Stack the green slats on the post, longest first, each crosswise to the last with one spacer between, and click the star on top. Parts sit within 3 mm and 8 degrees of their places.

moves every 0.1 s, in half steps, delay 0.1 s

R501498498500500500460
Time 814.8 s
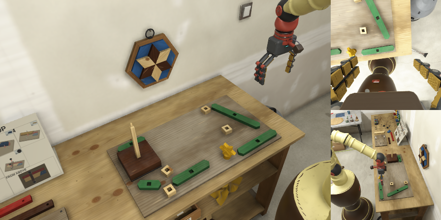C541 R599662474500600500591500542132e621545384

R500506500500500500460
R497520505500500500460
R491544513
R486570522500500500460
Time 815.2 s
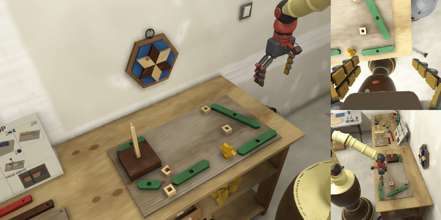C541 R598665475500600500591500542124e620545386

R482588526502500501460
R481594528502500501460
R481594528502494501460
R481594528502488501465
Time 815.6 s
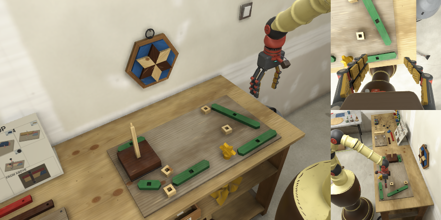C541 R594684481500600500591500542088e616551399

R481594528502478501500
R481596528502470501500
R480596530502466501500
R480594530502466501500
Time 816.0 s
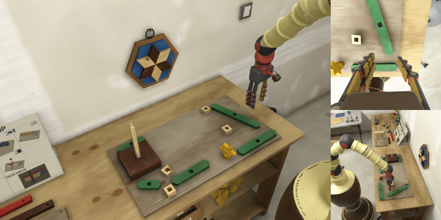C541 R590704488500600499582500557058e611562414

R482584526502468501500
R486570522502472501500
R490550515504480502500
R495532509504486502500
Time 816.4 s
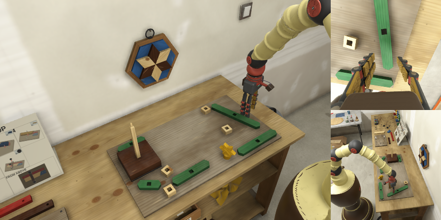C541 R586721494501600499568500573058e606573426

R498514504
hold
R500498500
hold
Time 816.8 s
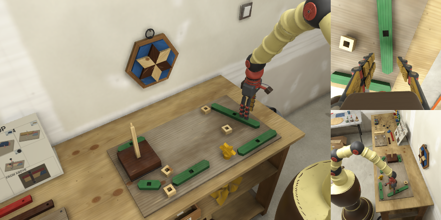C541 R585725495500600500565500576058e605577429

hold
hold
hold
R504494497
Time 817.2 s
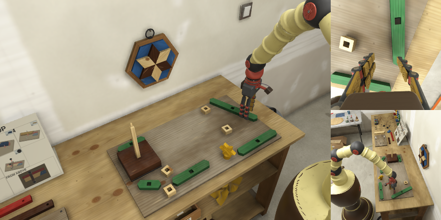C541 R585725495500600500565500576058e605577429

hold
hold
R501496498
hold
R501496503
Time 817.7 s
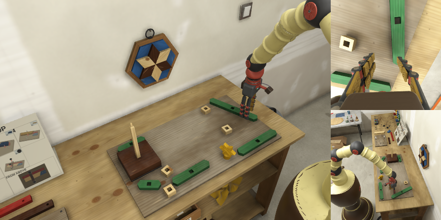C541 R585724495500600500565500576058e606576429

R502498514500498500500
R501500532
R501502550500496500500
R500508556
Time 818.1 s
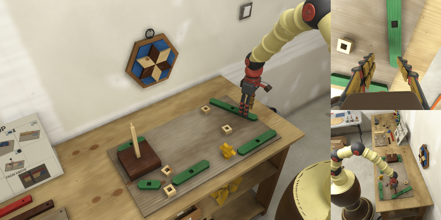C541 R585725501500600500564500577058e606579432

R501524546500496500500
R500538525
R500542509502498501500
R500534500502500501468
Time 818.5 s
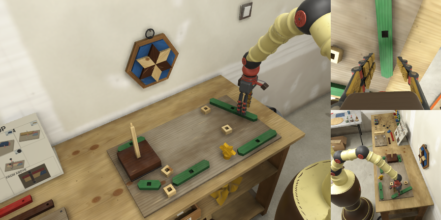C541 R585731508500600499563500578058e605585438

R502526496502500501500
R501520498
R501510498
hold
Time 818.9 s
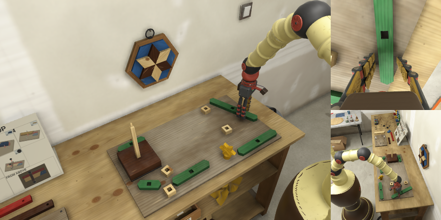C541 R585737508500600500563500578054e604590440

hold
hold
hold
hold
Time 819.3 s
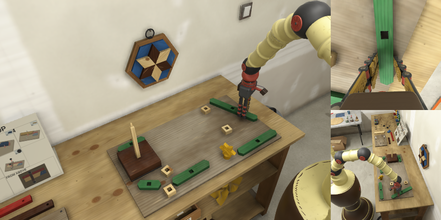C541 R585737508500600500563500578037e604590440

R501478498
R497456496500498500500
R482430479500492500500
R463420458500484500500
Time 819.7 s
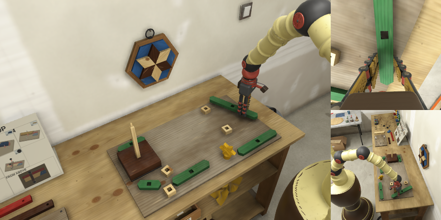C541 R585732508500600500562500579037e605587439

R446420440500476500500
R436432428500470500500
R430444423498468499500
R428448422497468501500
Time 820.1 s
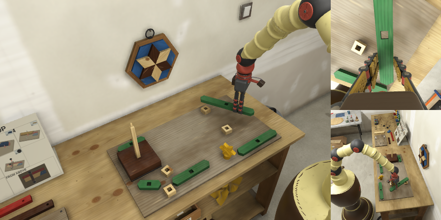C541 R573717495500600501546499589037e601575427

R427450423497468501500
R430450423499468502500
R429452420499468502500
R429452420497468501500
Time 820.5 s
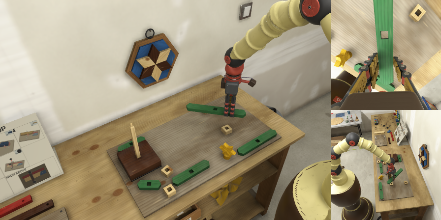C541 R558707479500600501525499597037e596567414

R428452422498468499500
R426450425497468501500
R424450429497468501500
R421450431499468502500
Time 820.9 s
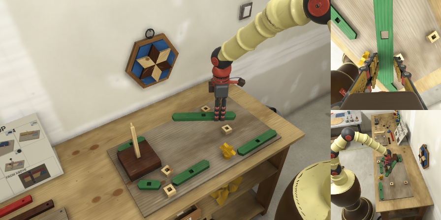C541 R542698463501600501502499600037e592561402

R416452436499468502500
R414450439499466502500
R412450445497468501500
R407452449497468501500
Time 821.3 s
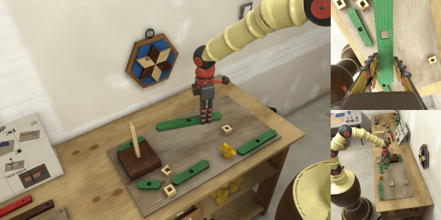C541 R525688450501600501479499598037e588558393

R405452453499468502500
R406452455499468502500
R405450457499470502500
R405452457499474502500
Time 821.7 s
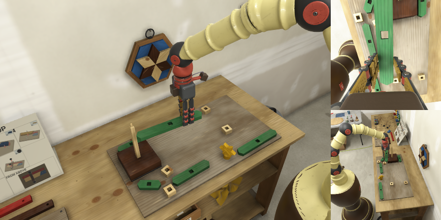C541 R505679440501600501457500590037e581558389

R405452457499484502500
R406452455
R406454455
R406460455
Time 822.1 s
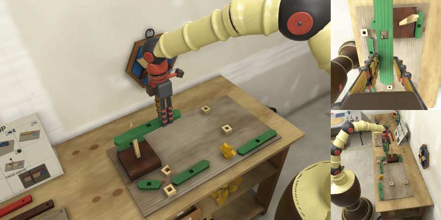C541 R484669431501600501449500586037e571561386

R413474459
R427490466
R457506479
R481512490
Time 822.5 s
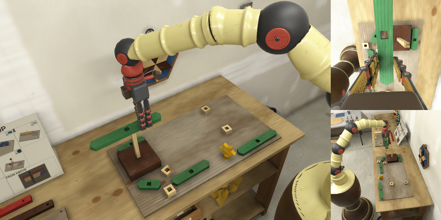C541 R467666424501600501449500586037e560567384

R499508497
hold
hold
hold
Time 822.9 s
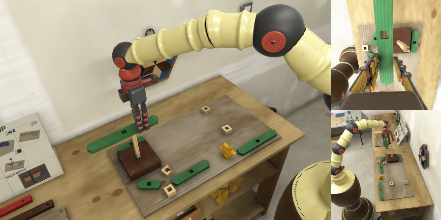C541 R465668423501600500449500586037e559569384

R502498513
R505498534
R510500564
R513502583
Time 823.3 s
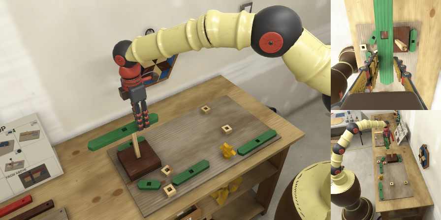C541 R465668428501600500449500586037e558570386

R512504581501498503500
R509506565
R508510540
R507516522
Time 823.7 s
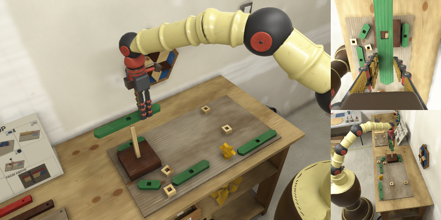C541 R467670444500600500448500585037e557574394

R503520506
R502524501500500500500
R503526499
R504524500
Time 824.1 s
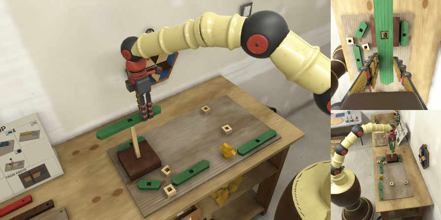C541 R467676446500600500448500585037e555577396

R504520500
R505514498
hold
hold
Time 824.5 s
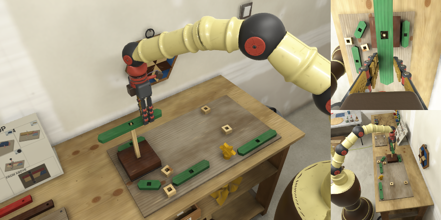C541 R467680446500600500448500585037e555578396

R501496498
hold
R503498499
R503512499
R503530499
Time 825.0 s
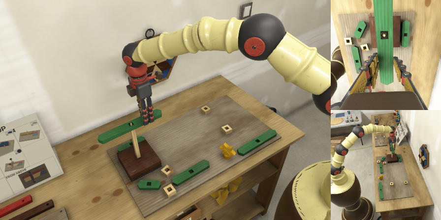C541 R467680446500600500448500585037e555578396

R503556499
R503572499
R504584497
R504586497
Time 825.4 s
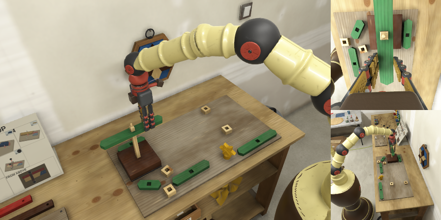C541 R467691446500600500448500585037e552582398

R504582497
R504582497
R504580497
R504576497
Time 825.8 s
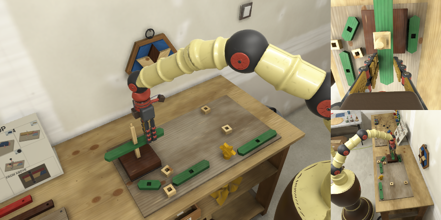C541 R467709446501600500448500586037e548590400

R503560499
R503542499
R503524499
R504516497
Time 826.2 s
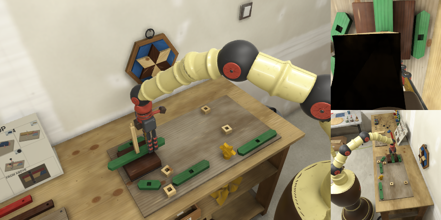C541 R467723446500600500448500586037e545597402

R503506499
R503500499
hold
hold
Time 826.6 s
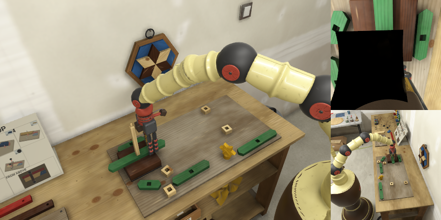C541 R467726446500600500448500586037e544599403

R504498497500500500521
hold
R504496497
hold
hold
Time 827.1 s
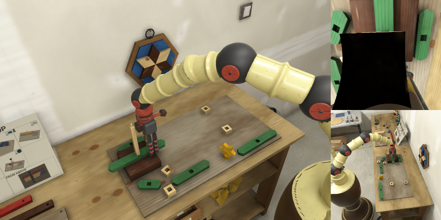C541 R467726446500600500448500586047e544599402

hold
hold
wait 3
R504496500
hold
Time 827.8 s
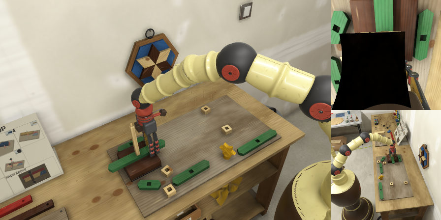C541 R467726446500600500448500586058e544599402

hold
hold
R515486506
R530476516
R552462534498500504500
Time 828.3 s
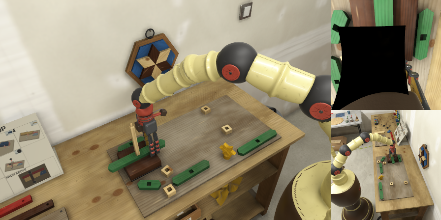C541 R468725446500600500448500586058e545598403

R569460550497498505500
R578464563495498509500
R581476570492498511500
R578488575492498511500
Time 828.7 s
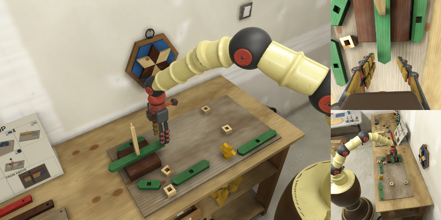C541 R480719456496600499447499585058e554590407

R576494578492498511500
R575500577492498511500
R574502579493498512500
R574504579493498512500
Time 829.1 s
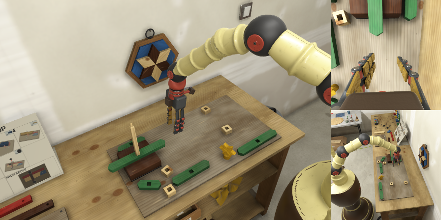C541 R496718472487599492446500584058e565587417

R574504579492498511500
R574504579491498513500
R574504579493498514500
R575506580494498512500
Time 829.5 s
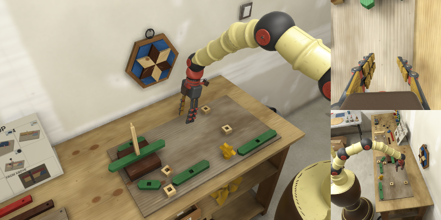C541 R511719489479597486445500583058e575591429

R574504579492498511500
R574506579492498511500
R571506576494500512500
R564504567494500511500
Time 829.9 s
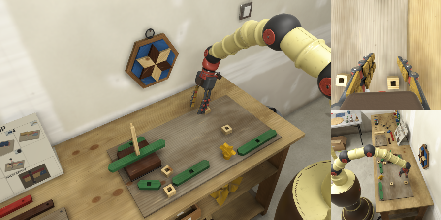C541 R528721508470593479443500582058e588601444

R554502556495498509500
R536500539496498507500
R522500523
R511498508
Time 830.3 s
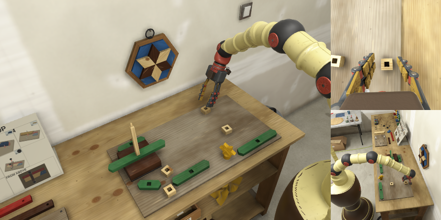C541 R537722518464590475442500582058e593607449

hold
hold
hold
hold
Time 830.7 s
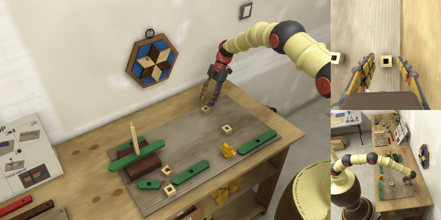C541 R538722519464590475443499582058e594608450

hold
R501498498
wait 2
R501496498
hold
R501496498499500502500
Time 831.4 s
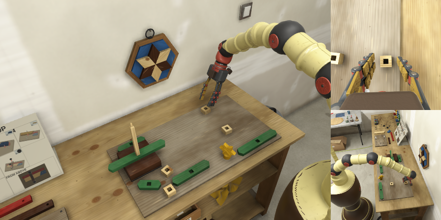C541 R538722520464590476443499582058e594608450

R501502498
R504514497
R504526497
R504534497
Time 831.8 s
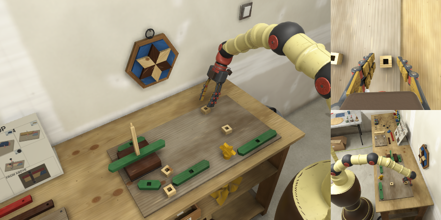C541 R538725519464590475443500582058e594609451

R501534498
R501532498
R502526496500500500468
R502520496
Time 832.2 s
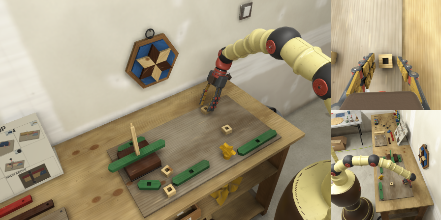C541 R538732520464590475442500582058e593614452

R501510498
hold
hold
hold
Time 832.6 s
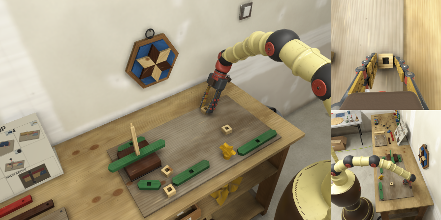C541 R538735520464590475442500582042e593616453

hold
hold
hold
R501480498
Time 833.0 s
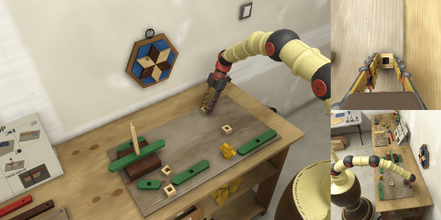C541 R538735520464590475442500582037e593616453

R498460495
R485432481
R469418464500502500500
R452416450
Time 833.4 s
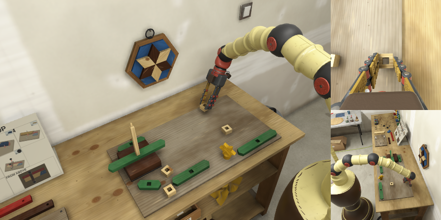C541 R536726517463590475443499582037e593611451

R441426440
R435436434498500499500
R433440433498502499500
R432442431
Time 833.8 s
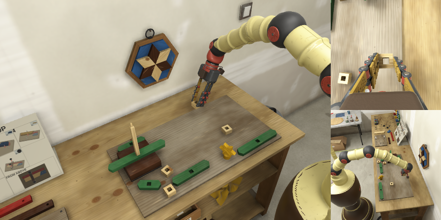C541 R521710503464590476444500583037e587594439

R432442431499502502500
R433444429
R434444432
R432444431500502500500
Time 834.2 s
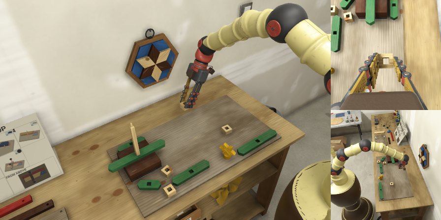C541 R508701490463590477445499584037e583587431

R432442431
R432442431499502502500
R432442431
R434444432
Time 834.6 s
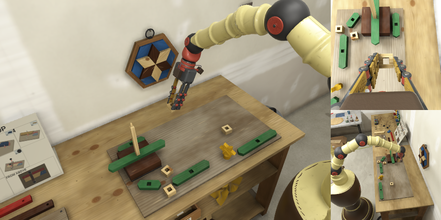C541 R494690476463590477447499585037e578579420

R434444432500502500500
R432444431
R432444431499502502500
R432444431497502501500
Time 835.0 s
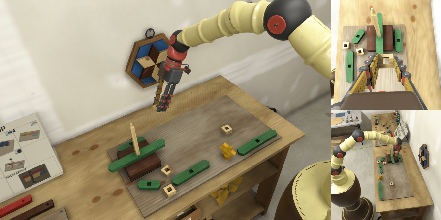C541 R479679462463590478448499585037e574574411

R434444432
R432446431
R433454429499502502500
R439466436
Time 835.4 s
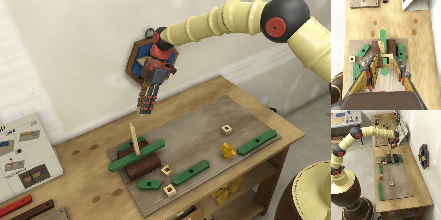C541 R464669448463590477448500586037e569571403

R449482446
R470502466
R489514483
R500510496500502500500
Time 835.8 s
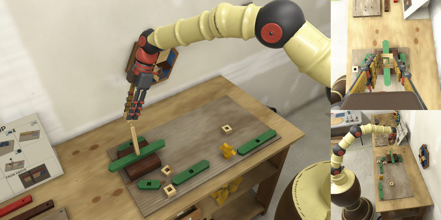C541 R455667438462590478449500586037e564571398

hold
hold
R504496497
hold
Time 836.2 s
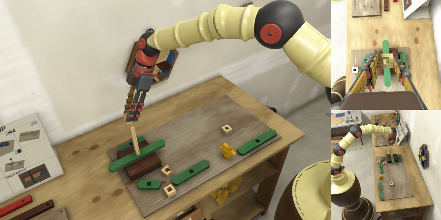C541 R455668438462590478450500586037e564572398

hold
R504496500
hold
R505496498
hold
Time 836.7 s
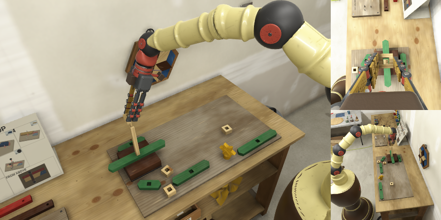C541 R455668438462590478450500586037e564572398

hold
hold
R504506500
R504518500499500502500
R504526500
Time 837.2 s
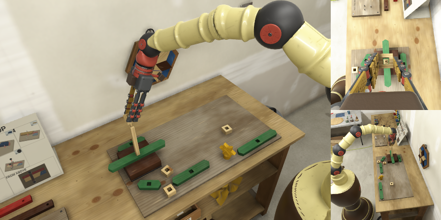C541 R455669438462590478450500586037e564572398

R503526499
R504526497
R504530497
R504542497
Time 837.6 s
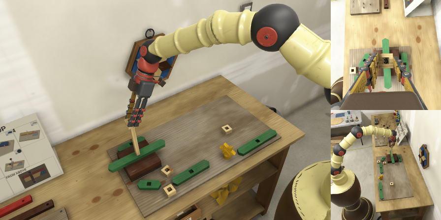C541 R455676438462590478450500586037e563574399

R503558499
R503574499
R503582499
R504586500
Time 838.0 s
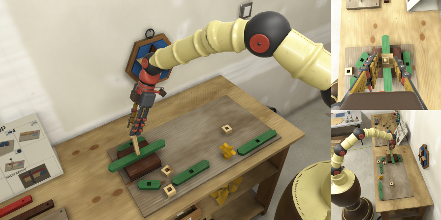C541 R454689438462590477449501586037e560579401

R504588500
R504586500
R504582500
R504566497
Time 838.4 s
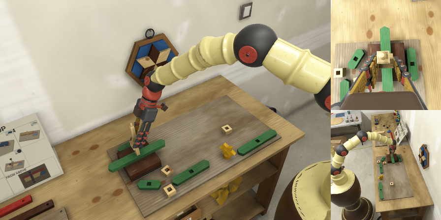C541 R455711438462590477450501586037e554590405

R504548497
R505530498
R503516499
R503506499
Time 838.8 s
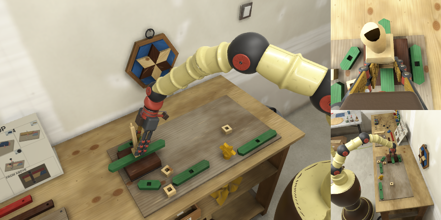C541 R455719438462590478450500586037e552594406

hold
hold
R503496499500500500521
hold
hold
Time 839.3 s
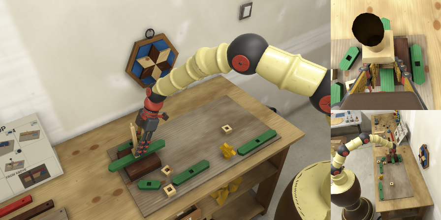C541 R454719438462590478450500586037e552595407

hold
Re488500505
hold
hold
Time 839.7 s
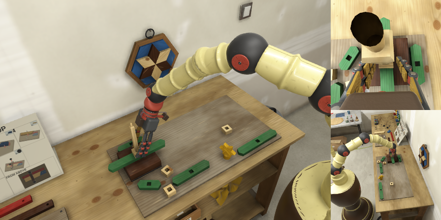C541 R455719438462590478450500587058e551595407

hold
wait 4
R515486506
R527476517
R534464543
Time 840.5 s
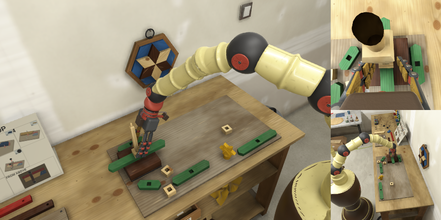C541 R455719439462590478450500587058e552594407

R529462565499500502500
R497474584498500504500
R461494588498498504472
R435512581498498504500
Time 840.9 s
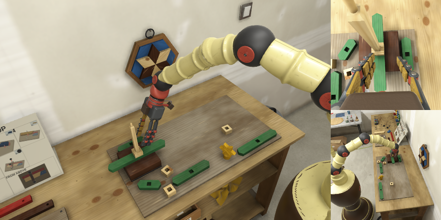C541 R459712451460589477450500587058e556593413

R427518575
R430522565500500504500
R433524555499500506500
R453530525
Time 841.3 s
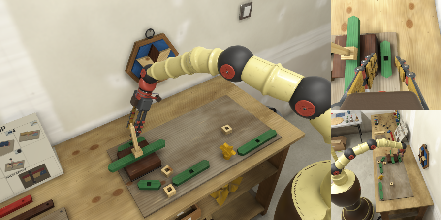C541 R445716468460588475448501586045e548614422

R473536491501502507500
R492528471501502507500
R505514469
R509502482
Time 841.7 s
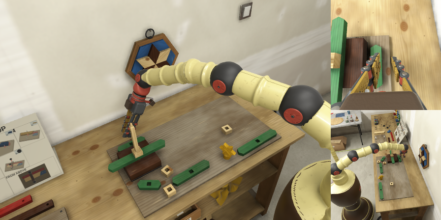C541 R437724469457587474449500586030e544626424

hold
hold
hold
R504496497
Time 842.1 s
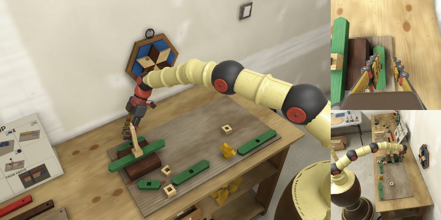C541 R438725467457586475449500586030e544625423

hold
R505494496
R505492496
hold
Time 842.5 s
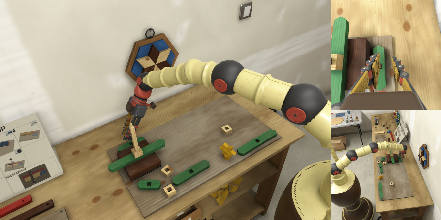C541 R438725467457586475449500586030e544624423

hold
R504496497
hold
R504500497
R504512497
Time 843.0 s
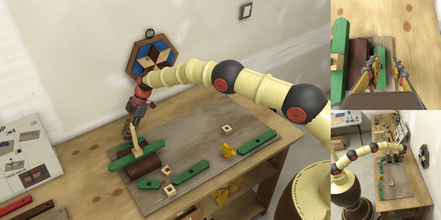C541 R438725467457586475449500586030e544624423

R505524498
R505528498
R503524499
R504518497
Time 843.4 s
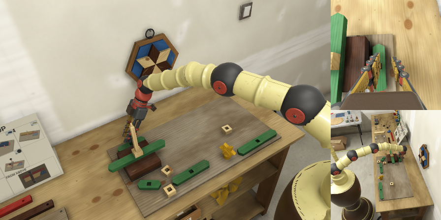C541 R438729467457586475449500586030e544627423

R505508498
R511502501
R517498507
R530496516
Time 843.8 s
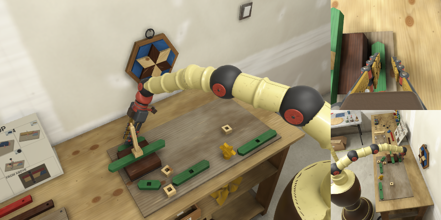C541 R438733467457586475449500586030e544629424

R543496525
R551496531
R554496531
R554496531
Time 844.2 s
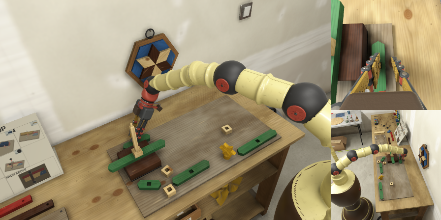C541 R446733472456586475449499586030e547626427

R554496531
R554496531
R547496527
R535496520
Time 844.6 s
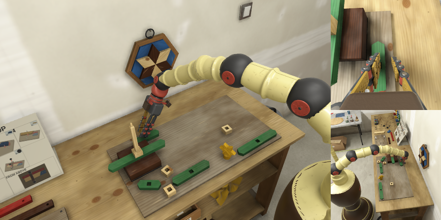C541 R456733478456586475449499586030e553623430

R523496512
hold
hold
hold
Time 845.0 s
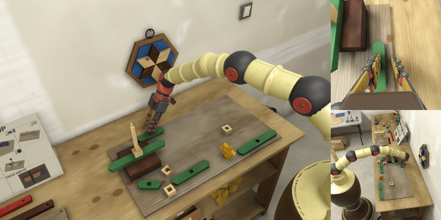C541 R461733482456586475449499586030e555622432

hold
hold
R503494499
R502494501
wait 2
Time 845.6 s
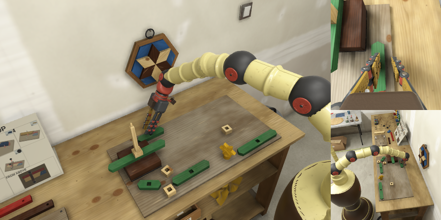C541 R461733482457587475449500586030e555622432

hold
R504476497
R510456498
R539440495501500498500
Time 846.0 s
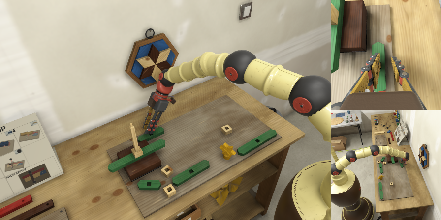C541 R461730482457586475449499586030e555621432

R573442491503498495528
R600456489505498491500
R613476487506498489500
R620494486506500488500
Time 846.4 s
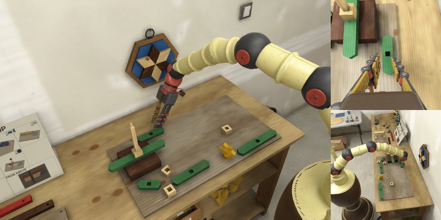C541 R477721481460589477449499586030e562606429

R620498486506500488500
R620500486506500488500
R620500486505498487500
R620500486505498487500
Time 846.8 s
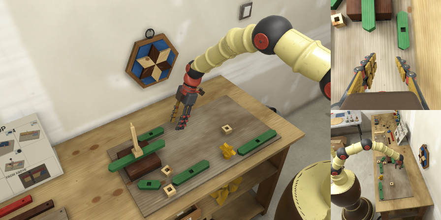C541 R501721478467592482449498586056e573592426

R619502488506498488500
R622502487506498488500
R622500487506500488500
R622500487506500488500
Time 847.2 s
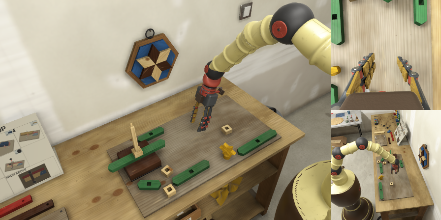C541 R525722475474596486448499585058e583583423

R620500486505500487500
R620502486505498487500
R619502488506498488500
R621502489506500488500
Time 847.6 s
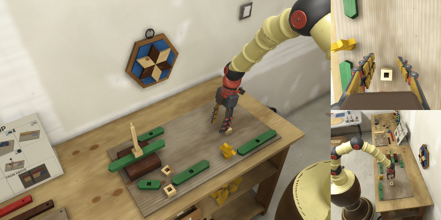C541 R550723472481598490448499585058e593577420

R621500489506500488500
R622500487507500486500
R620500486507500486500
R620500486505500487500
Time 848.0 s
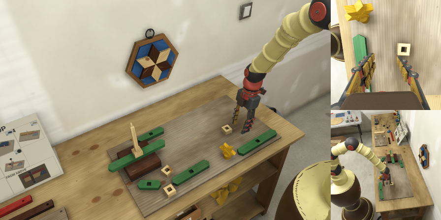C541 R574724470489599495448498585058e603571416

R617502487505500487500
R607500490506500488500
R591500489506500489500
R566500494504500493500
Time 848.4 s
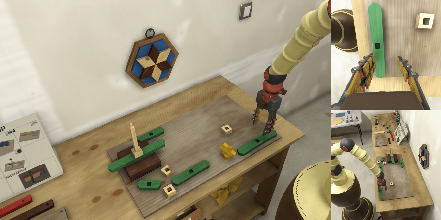C541 R597724468496600499448499585058e613568413

R541500495501500494500
R519498499
hold
hold
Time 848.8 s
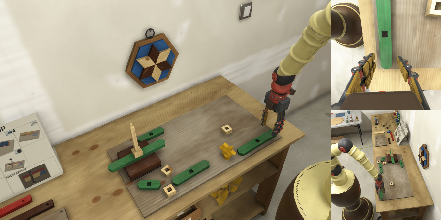C541 R604725467499600500448499585058e616567413

hold
hold
hold
R501498498
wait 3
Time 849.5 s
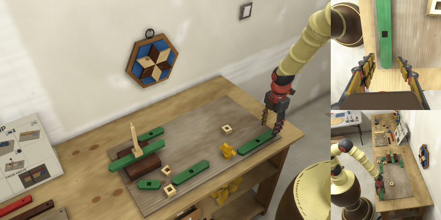C541 R604725467500600500448500585058e616567413

R501510498
R501522498
R501532498
R500534500
R501536498
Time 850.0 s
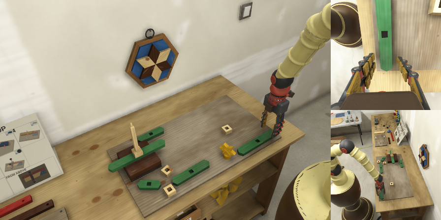C541 R604729467500600500448500585058e615570416

R501530498502498501468
R502524496
R501516498
hold
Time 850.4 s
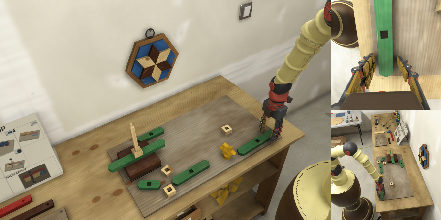C541 R604736467499600500447499585058e615574420

R501500498
hold
hold
hold
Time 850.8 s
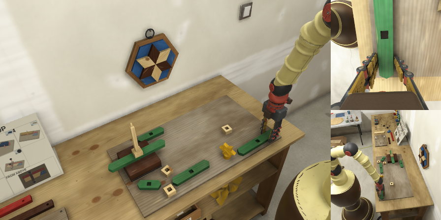C541 R604737467499600500447499585039e614575421

hold
R501480498
R499458497500502500500
R492426498500510500500
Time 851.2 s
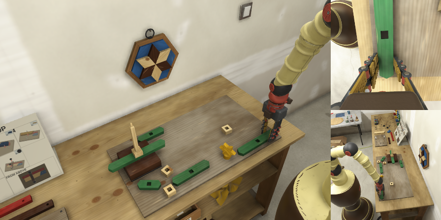C541 R604736467499600500447499585037e615575420

R481406492500520500500
R459402488500530500500
R439412479498536499500
R421426474497538501500
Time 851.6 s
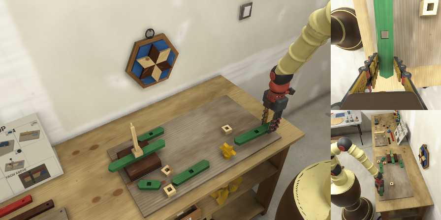C541 R600720466500600502458498591037e615564408

R411438471497538501500
R404450468499538502500
R401456469499540502500
R400462468498540504500
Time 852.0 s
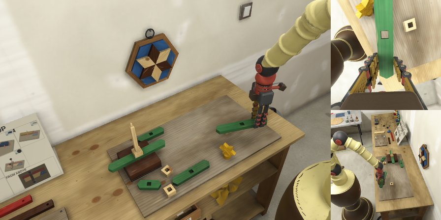C541 R580706459501600502488499599037e608557396

R401462469498538504500
R401460469498538504500
R401460469498540504500
R400460468499540502500
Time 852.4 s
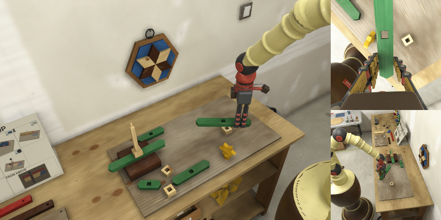C541 R562699454500600501512499599037e603556392

R400460468499538502500
R400462468498538504500
R401460469498540504500
R402460467499540502500
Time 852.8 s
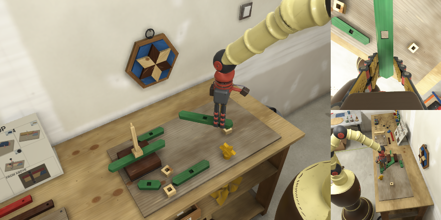C541 R541692447500600501539499592037e596555389

R402460467501538503500
R402462467501538503500
R401462469498540504500
R401460469498540504500
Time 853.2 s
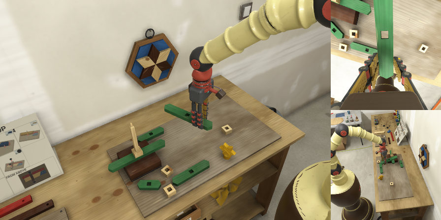C541 R520684441500600501563499577037e588556386

R403460470499538502500
R404460468501534503500
R404460468501528503500
R402460467499516502500
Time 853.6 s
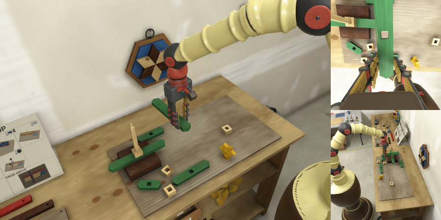C541 R499677435500600501582500557037e579559385

R402460467499506502500
R400466468
R401470469
R414484471
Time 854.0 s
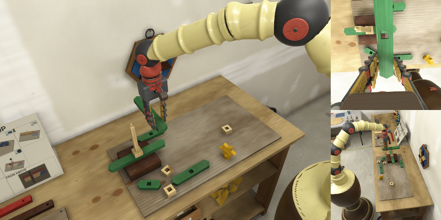C541 R478669428500600500586500551037e567564385

R430498475
R456510484
R481514492
R499508497
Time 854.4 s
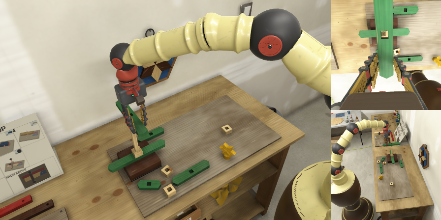C541 R462669423500600500586500551037e557571384

R505500498
hold
hold
R500508500
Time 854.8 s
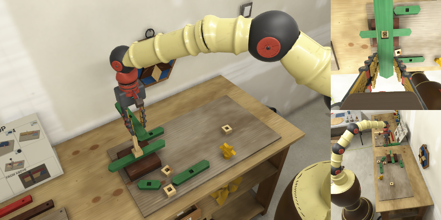C541 R462670423499600500586501551037e556572385

R502518501
R503528499
R504528497
R505530498
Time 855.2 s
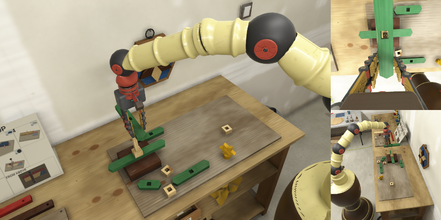C541 R461674423499600500586501551037e555573385

R504532500
R504548500
R502568501
R502584501
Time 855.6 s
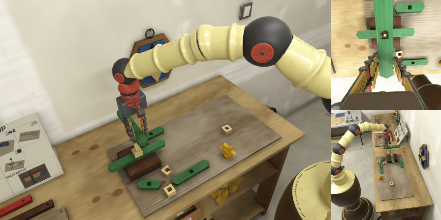C541 R462682423499600500586501551037e553576386

R503590499
R503590499
R503586499
R503572499
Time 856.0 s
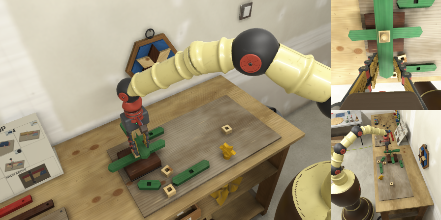C541 R461701423499600500586500551037e548584388

R503554499
R503534499
R503520499
hold
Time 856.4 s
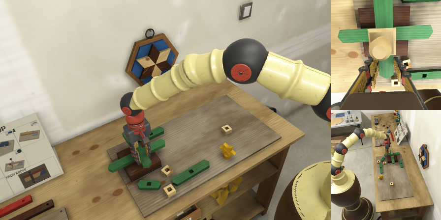C541 R461714423499600500586500551037e545590389

hold
R502498501
hold
R503498499500500500521
hold
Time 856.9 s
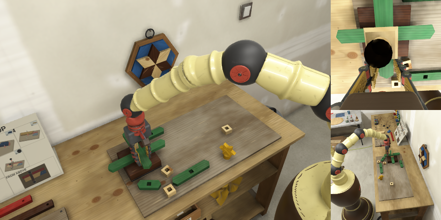C541 R461715423499600501586500551037e545590389

hold
hold
hold
R505494498
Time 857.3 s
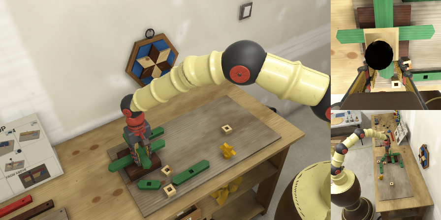C541 R461716423499600501586500551044e544591389

hold
R504494497
hold
hold
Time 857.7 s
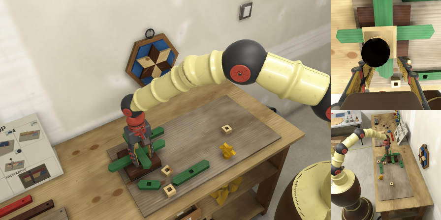C541 R461716423499600500586500551058e545590389

R503496499
hold
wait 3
R505494498
hold
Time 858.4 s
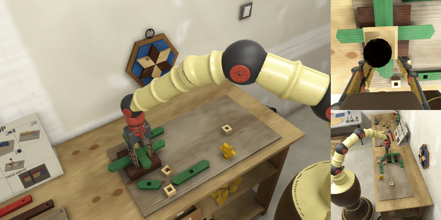C541 R461716423499600500586500551058e545590389

hold
hold
R504478500
R512462506502498501500
R538454522504490502500
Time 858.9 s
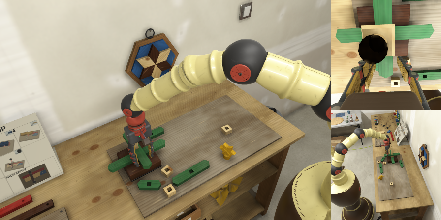C541 R462715423499600500586500551058e545589389

R568466538505480503500
R586482547506470505500
R589496549508464506500
R587506550508462506500
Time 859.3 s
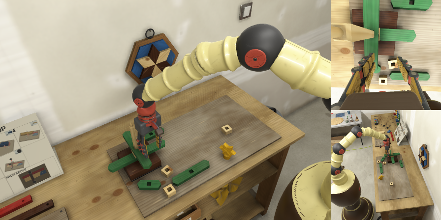C541 R473708430496600504579501562058e555580390

R585510549508462506500
R587512550507462508500
R587510550507462508500
R588510548506462510500
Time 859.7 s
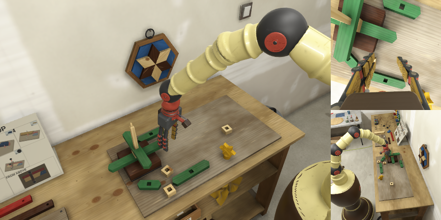C541 R491711440489599507559501581058e566574394

R588510548506462510500
R587510550506462510500
R585510549506462510500
R586512547504462509500
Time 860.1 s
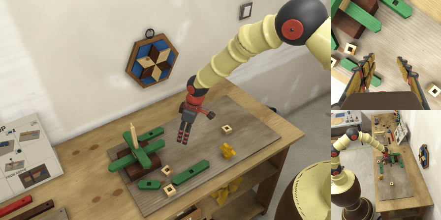C541 R508713451479598507535501594058e578570399

R588512548503462511500
R588512548502460510500
R588512548502460510500
R586512547501460512500
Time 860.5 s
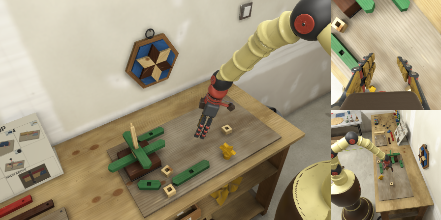C541 R526717461471596502508500600058e589572405

R586512547501462512500
R588512548499462511500
R586512547499462511500
R581510544497464510500
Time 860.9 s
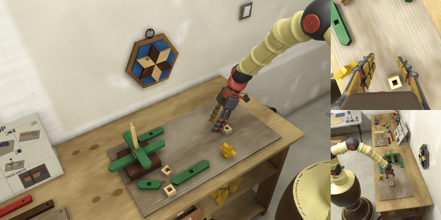C541 R544720471463593493480500598058e599577414

R573510538498468508500
R554506526499476506500
R536504514498484504500
R517498507
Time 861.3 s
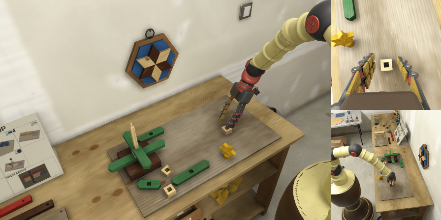C541 R558722480460590482458499591058e607584424

hold
hold
hold
hold
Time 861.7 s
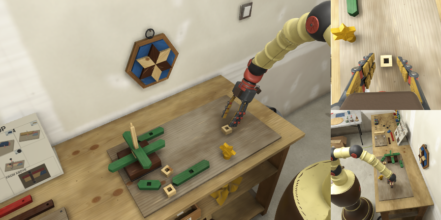C541 R560722481460590480456500590058e608585425

R501498498
R498498499
hold
hold
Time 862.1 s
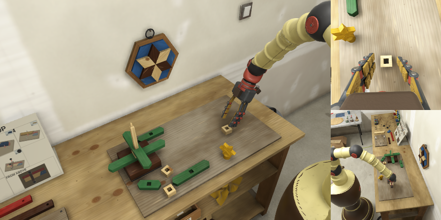C541 R560723481460590481456500590058e608585425

hold
R501508498
R501522498
R502532496
R503536499
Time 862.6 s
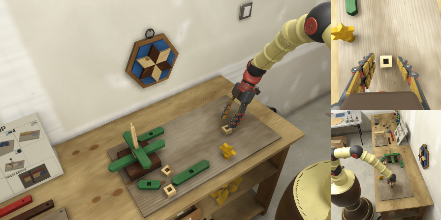C541 R560725481460590480456500590058e607586426

R502536496
R502530496502500501468
R501522498
R503516499
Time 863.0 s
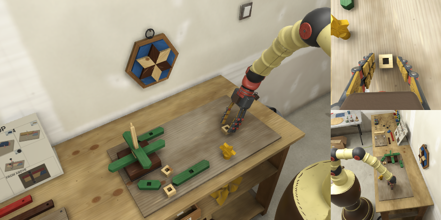C541 R560733481460590481455500589058e606592429

hold
hold
hold
hold
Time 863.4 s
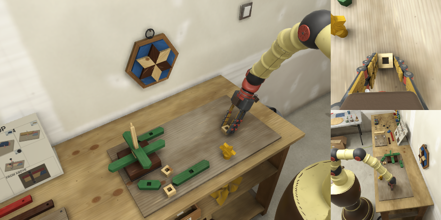C541 R560735481460590481456499590039e606593430

R501498498
hold
hold
R501478498
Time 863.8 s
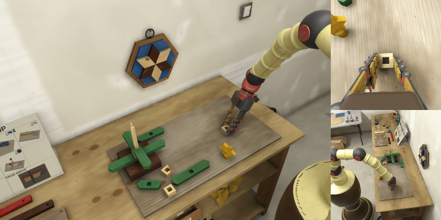C541 R560735481460590481456499590037e606593430

R496456495
R476428490
R452414479
R430414470500498500500
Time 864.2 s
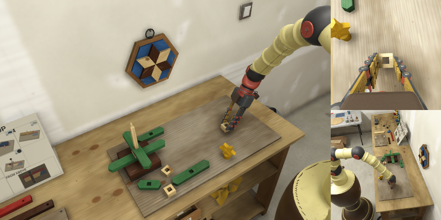C541 R558728480460590481456499590037e606587426

R416424463
R408434461498496499500
R406436464
R407440462
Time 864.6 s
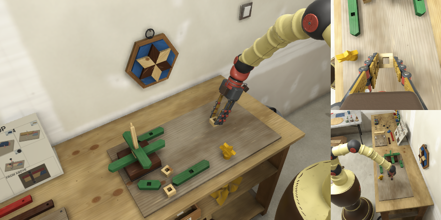C541 R541712473461590481455499589037e600578417

R408440461
R409440459499498502500
R408438461
R408440461499498502500
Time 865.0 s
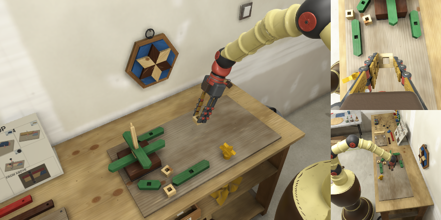C541 R521700465462590480454500589037e593573409

R407440462
R408442461499498502500
R408438461
R408440461501496503500
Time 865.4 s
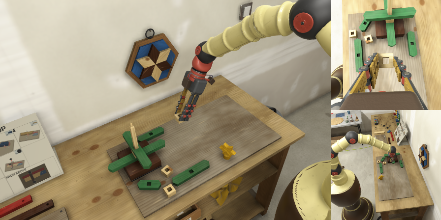C541 R501688457462590480453500588037e586571404

R408440461
R408440461499498502500
R406440460
R407442458499498502500
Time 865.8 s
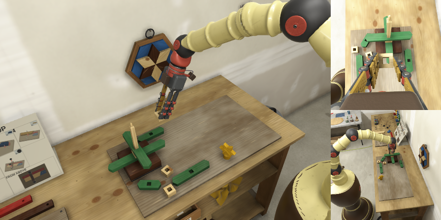C541 R481677449462590479451500587037e578570400

R409446459
R414460462
R426478468499498502500
R452500479
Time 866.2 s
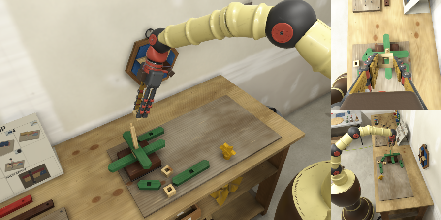C541 R462667441463590479450500587037e569572397

R479510489
R497510496
hold
hold
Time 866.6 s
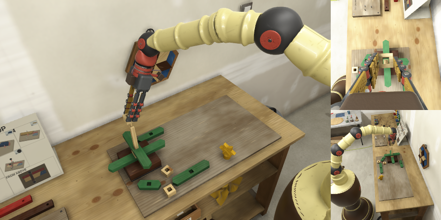C541 R454668438462590478449500586037e565575398

hold
hold
hold
R505496498
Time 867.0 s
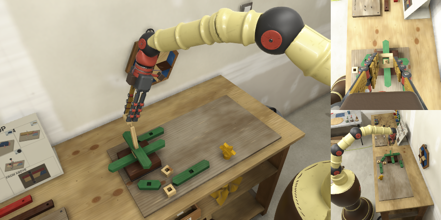C541 R454668438462590478449500586037e565575398

hold
R507494499
hold
hold
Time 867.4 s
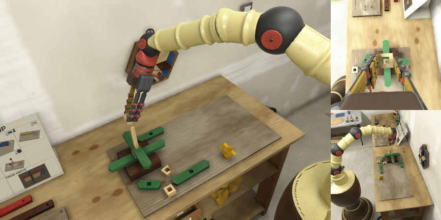C541 R455668438462590478449500586037e565575398

hold
R503506499
R503518499
R503526499499502502500
R503526499
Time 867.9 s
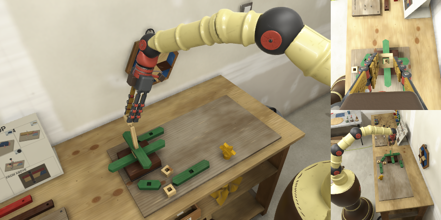C541 R455670438462590478449500586037e565576398

R505526498
R505528498502500501500
R504542497
R504556497
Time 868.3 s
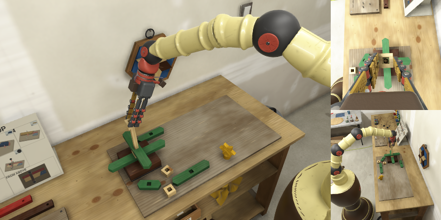C541 R455677438461590478450500587037e564578399

R503574499
R502580501
R504584500
R503580499
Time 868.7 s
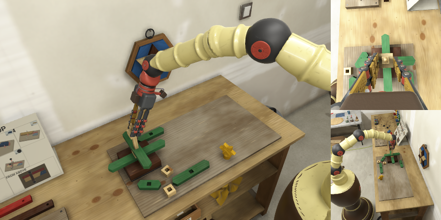C541 R455692438462590478450500586037e560584401

R504564500
R503548499
R503528499
R503518499
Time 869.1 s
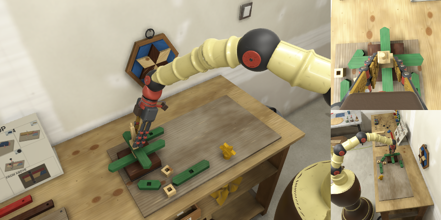C541 R455706438462590478450500586037e557591403

hold
hold
R503498499500500500521
hold
R504496497
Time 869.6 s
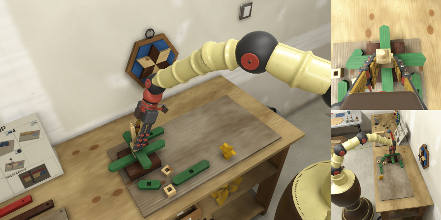C541 R455709438461590478450500587037e556592403

hold
hold
hold
hold
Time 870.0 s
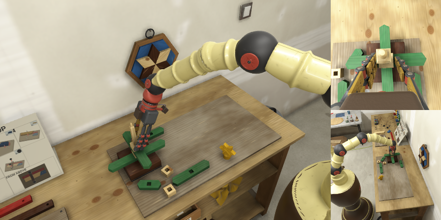C541 R455709438462590478450500587051e556592403

hold
hold
hold
R508482502
R519470503
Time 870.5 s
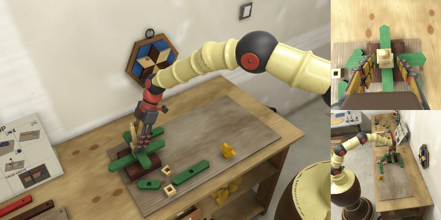C541 R455709438462590478450500587058e556592403

R547466496502500496500
R576480484505500491500
R591500473509498487500
R595518466510498481500
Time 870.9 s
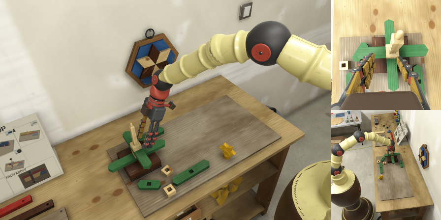C541 R465704437464591480450499587058e562585401

R594534463511498479500
R591540464512498477500
R594542463512498477500
R591540464514498478500
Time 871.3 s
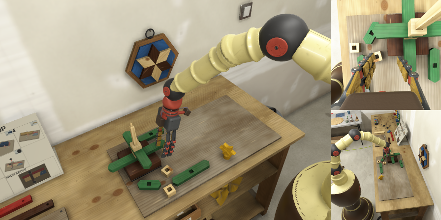C541 R484712430478597488449499586058e567579395

R592540462513498480500
R589538463511498479500
R579534469510498481500
R562526476508498484500
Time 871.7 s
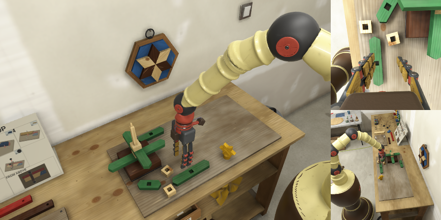C541 R502721422492600496448499585058e570576390

R545518483506498489500
R529510488504500493500
R514502494
R506498497501500498500
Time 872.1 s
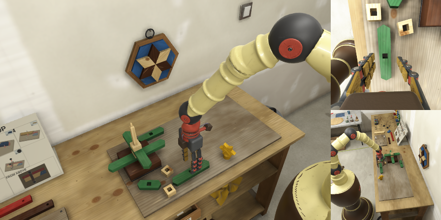C541 R510725420499600500447499585058e570575387

hold
hold
R503508499
R503520499
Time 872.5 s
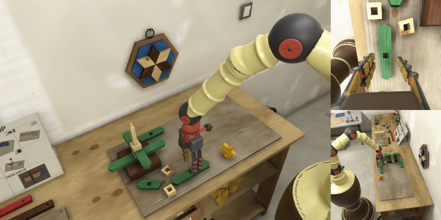C541 R510725419499600500447499585058e570575387

R503532499
R503536499
R504534497
R503530499500500500468
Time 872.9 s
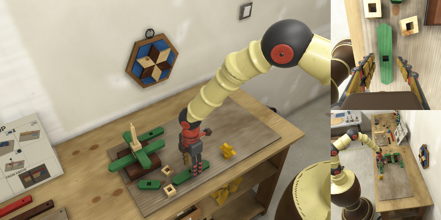C541 R510732419500600500447500585058e567579389

R503522499
R503516499
hold
hold
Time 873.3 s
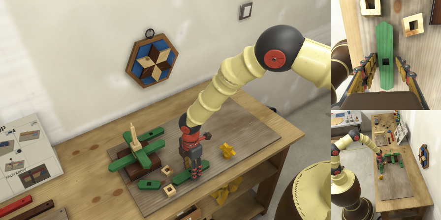C541 R510737419500600500447500585048e564583390

R503496499
hold
hold
hold
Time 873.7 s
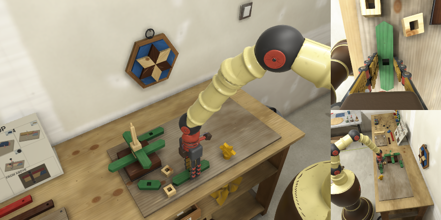C541 R510737419500600500447500585037e564583390

R503478499
R500456500
R487422504
R476402508
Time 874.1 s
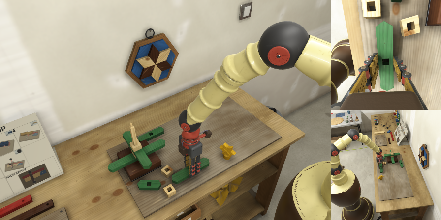C541 R510732420499600500447500585037e566581389

R460390513
R451392515500502500500
R446396517
R443398518
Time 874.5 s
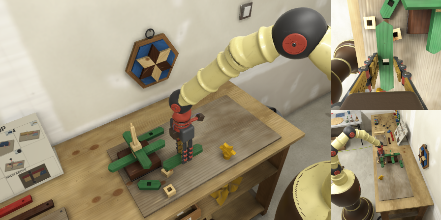C541 R501710422499600500448499585037e571572386

R441400519
R438402519
R433406519500502500500
R431408520
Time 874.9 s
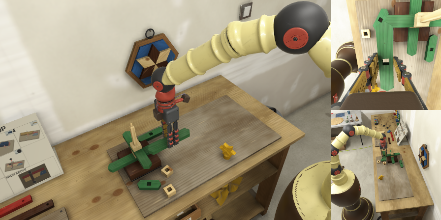C541 R489690426500600500448500585037e570568385

R424416524
R419422525
R414432527
R408442529
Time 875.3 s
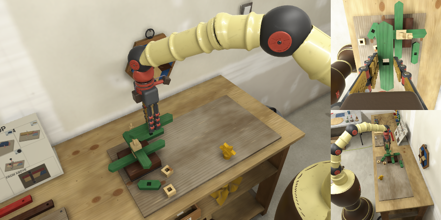C541 R472674431500600500449500586037e563571387

R414464527502502501500
R427486523
R455508513
R482516504
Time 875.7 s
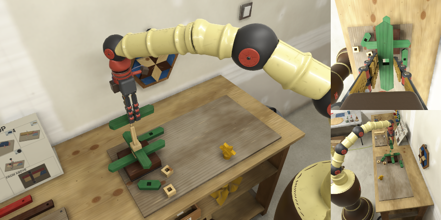C541 R455668437501600500449500586037e550582392

R500510500
hold
hold
hold
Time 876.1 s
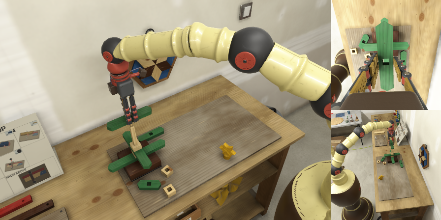C541 R454670437500600501449499586037e548584393

hold
R503498499
R505502498
R505512498
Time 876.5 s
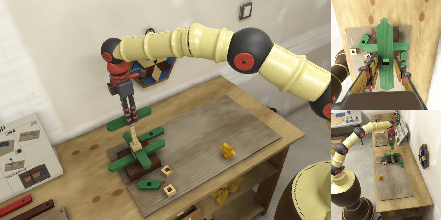C541 R453671437500600501449499586037e548585393

R503522499499500502500
R503528499
R503530499
R504528497
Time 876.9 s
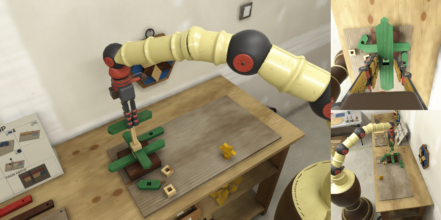C541 R453676437500600500449500586037e548586393

R504536497
R505552498
R504572500
R503584499
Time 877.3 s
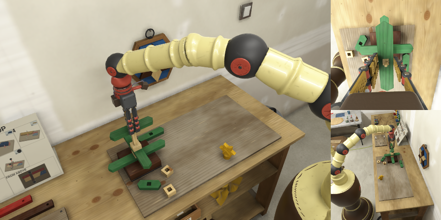C541 R453686437499600500449500586037e546589394

R503580499
R504564497
R505544498
R504526500
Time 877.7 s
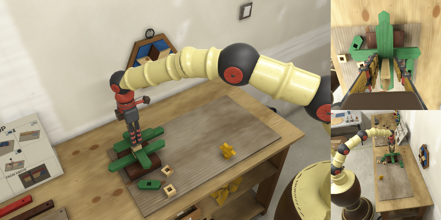C541 R453702437500600500449500586037e543595395

R503512499
hold
hold
R504498497500500500521
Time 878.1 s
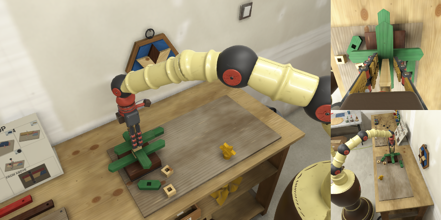C541 R453705437499600500449500586037e543597396

hold
hold
hold
hold
hold
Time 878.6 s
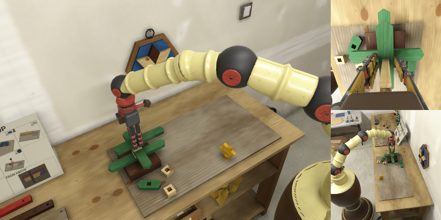C541 R453705437500600500449500586048e542597396

R504494500
hold
hold
hold
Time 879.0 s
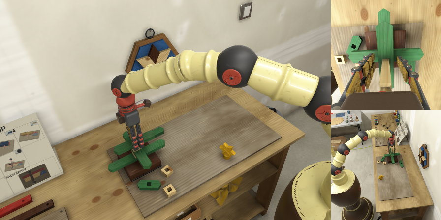C541 R453705437500600500449500586058e543597396

R515486506
R534472513
R561454514497500505500
R580446503494500511500
R584452469492500516500
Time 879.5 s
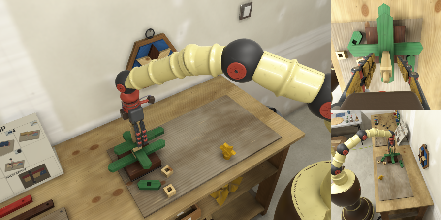C541 R459701439498600499449500586058e548591396

R576470433489500517490
R562500408489498517500
R550526404488498519500
R546550409486498518500
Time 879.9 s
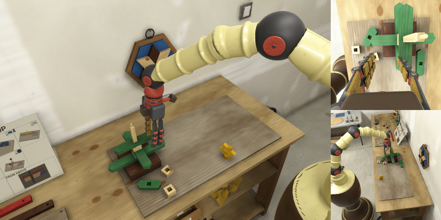C541 R474695428485599493449498586058e564574390

R543562419486500518500
R540572424485500519500
R538576427485498519500
R533570436489498517500
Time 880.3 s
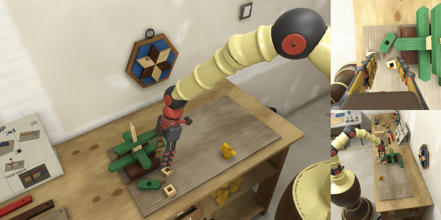C541 R483708411473595485449499586048e571572385

R528560447490498515500
R519540463492500511500
R514524478496500507500
R506508489498500504500
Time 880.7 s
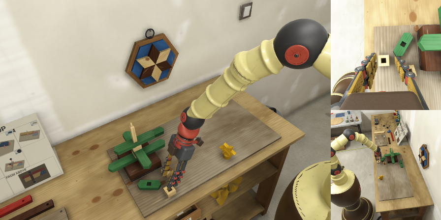C541 R488721400463591478449500586048e573578384

hold
hold
hold
R504508497
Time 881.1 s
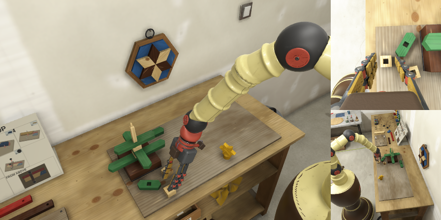C541 R489723399462590478449499586048e573579384

R504520497
R504532497
R503534499
R503534499
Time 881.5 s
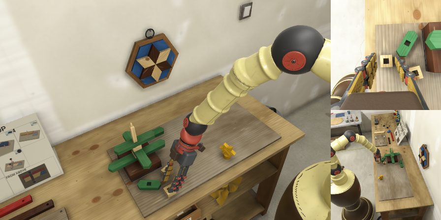C541 R489727399462590478448500586048e572582385

R503530499500498500478
R503522499
R503516499
R503506499
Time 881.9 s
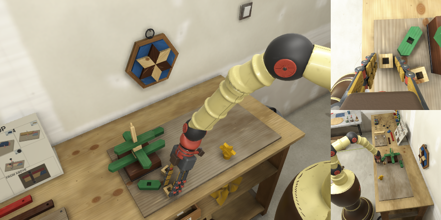C541 R488734399463590477448500585047e569587386

hold
hold
hold
hold
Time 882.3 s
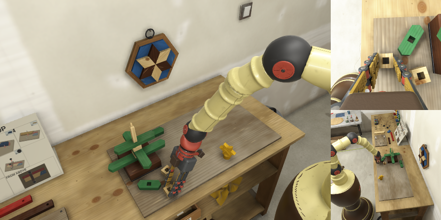C541 R489735399463590477448500585037e569588386

R503480499
R502458501
R495428509e522464493
R488408514500500500500
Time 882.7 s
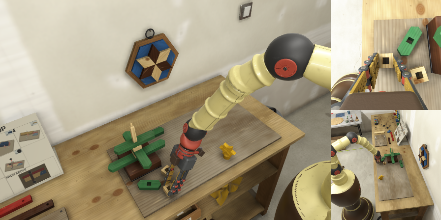C541 R488732399462590477448500585037e570586386

R480394526
R473394533
R469398538
R465400540500502500500
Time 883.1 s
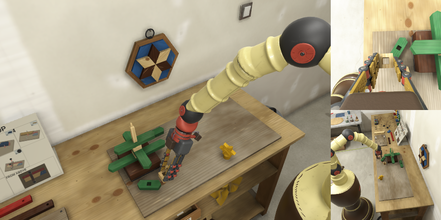C541 R485712403462590478448499585037e576576384

R465400540
R464400542
R462402546
R458406550
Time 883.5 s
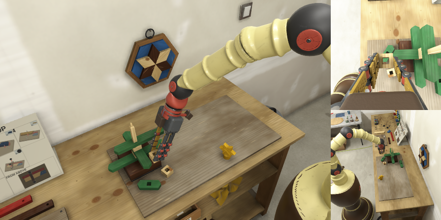C541 R477692412462590478449499586037e578569385

R454412553
R451418555
R447428563500502500500
R445440566
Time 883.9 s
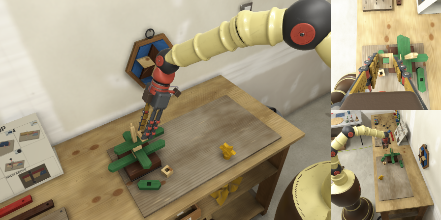C541 R467674423462590478449500586037e575568388

R449462563
R456484554
R474504532
R492512511
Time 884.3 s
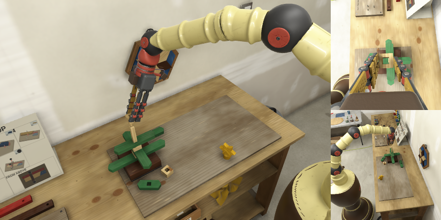C541 R455666437463590478449500586037e565575397

R503508499
hold
R503496499
hold
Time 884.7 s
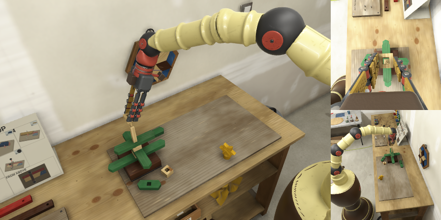C541 R455668438462590478449500586037e565575397

R502500501
R503506499
R503516499
R503524499
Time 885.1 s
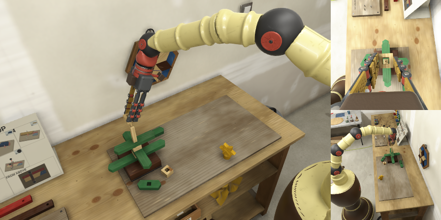C541 R455669438462590478449500586037e565576397

R504526500499502502500
R505528498
R505530498
R504536497
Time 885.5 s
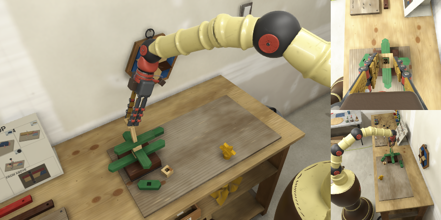C541 R455675438461590478450500587037e564578398

R503548499
R503568499
R503576499
R503564499
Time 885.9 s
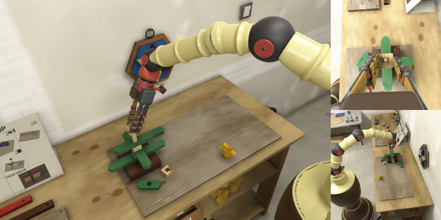C541 R455686438462590477450500586037e561583400

R503546499
R503528499
R503518499
hold
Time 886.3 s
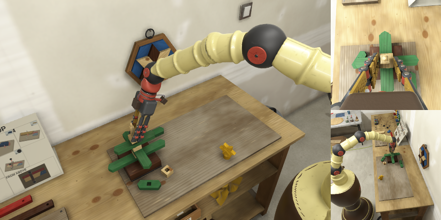C541 R455697438462590478450500587037e559587402

R503500499
hold
hold
R503498499500500500521
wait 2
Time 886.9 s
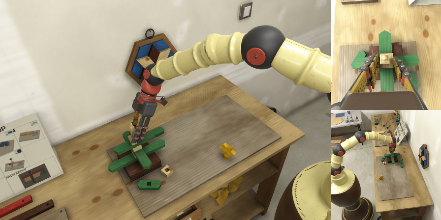C541 R454698438462590478450500587037e559588402

hold
R505494498
hold
hold
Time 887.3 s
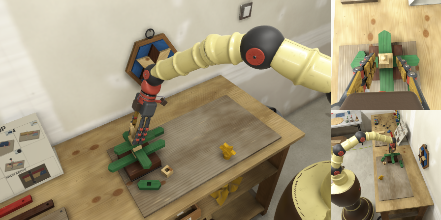C541 R454699438462590478450500587058e559588402

hold
hold
hold
R513486505
R527476514
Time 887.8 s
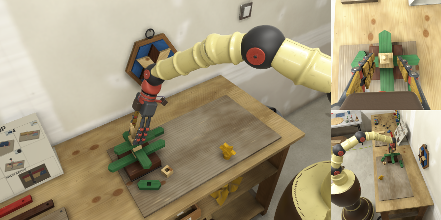C541 R455699438462590478450500587058e559588402

R545464535504500497500
R555462554506498492500
R549474575508500484500
R531494591510500481500
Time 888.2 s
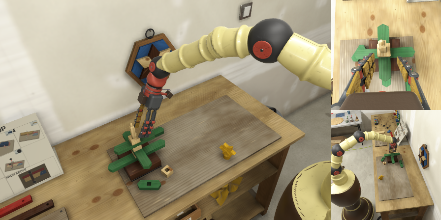C541 R462693445464591480450499586058e564584403

R512516599511500479500
R499534597513500480500
R497554584514500478500
R498568569516500479500
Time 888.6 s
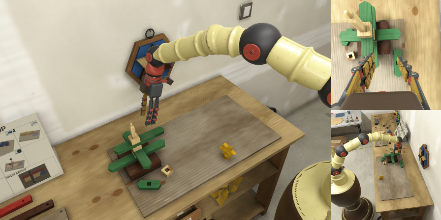C541 R466696464477596486449500586058e558592412

R499582549515500481500
R500588534514500482500
R501584519513500484500
R503570508512500486500
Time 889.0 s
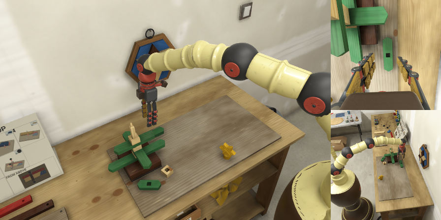C541 R465715477493600495449501586058e548613418

R504546502509500491500
R504528500505500496500
R504508500503500499500
R504502497
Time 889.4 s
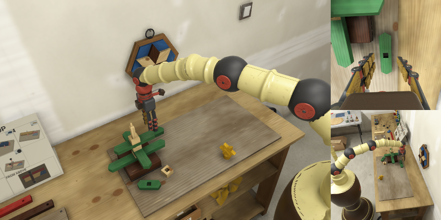C541 R465724478499600500449500586058e545618418

hold
hold
hold
hold
R503506499
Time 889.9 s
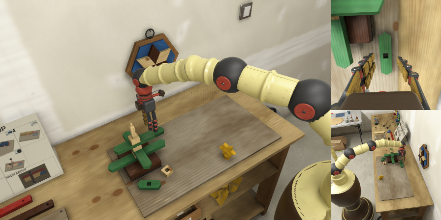C541 R465724478499600500449499586058e545619418

R504520500
R505532498
R503534499
R504532497
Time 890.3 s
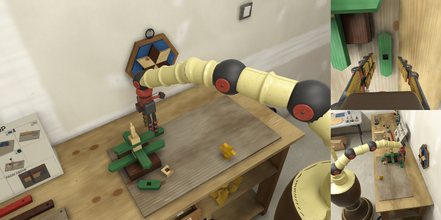C541 R465729478499600500449500586058e544621418

R504528497500500500468
R504522497
R504516497
R503506499
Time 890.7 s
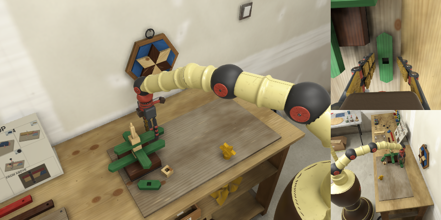C541 R465736478500600500449500586058e543626419

hold
hold
hold
hold
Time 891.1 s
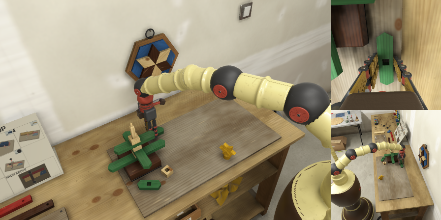C541 R465737478499600500449500586038e543627419

hold
hold
hold
R504494497
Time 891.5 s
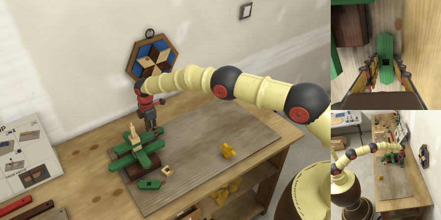C541 R465737478500600500449500586037e543627419

hold
hold
R504476497
R504454497
R504430497502508501500
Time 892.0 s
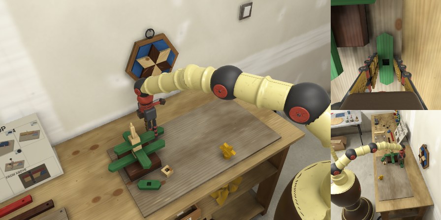C541 R465736478500600500449500586037e543626419

R505424494500518500500
R500420491500530500500
R498422486498536499500
R498424483498540499500
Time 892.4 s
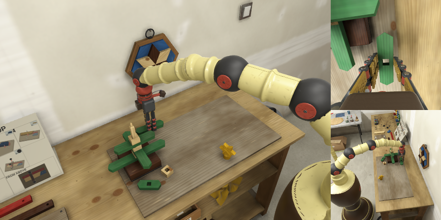C541 R465720476499600501463499593037e546614416

R497424480500540500500
R497426476500540500500
R496426473500540500500
R497428471498540499500
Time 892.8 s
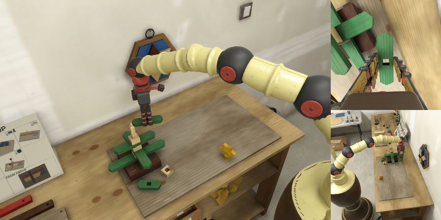C541 R463707473499600501488499599037e547607413

R495430470498538499500
R494432468498538499500
R493430467500540500500
R494432463500540500500
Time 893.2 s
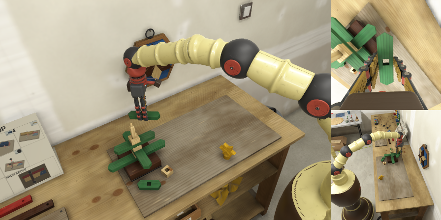C541 R462693467499600500516500599037e548599409

R493432462500540500500
R493434458498540499500
R492438455498540499500
R491444452500538500500
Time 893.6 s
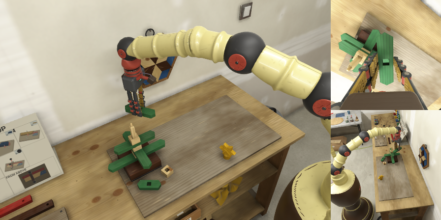C541 R460680459499600500544500590037e549592404

R488446449500538500500
R487450443500540500500
R487460439500540500500
R486478436500538500500
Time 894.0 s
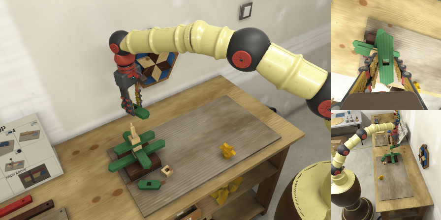C541 R457669449500600500567500574037e549587398

R488496442498536499500
R493510462497528501500
R498516483499520502500
R505512496
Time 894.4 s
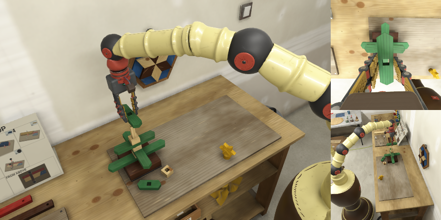C541 R453668438500600500584500555037e548585393

hold
R505496498500500500500
R504496497
R502498496
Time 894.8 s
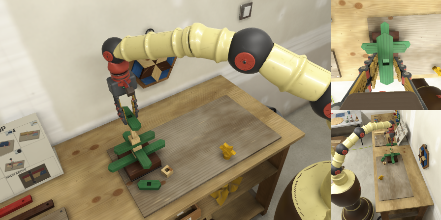C541 R453670437499600500586500551037e548585393

R503508499
R504518500
R504526500
R504528497
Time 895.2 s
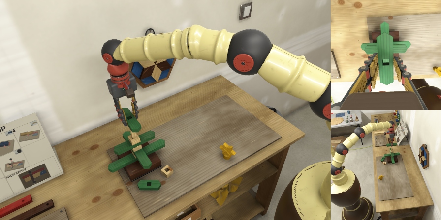C541 R453673437500600500586500551037e548586393

R504528497
R504530497
R503542499
R504556500
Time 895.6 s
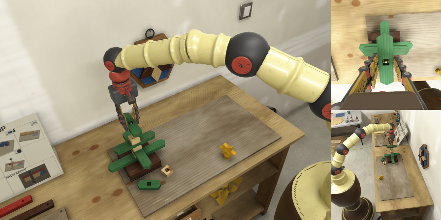C541 R453679437500600500586500551037e547588393

R503560499
R504550497
R504534497
R505520498
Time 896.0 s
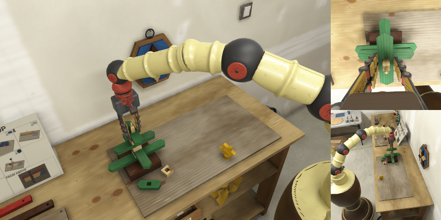C541 R453692437500600500586500551037e545592394

R504506500
hold
hold
R503496499500500500521
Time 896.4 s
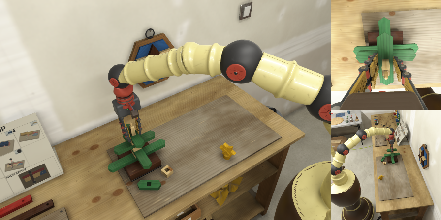C541 R453695437500600500586500551037e545593395

hold
hold
hold
hold
R504494497
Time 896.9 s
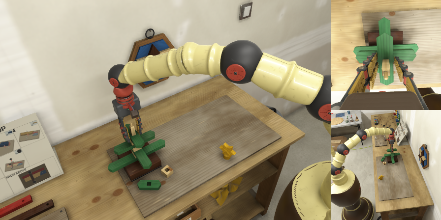C541 R453695437500600500586500551047e545593395

hold
hold
hold
R512486486
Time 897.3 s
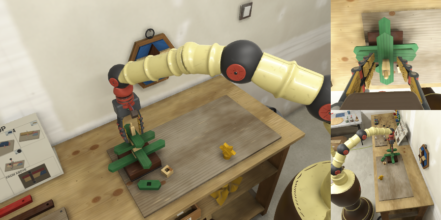C541 R453694437500600500586500551058e545593395

R520476470
R534460443
R545458422
R548474408
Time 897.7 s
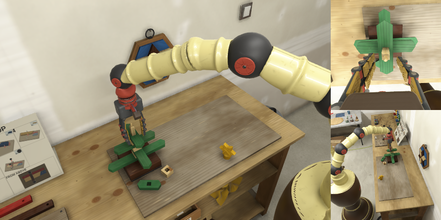C541 R458690429499600500586501551058e548587391

R550502409498500499490
R566530440498496499500
R580544481498492499500
R587554519498486499500
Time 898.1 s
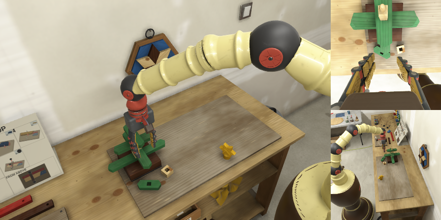C541 R469692414499600500585501553058e557576382

R579560535500484500500
R560578532501482498500
R537592519501482498500
R520594508501482498500
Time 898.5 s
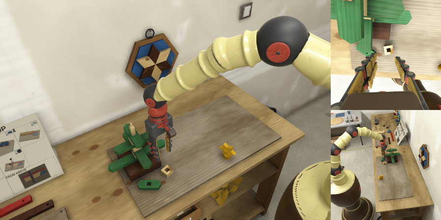C541 R483707420499600500578501562048e562576385

R512580504502486501500
R506552501502490501500
R506528501
R504510500501498503500
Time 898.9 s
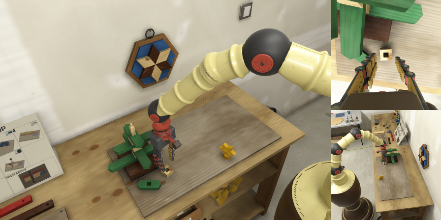C541 R485723421500600500572500569048e557584388

hold
Re498520499
hold
hold
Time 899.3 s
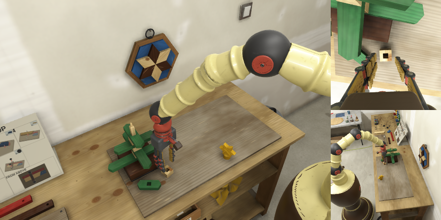C541 R485724421499600500572500569048e557585388

R501508498
R503520499
R504532497
R503534499
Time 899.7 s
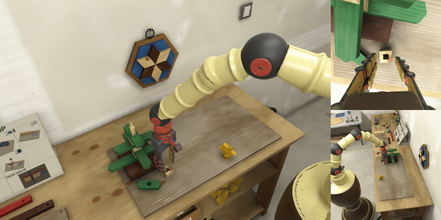C541 R485728421499600500572500569048e555588389

R503534499500500500500
R503530499500500500478
R503522499
R503514499
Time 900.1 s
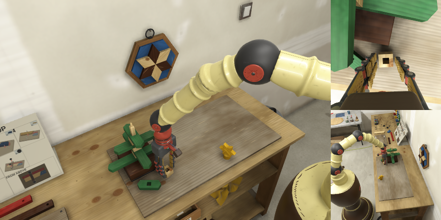C541 R485734421500600500572500569048e553591390

R503506499
hold
hold
hold
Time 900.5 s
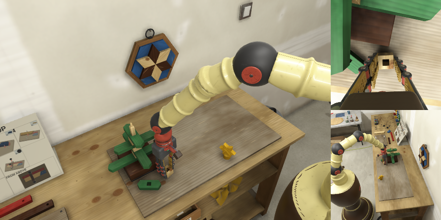C541 R485736421500600500572500569038e552593390

hold
hold
R503478499
R506458501
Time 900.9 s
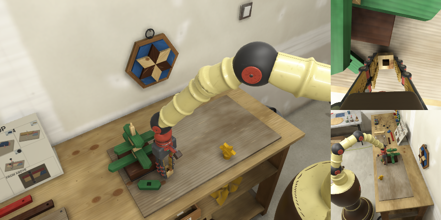C541 R485736421500600500572500569037e552593390

R519436515
R533422527
R531404527
R520392517
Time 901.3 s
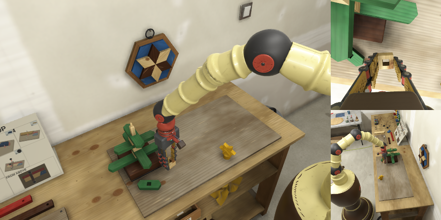C541 R489723425499600500572501569037e558585390

R510388507
R500386504
R488388505499502497500
R473390508498508499500
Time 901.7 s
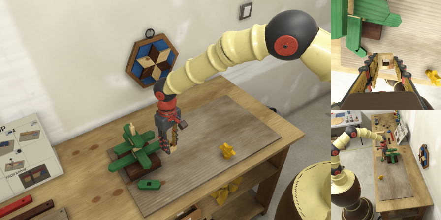C541 R490700427499600501572500569037e567573387

R456398511498512499500
R441406514500514500500
R427418518501514498500
R419428521500514500500
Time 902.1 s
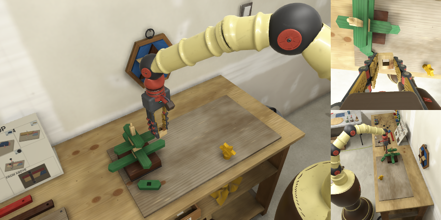C541 R480680430499600500578501563037e567569386

R414438523500514500500
R414446523502514501500
R419462521502514501500
R431480516501512503500
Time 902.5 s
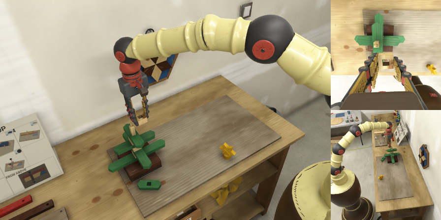C541 R460667435500600500584500554037e554579391

R457502509499508502500
R482512504
R497510501501502503500
hold
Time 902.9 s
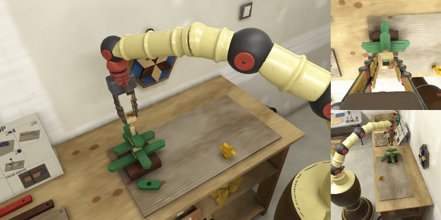C541 R453669437500600500586500551037e549585393

hold
hold
hold
hold
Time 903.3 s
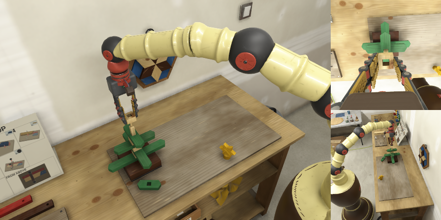C541 R453669437499600500586501550037e549584393

hold
R505498498
hold
hold
hold
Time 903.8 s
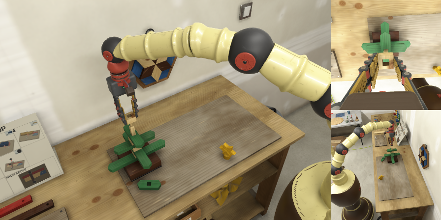C541 R453670437499600500586501550037e549585393

R503506499
R503516499
R503524499
R503524499
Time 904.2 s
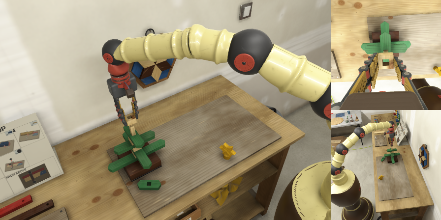C541 R453673437500600500586500550037e548586393

R504526500
R505526498
R504532497
R504538497
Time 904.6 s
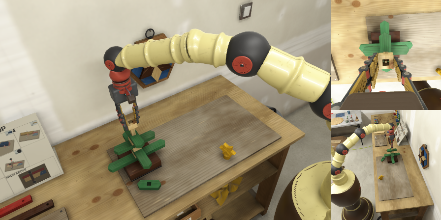C541 R453679437499600500586500550037e547587393

R503542499
R503536499
R503526499
R503518499
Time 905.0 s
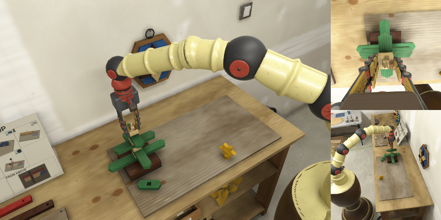C541 R453687437499600500586500550037e546590394

hold
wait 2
R505498498500500500521
hold
hold
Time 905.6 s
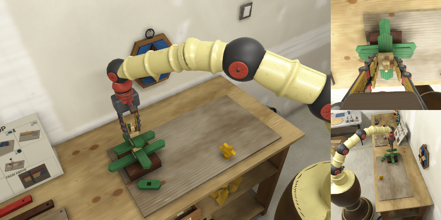C541 R453689437500600500586500550037e546591394

hold
hold
hold
R504494497
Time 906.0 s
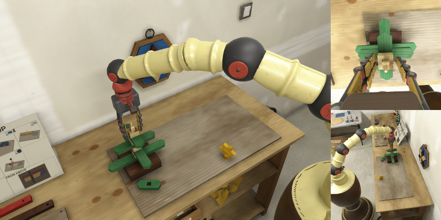C541 R453690437500600500586500550057e546591394

hold
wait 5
R504494497
hold
hold
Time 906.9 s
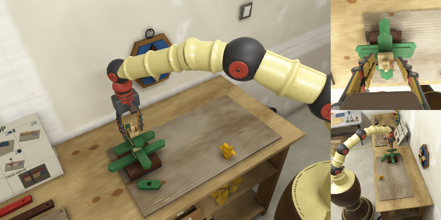C541 R453689437500600500586500550058e546591394

R504496500
R505494498
R511486488
R518478474502498501500
R530470455504492502500
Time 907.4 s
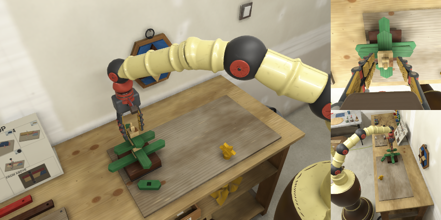C541 R454688436500600500586500550058e546590393

R541468440504486502500
R547480432503476504500
R549496433504468505500
R549516437505464503500
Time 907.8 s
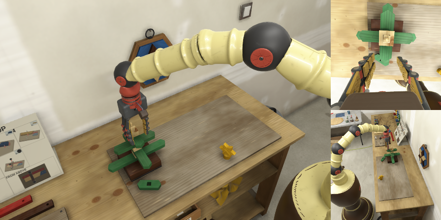C541 R462684423497600503579501561058e554579386

R547524441506464505500
R546532443504464505500
R546536443503464506500
R543544448503464506500
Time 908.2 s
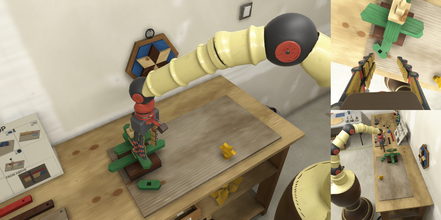C541 R471690411492600506560500580058e563571378

R540550453503464506500
R533560463503464506500
R525568475503464508500
R513574489503464508500
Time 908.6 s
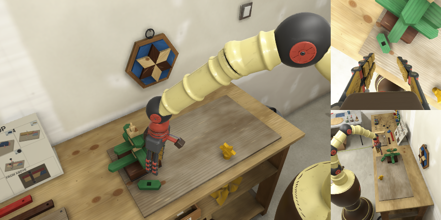C541 R478703402486599506538500593058e567570374

R502574501503466508500
R494570511501468507500
R491560518501470507500
R492542516501476507500
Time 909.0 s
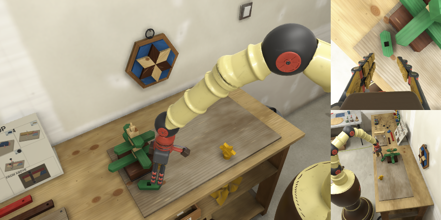C541 R477718403480598503514500599058e563576377

R494524511500486504500
R499506506501494503500
hold
hold
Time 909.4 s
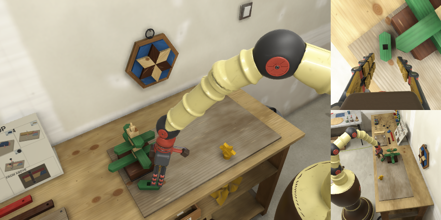C541 R476724406477597501505500600058e560581380

hold
R498508499
R496522500
R494532499
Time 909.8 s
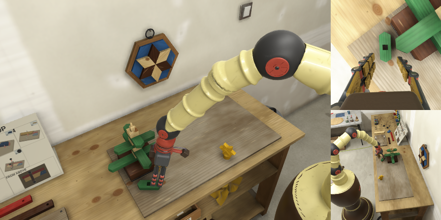C541 R476725405477597502505500600058e560581380

R494534499
R494534499
R496530500499500502468
R496522500
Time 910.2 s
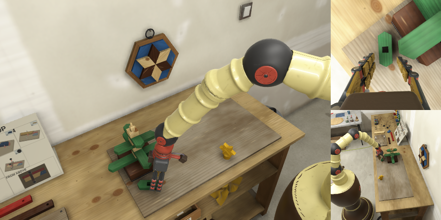C541 R474733406477597501505500600058e556586381

R500514500
R501506498
hold
hold
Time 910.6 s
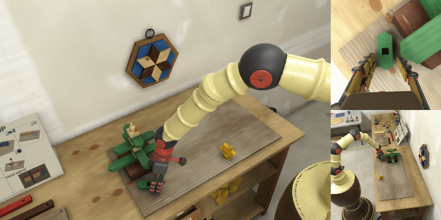C541 R473736406477597501505500600055e554589382

hold
hold
hold
R501484489
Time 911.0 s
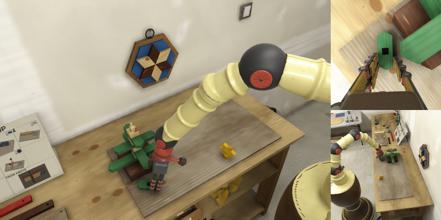C541 R473736406477597501505500600037e554590382

R500466478
R500436466
R504412462
R501392471
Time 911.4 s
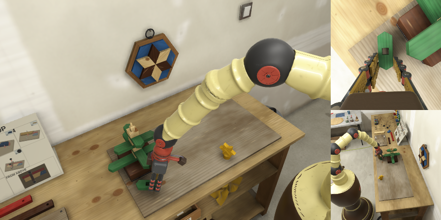C541 R473728401476597501505500600037e556585379

R503384486
R500380500
R497380510499498497500
R492386523499490497500
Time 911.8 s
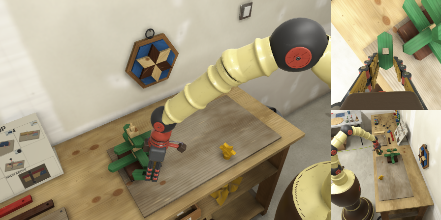C541 R473705398476597501505500600037e566572374

R489390537501482498500
R484400557500474500500
R478408572500468500500
R476422585500466500500
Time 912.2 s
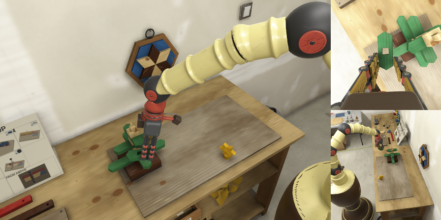C541 R470683407477597498490500600037e572565376

R474432593500466500500
R472442596500466500500
R472448596500466500500
R475464591502470501500
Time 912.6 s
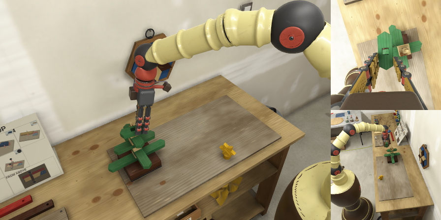C541 R464670426479597492466501594037e568568385

R480482577501474503500
R488502548501482503500
R495512522502488501500
R500508504
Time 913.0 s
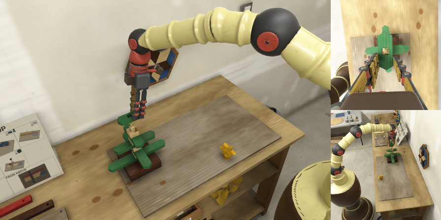C541 R460668441480597488450500587037e562575395

Re491522504
hold
hold
R504508500
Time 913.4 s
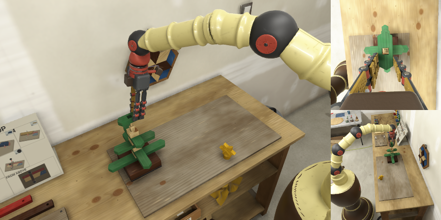C541 R460669441480597489449499586037e561576396

R504518500
R503526499
R503524499
R504524497
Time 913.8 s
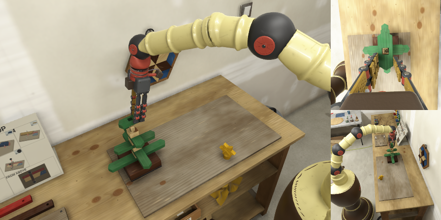C541 R459674441480597489449500586037e560578396

R505524498
R505526498
R505528498
R503522499
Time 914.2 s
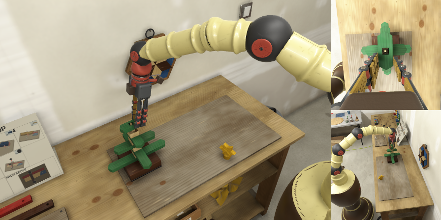C541 R460680441480597489449500586037e559580397

R503514499
R503504499
hold
hold
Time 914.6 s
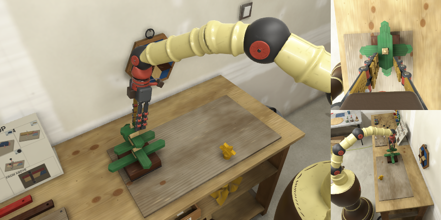C541 R459683441480597489449500586037e559581397

R504496497500500500521
hold
hold
hold
hold
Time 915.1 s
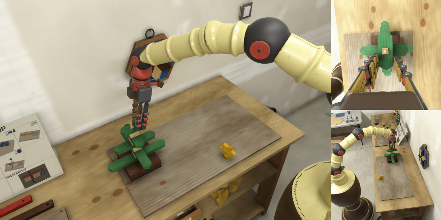C541 R459683441480597489449500586042e559581397

hold
hold
hold
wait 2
R517486507
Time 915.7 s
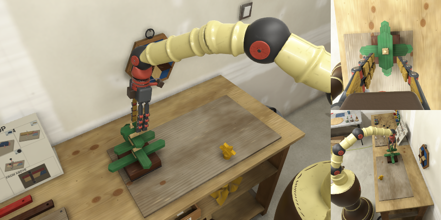C541 R460683441480597489449500586058e559581397

R535476516
R564466524500510500500
R590468527502520496500
R604482521503530495500
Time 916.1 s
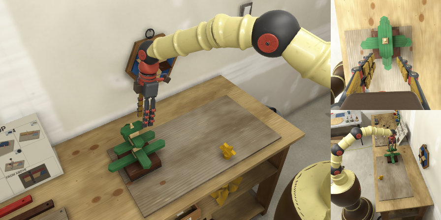C541 R471678445480598490455500589058e567574397

R607500511504536493484
R608520500502540492500
R607530495502540492500
R604538491500540491500
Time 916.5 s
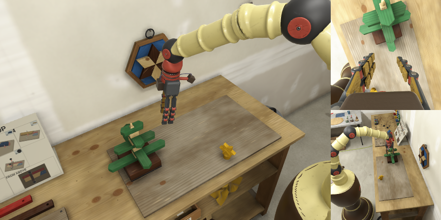C541 R490681447482598496478500597057e577567393

R604538491500538491500
R603538489500538491500
R604538487500538491500
R604538487500540491500
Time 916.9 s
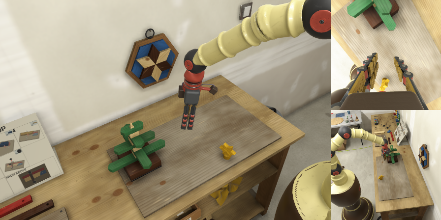C541 R511690445487599501505500600042e586563389

R603540489498540490500
R603542489497538492500
R602544490497538492500
R599548488497538492500
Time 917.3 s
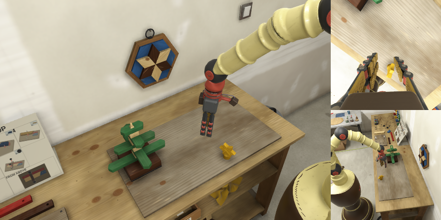C541 R532699442492600502533500594042e594561387

R591552489497538492500
R578560489497536492500
R558558492497530494500
R532548494498520495500
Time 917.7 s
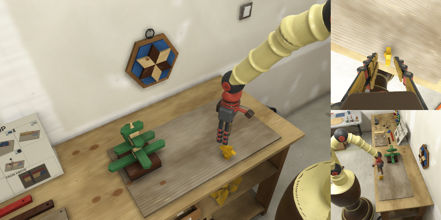C541 R549711440498600501557500582042e597562389

R514530498499514497500
R506514497
hold
hold
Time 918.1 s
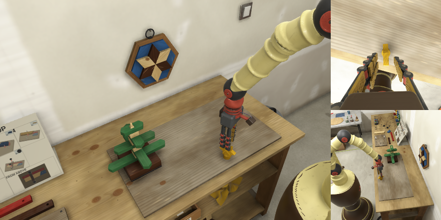C541 R552717440499600500564500577042e595566392

hold
hold
hold
R502498501
R500498500
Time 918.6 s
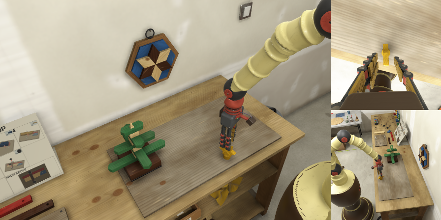C541 R552717440499600500564500577042e595566392

hold
hold
hold
R504508500
R504520500
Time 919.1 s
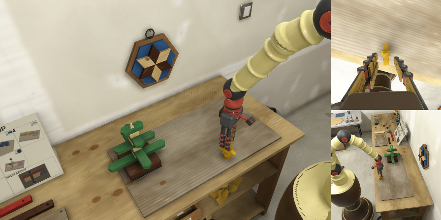C541 R552717440499600500563500577042e595566392

R503532499
R501534498
R503534499
R504530497500502500460
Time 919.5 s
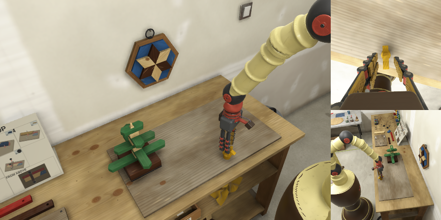C541 R552724440500600500564500577042e592569396

R504524497500502500460
R503516499502500501460
hold
R503500499
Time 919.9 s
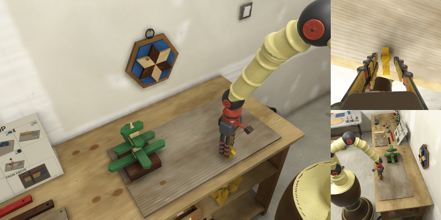C541 R552729440500600500564500577041e590572398

R503496499500500500464
hold
hold
hold
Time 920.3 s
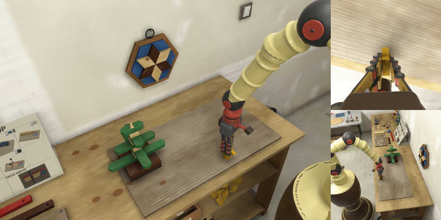C541 R552730440500600501564500577016e590573398

R501478498
R496456498500498500500
R476428499500490500500
R454414498500482500500
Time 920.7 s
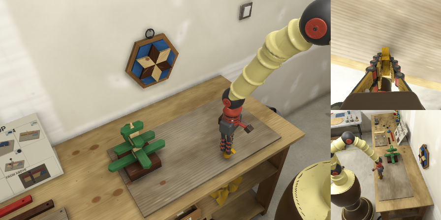C541 R551726440500600501564500577015e591570396

R429412497500472500500
R413420497500468500500
R404426497498464499500
R404432497497464501500
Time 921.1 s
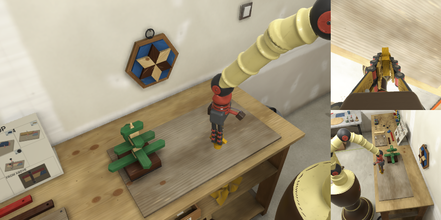C541 R538709440500600501549499587015e591564390

R405434496499464502500
R403434495499466502500
R403434496499466502500
R403436496499464502500
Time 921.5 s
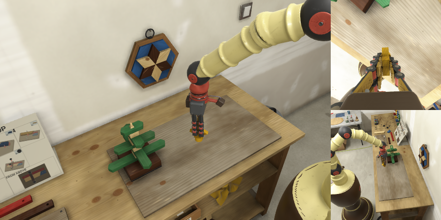C541 R518696439500600501526499597015e584563388

R403436496499464502500
R403434496501464503500
R403434495501466503500
R403434495501466503500
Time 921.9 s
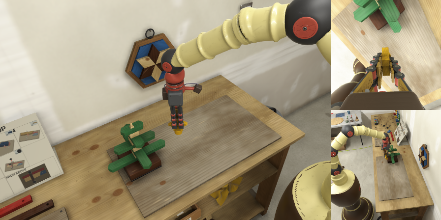C541 R497683439500600500500500600015e576565388

R404436497499466502500
R404436497499464502500
R403438496499464502500
R403442495501466503500
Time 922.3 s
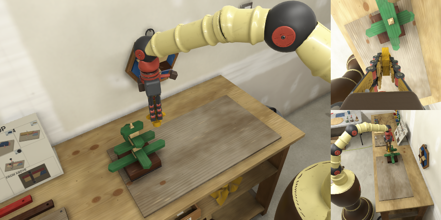C541 R476670438500600500475500597015e565570390

R410456496501470503500
R421474495501474503500
R450496496500482500500
R479510498500488500500
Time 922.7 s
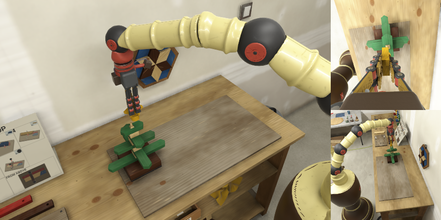C541 R457661437499600500454500589015e552580392

R498510499
R504500500501498503500
hold
hold
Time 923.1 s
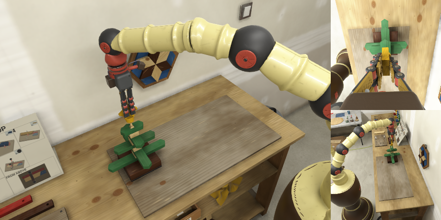C541 R453662437499600500449499586015e549583392

hold
hold
R503506499
R505512498
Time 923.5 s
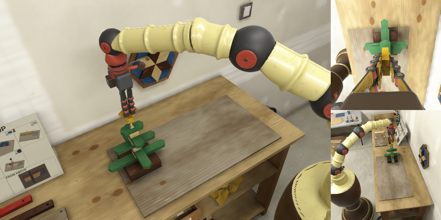C541 R453663437499600500449499586015e549583392

R505520498
R504518497
R504516497
R503512499
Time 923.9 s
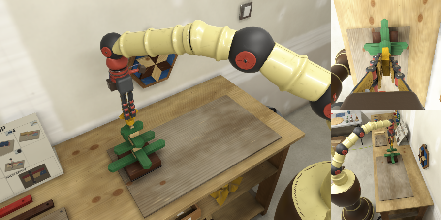C541 R453667437499600500449499586015e549584393

hold
hold
hold
R503506499
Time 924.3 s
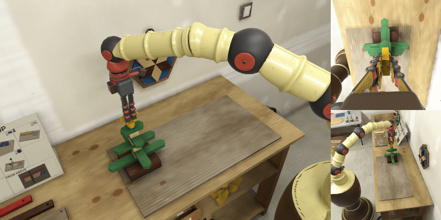C541 R453669437500600500449500586015e548585393

R503516499
R505522498
R505524498
R505528498
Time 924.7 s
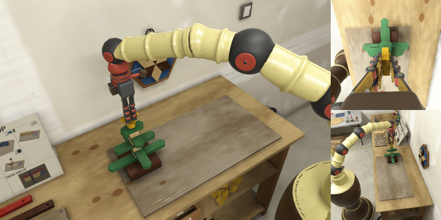C541 R453670437499600501449499586015e548585393

R505532498
hold
hold
R503516499
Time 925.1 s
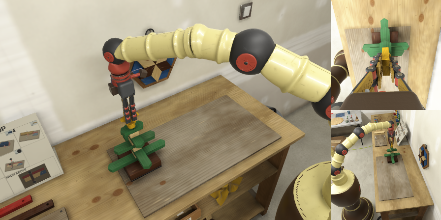C541 R453670437498600501449499586015e548586393

R503500499
R503494499
R503490499
Re492520503
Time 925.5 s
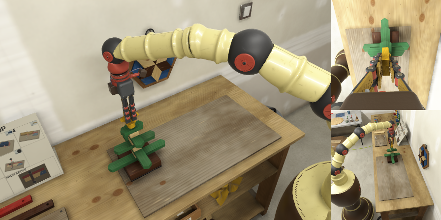C541 R453670437499600500449500586015e548586393

hold
hold
hold
hold
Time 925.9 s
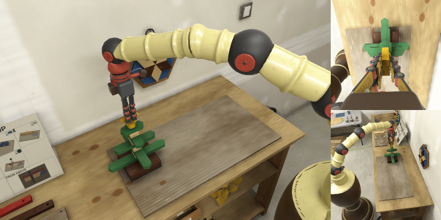C541 R453670437499600500449500586015e548586393

R503492499500500500525
R503494499500500500540
hold
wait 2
R503496499
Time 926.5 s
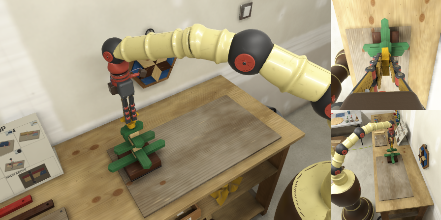C541 R453670437499600500449500586019e548586393

hold
hold
hold
hold
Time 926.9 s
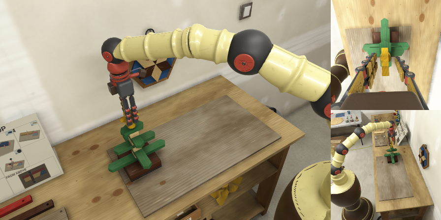C541 R453670437499600500449500586052e548586393

hold
R504494497
R504480497
R503462499
R503432499
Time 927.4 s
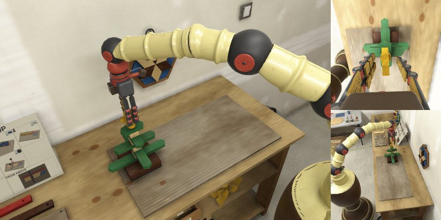C541 R453669437500600500449500586055e548585393

R508412497
R530410486
R555428472
R579454460
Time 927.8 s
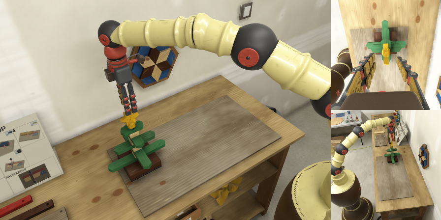C541 R455655436499600500449500586055e551580391

R589478456
R582494460
R567498467
R545498478
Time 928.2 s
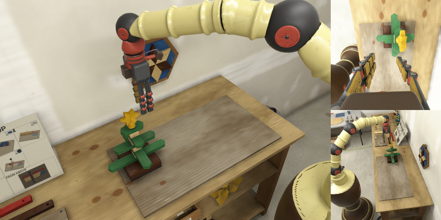C541 R473649427498600500449499586055e569564383

R530498486
hold
R509496496
hold
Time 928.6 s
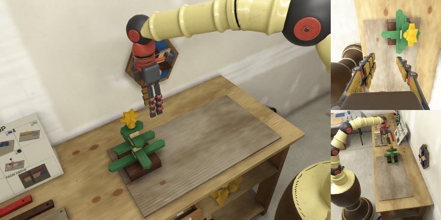C541 R478649425499600500449499586055e572562381

hold
hold
hold
hold
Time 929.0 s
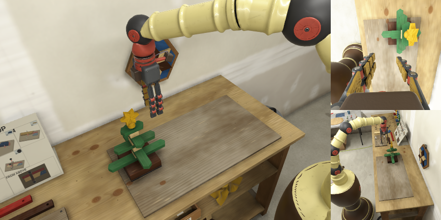C541 R478649425499600500449500586055e572562381

R505496498
hold
hold
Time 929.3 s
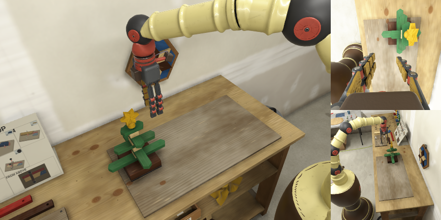C541 R478649425499600500449500586055e572562381

hold
hold
hold
hold
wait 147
done
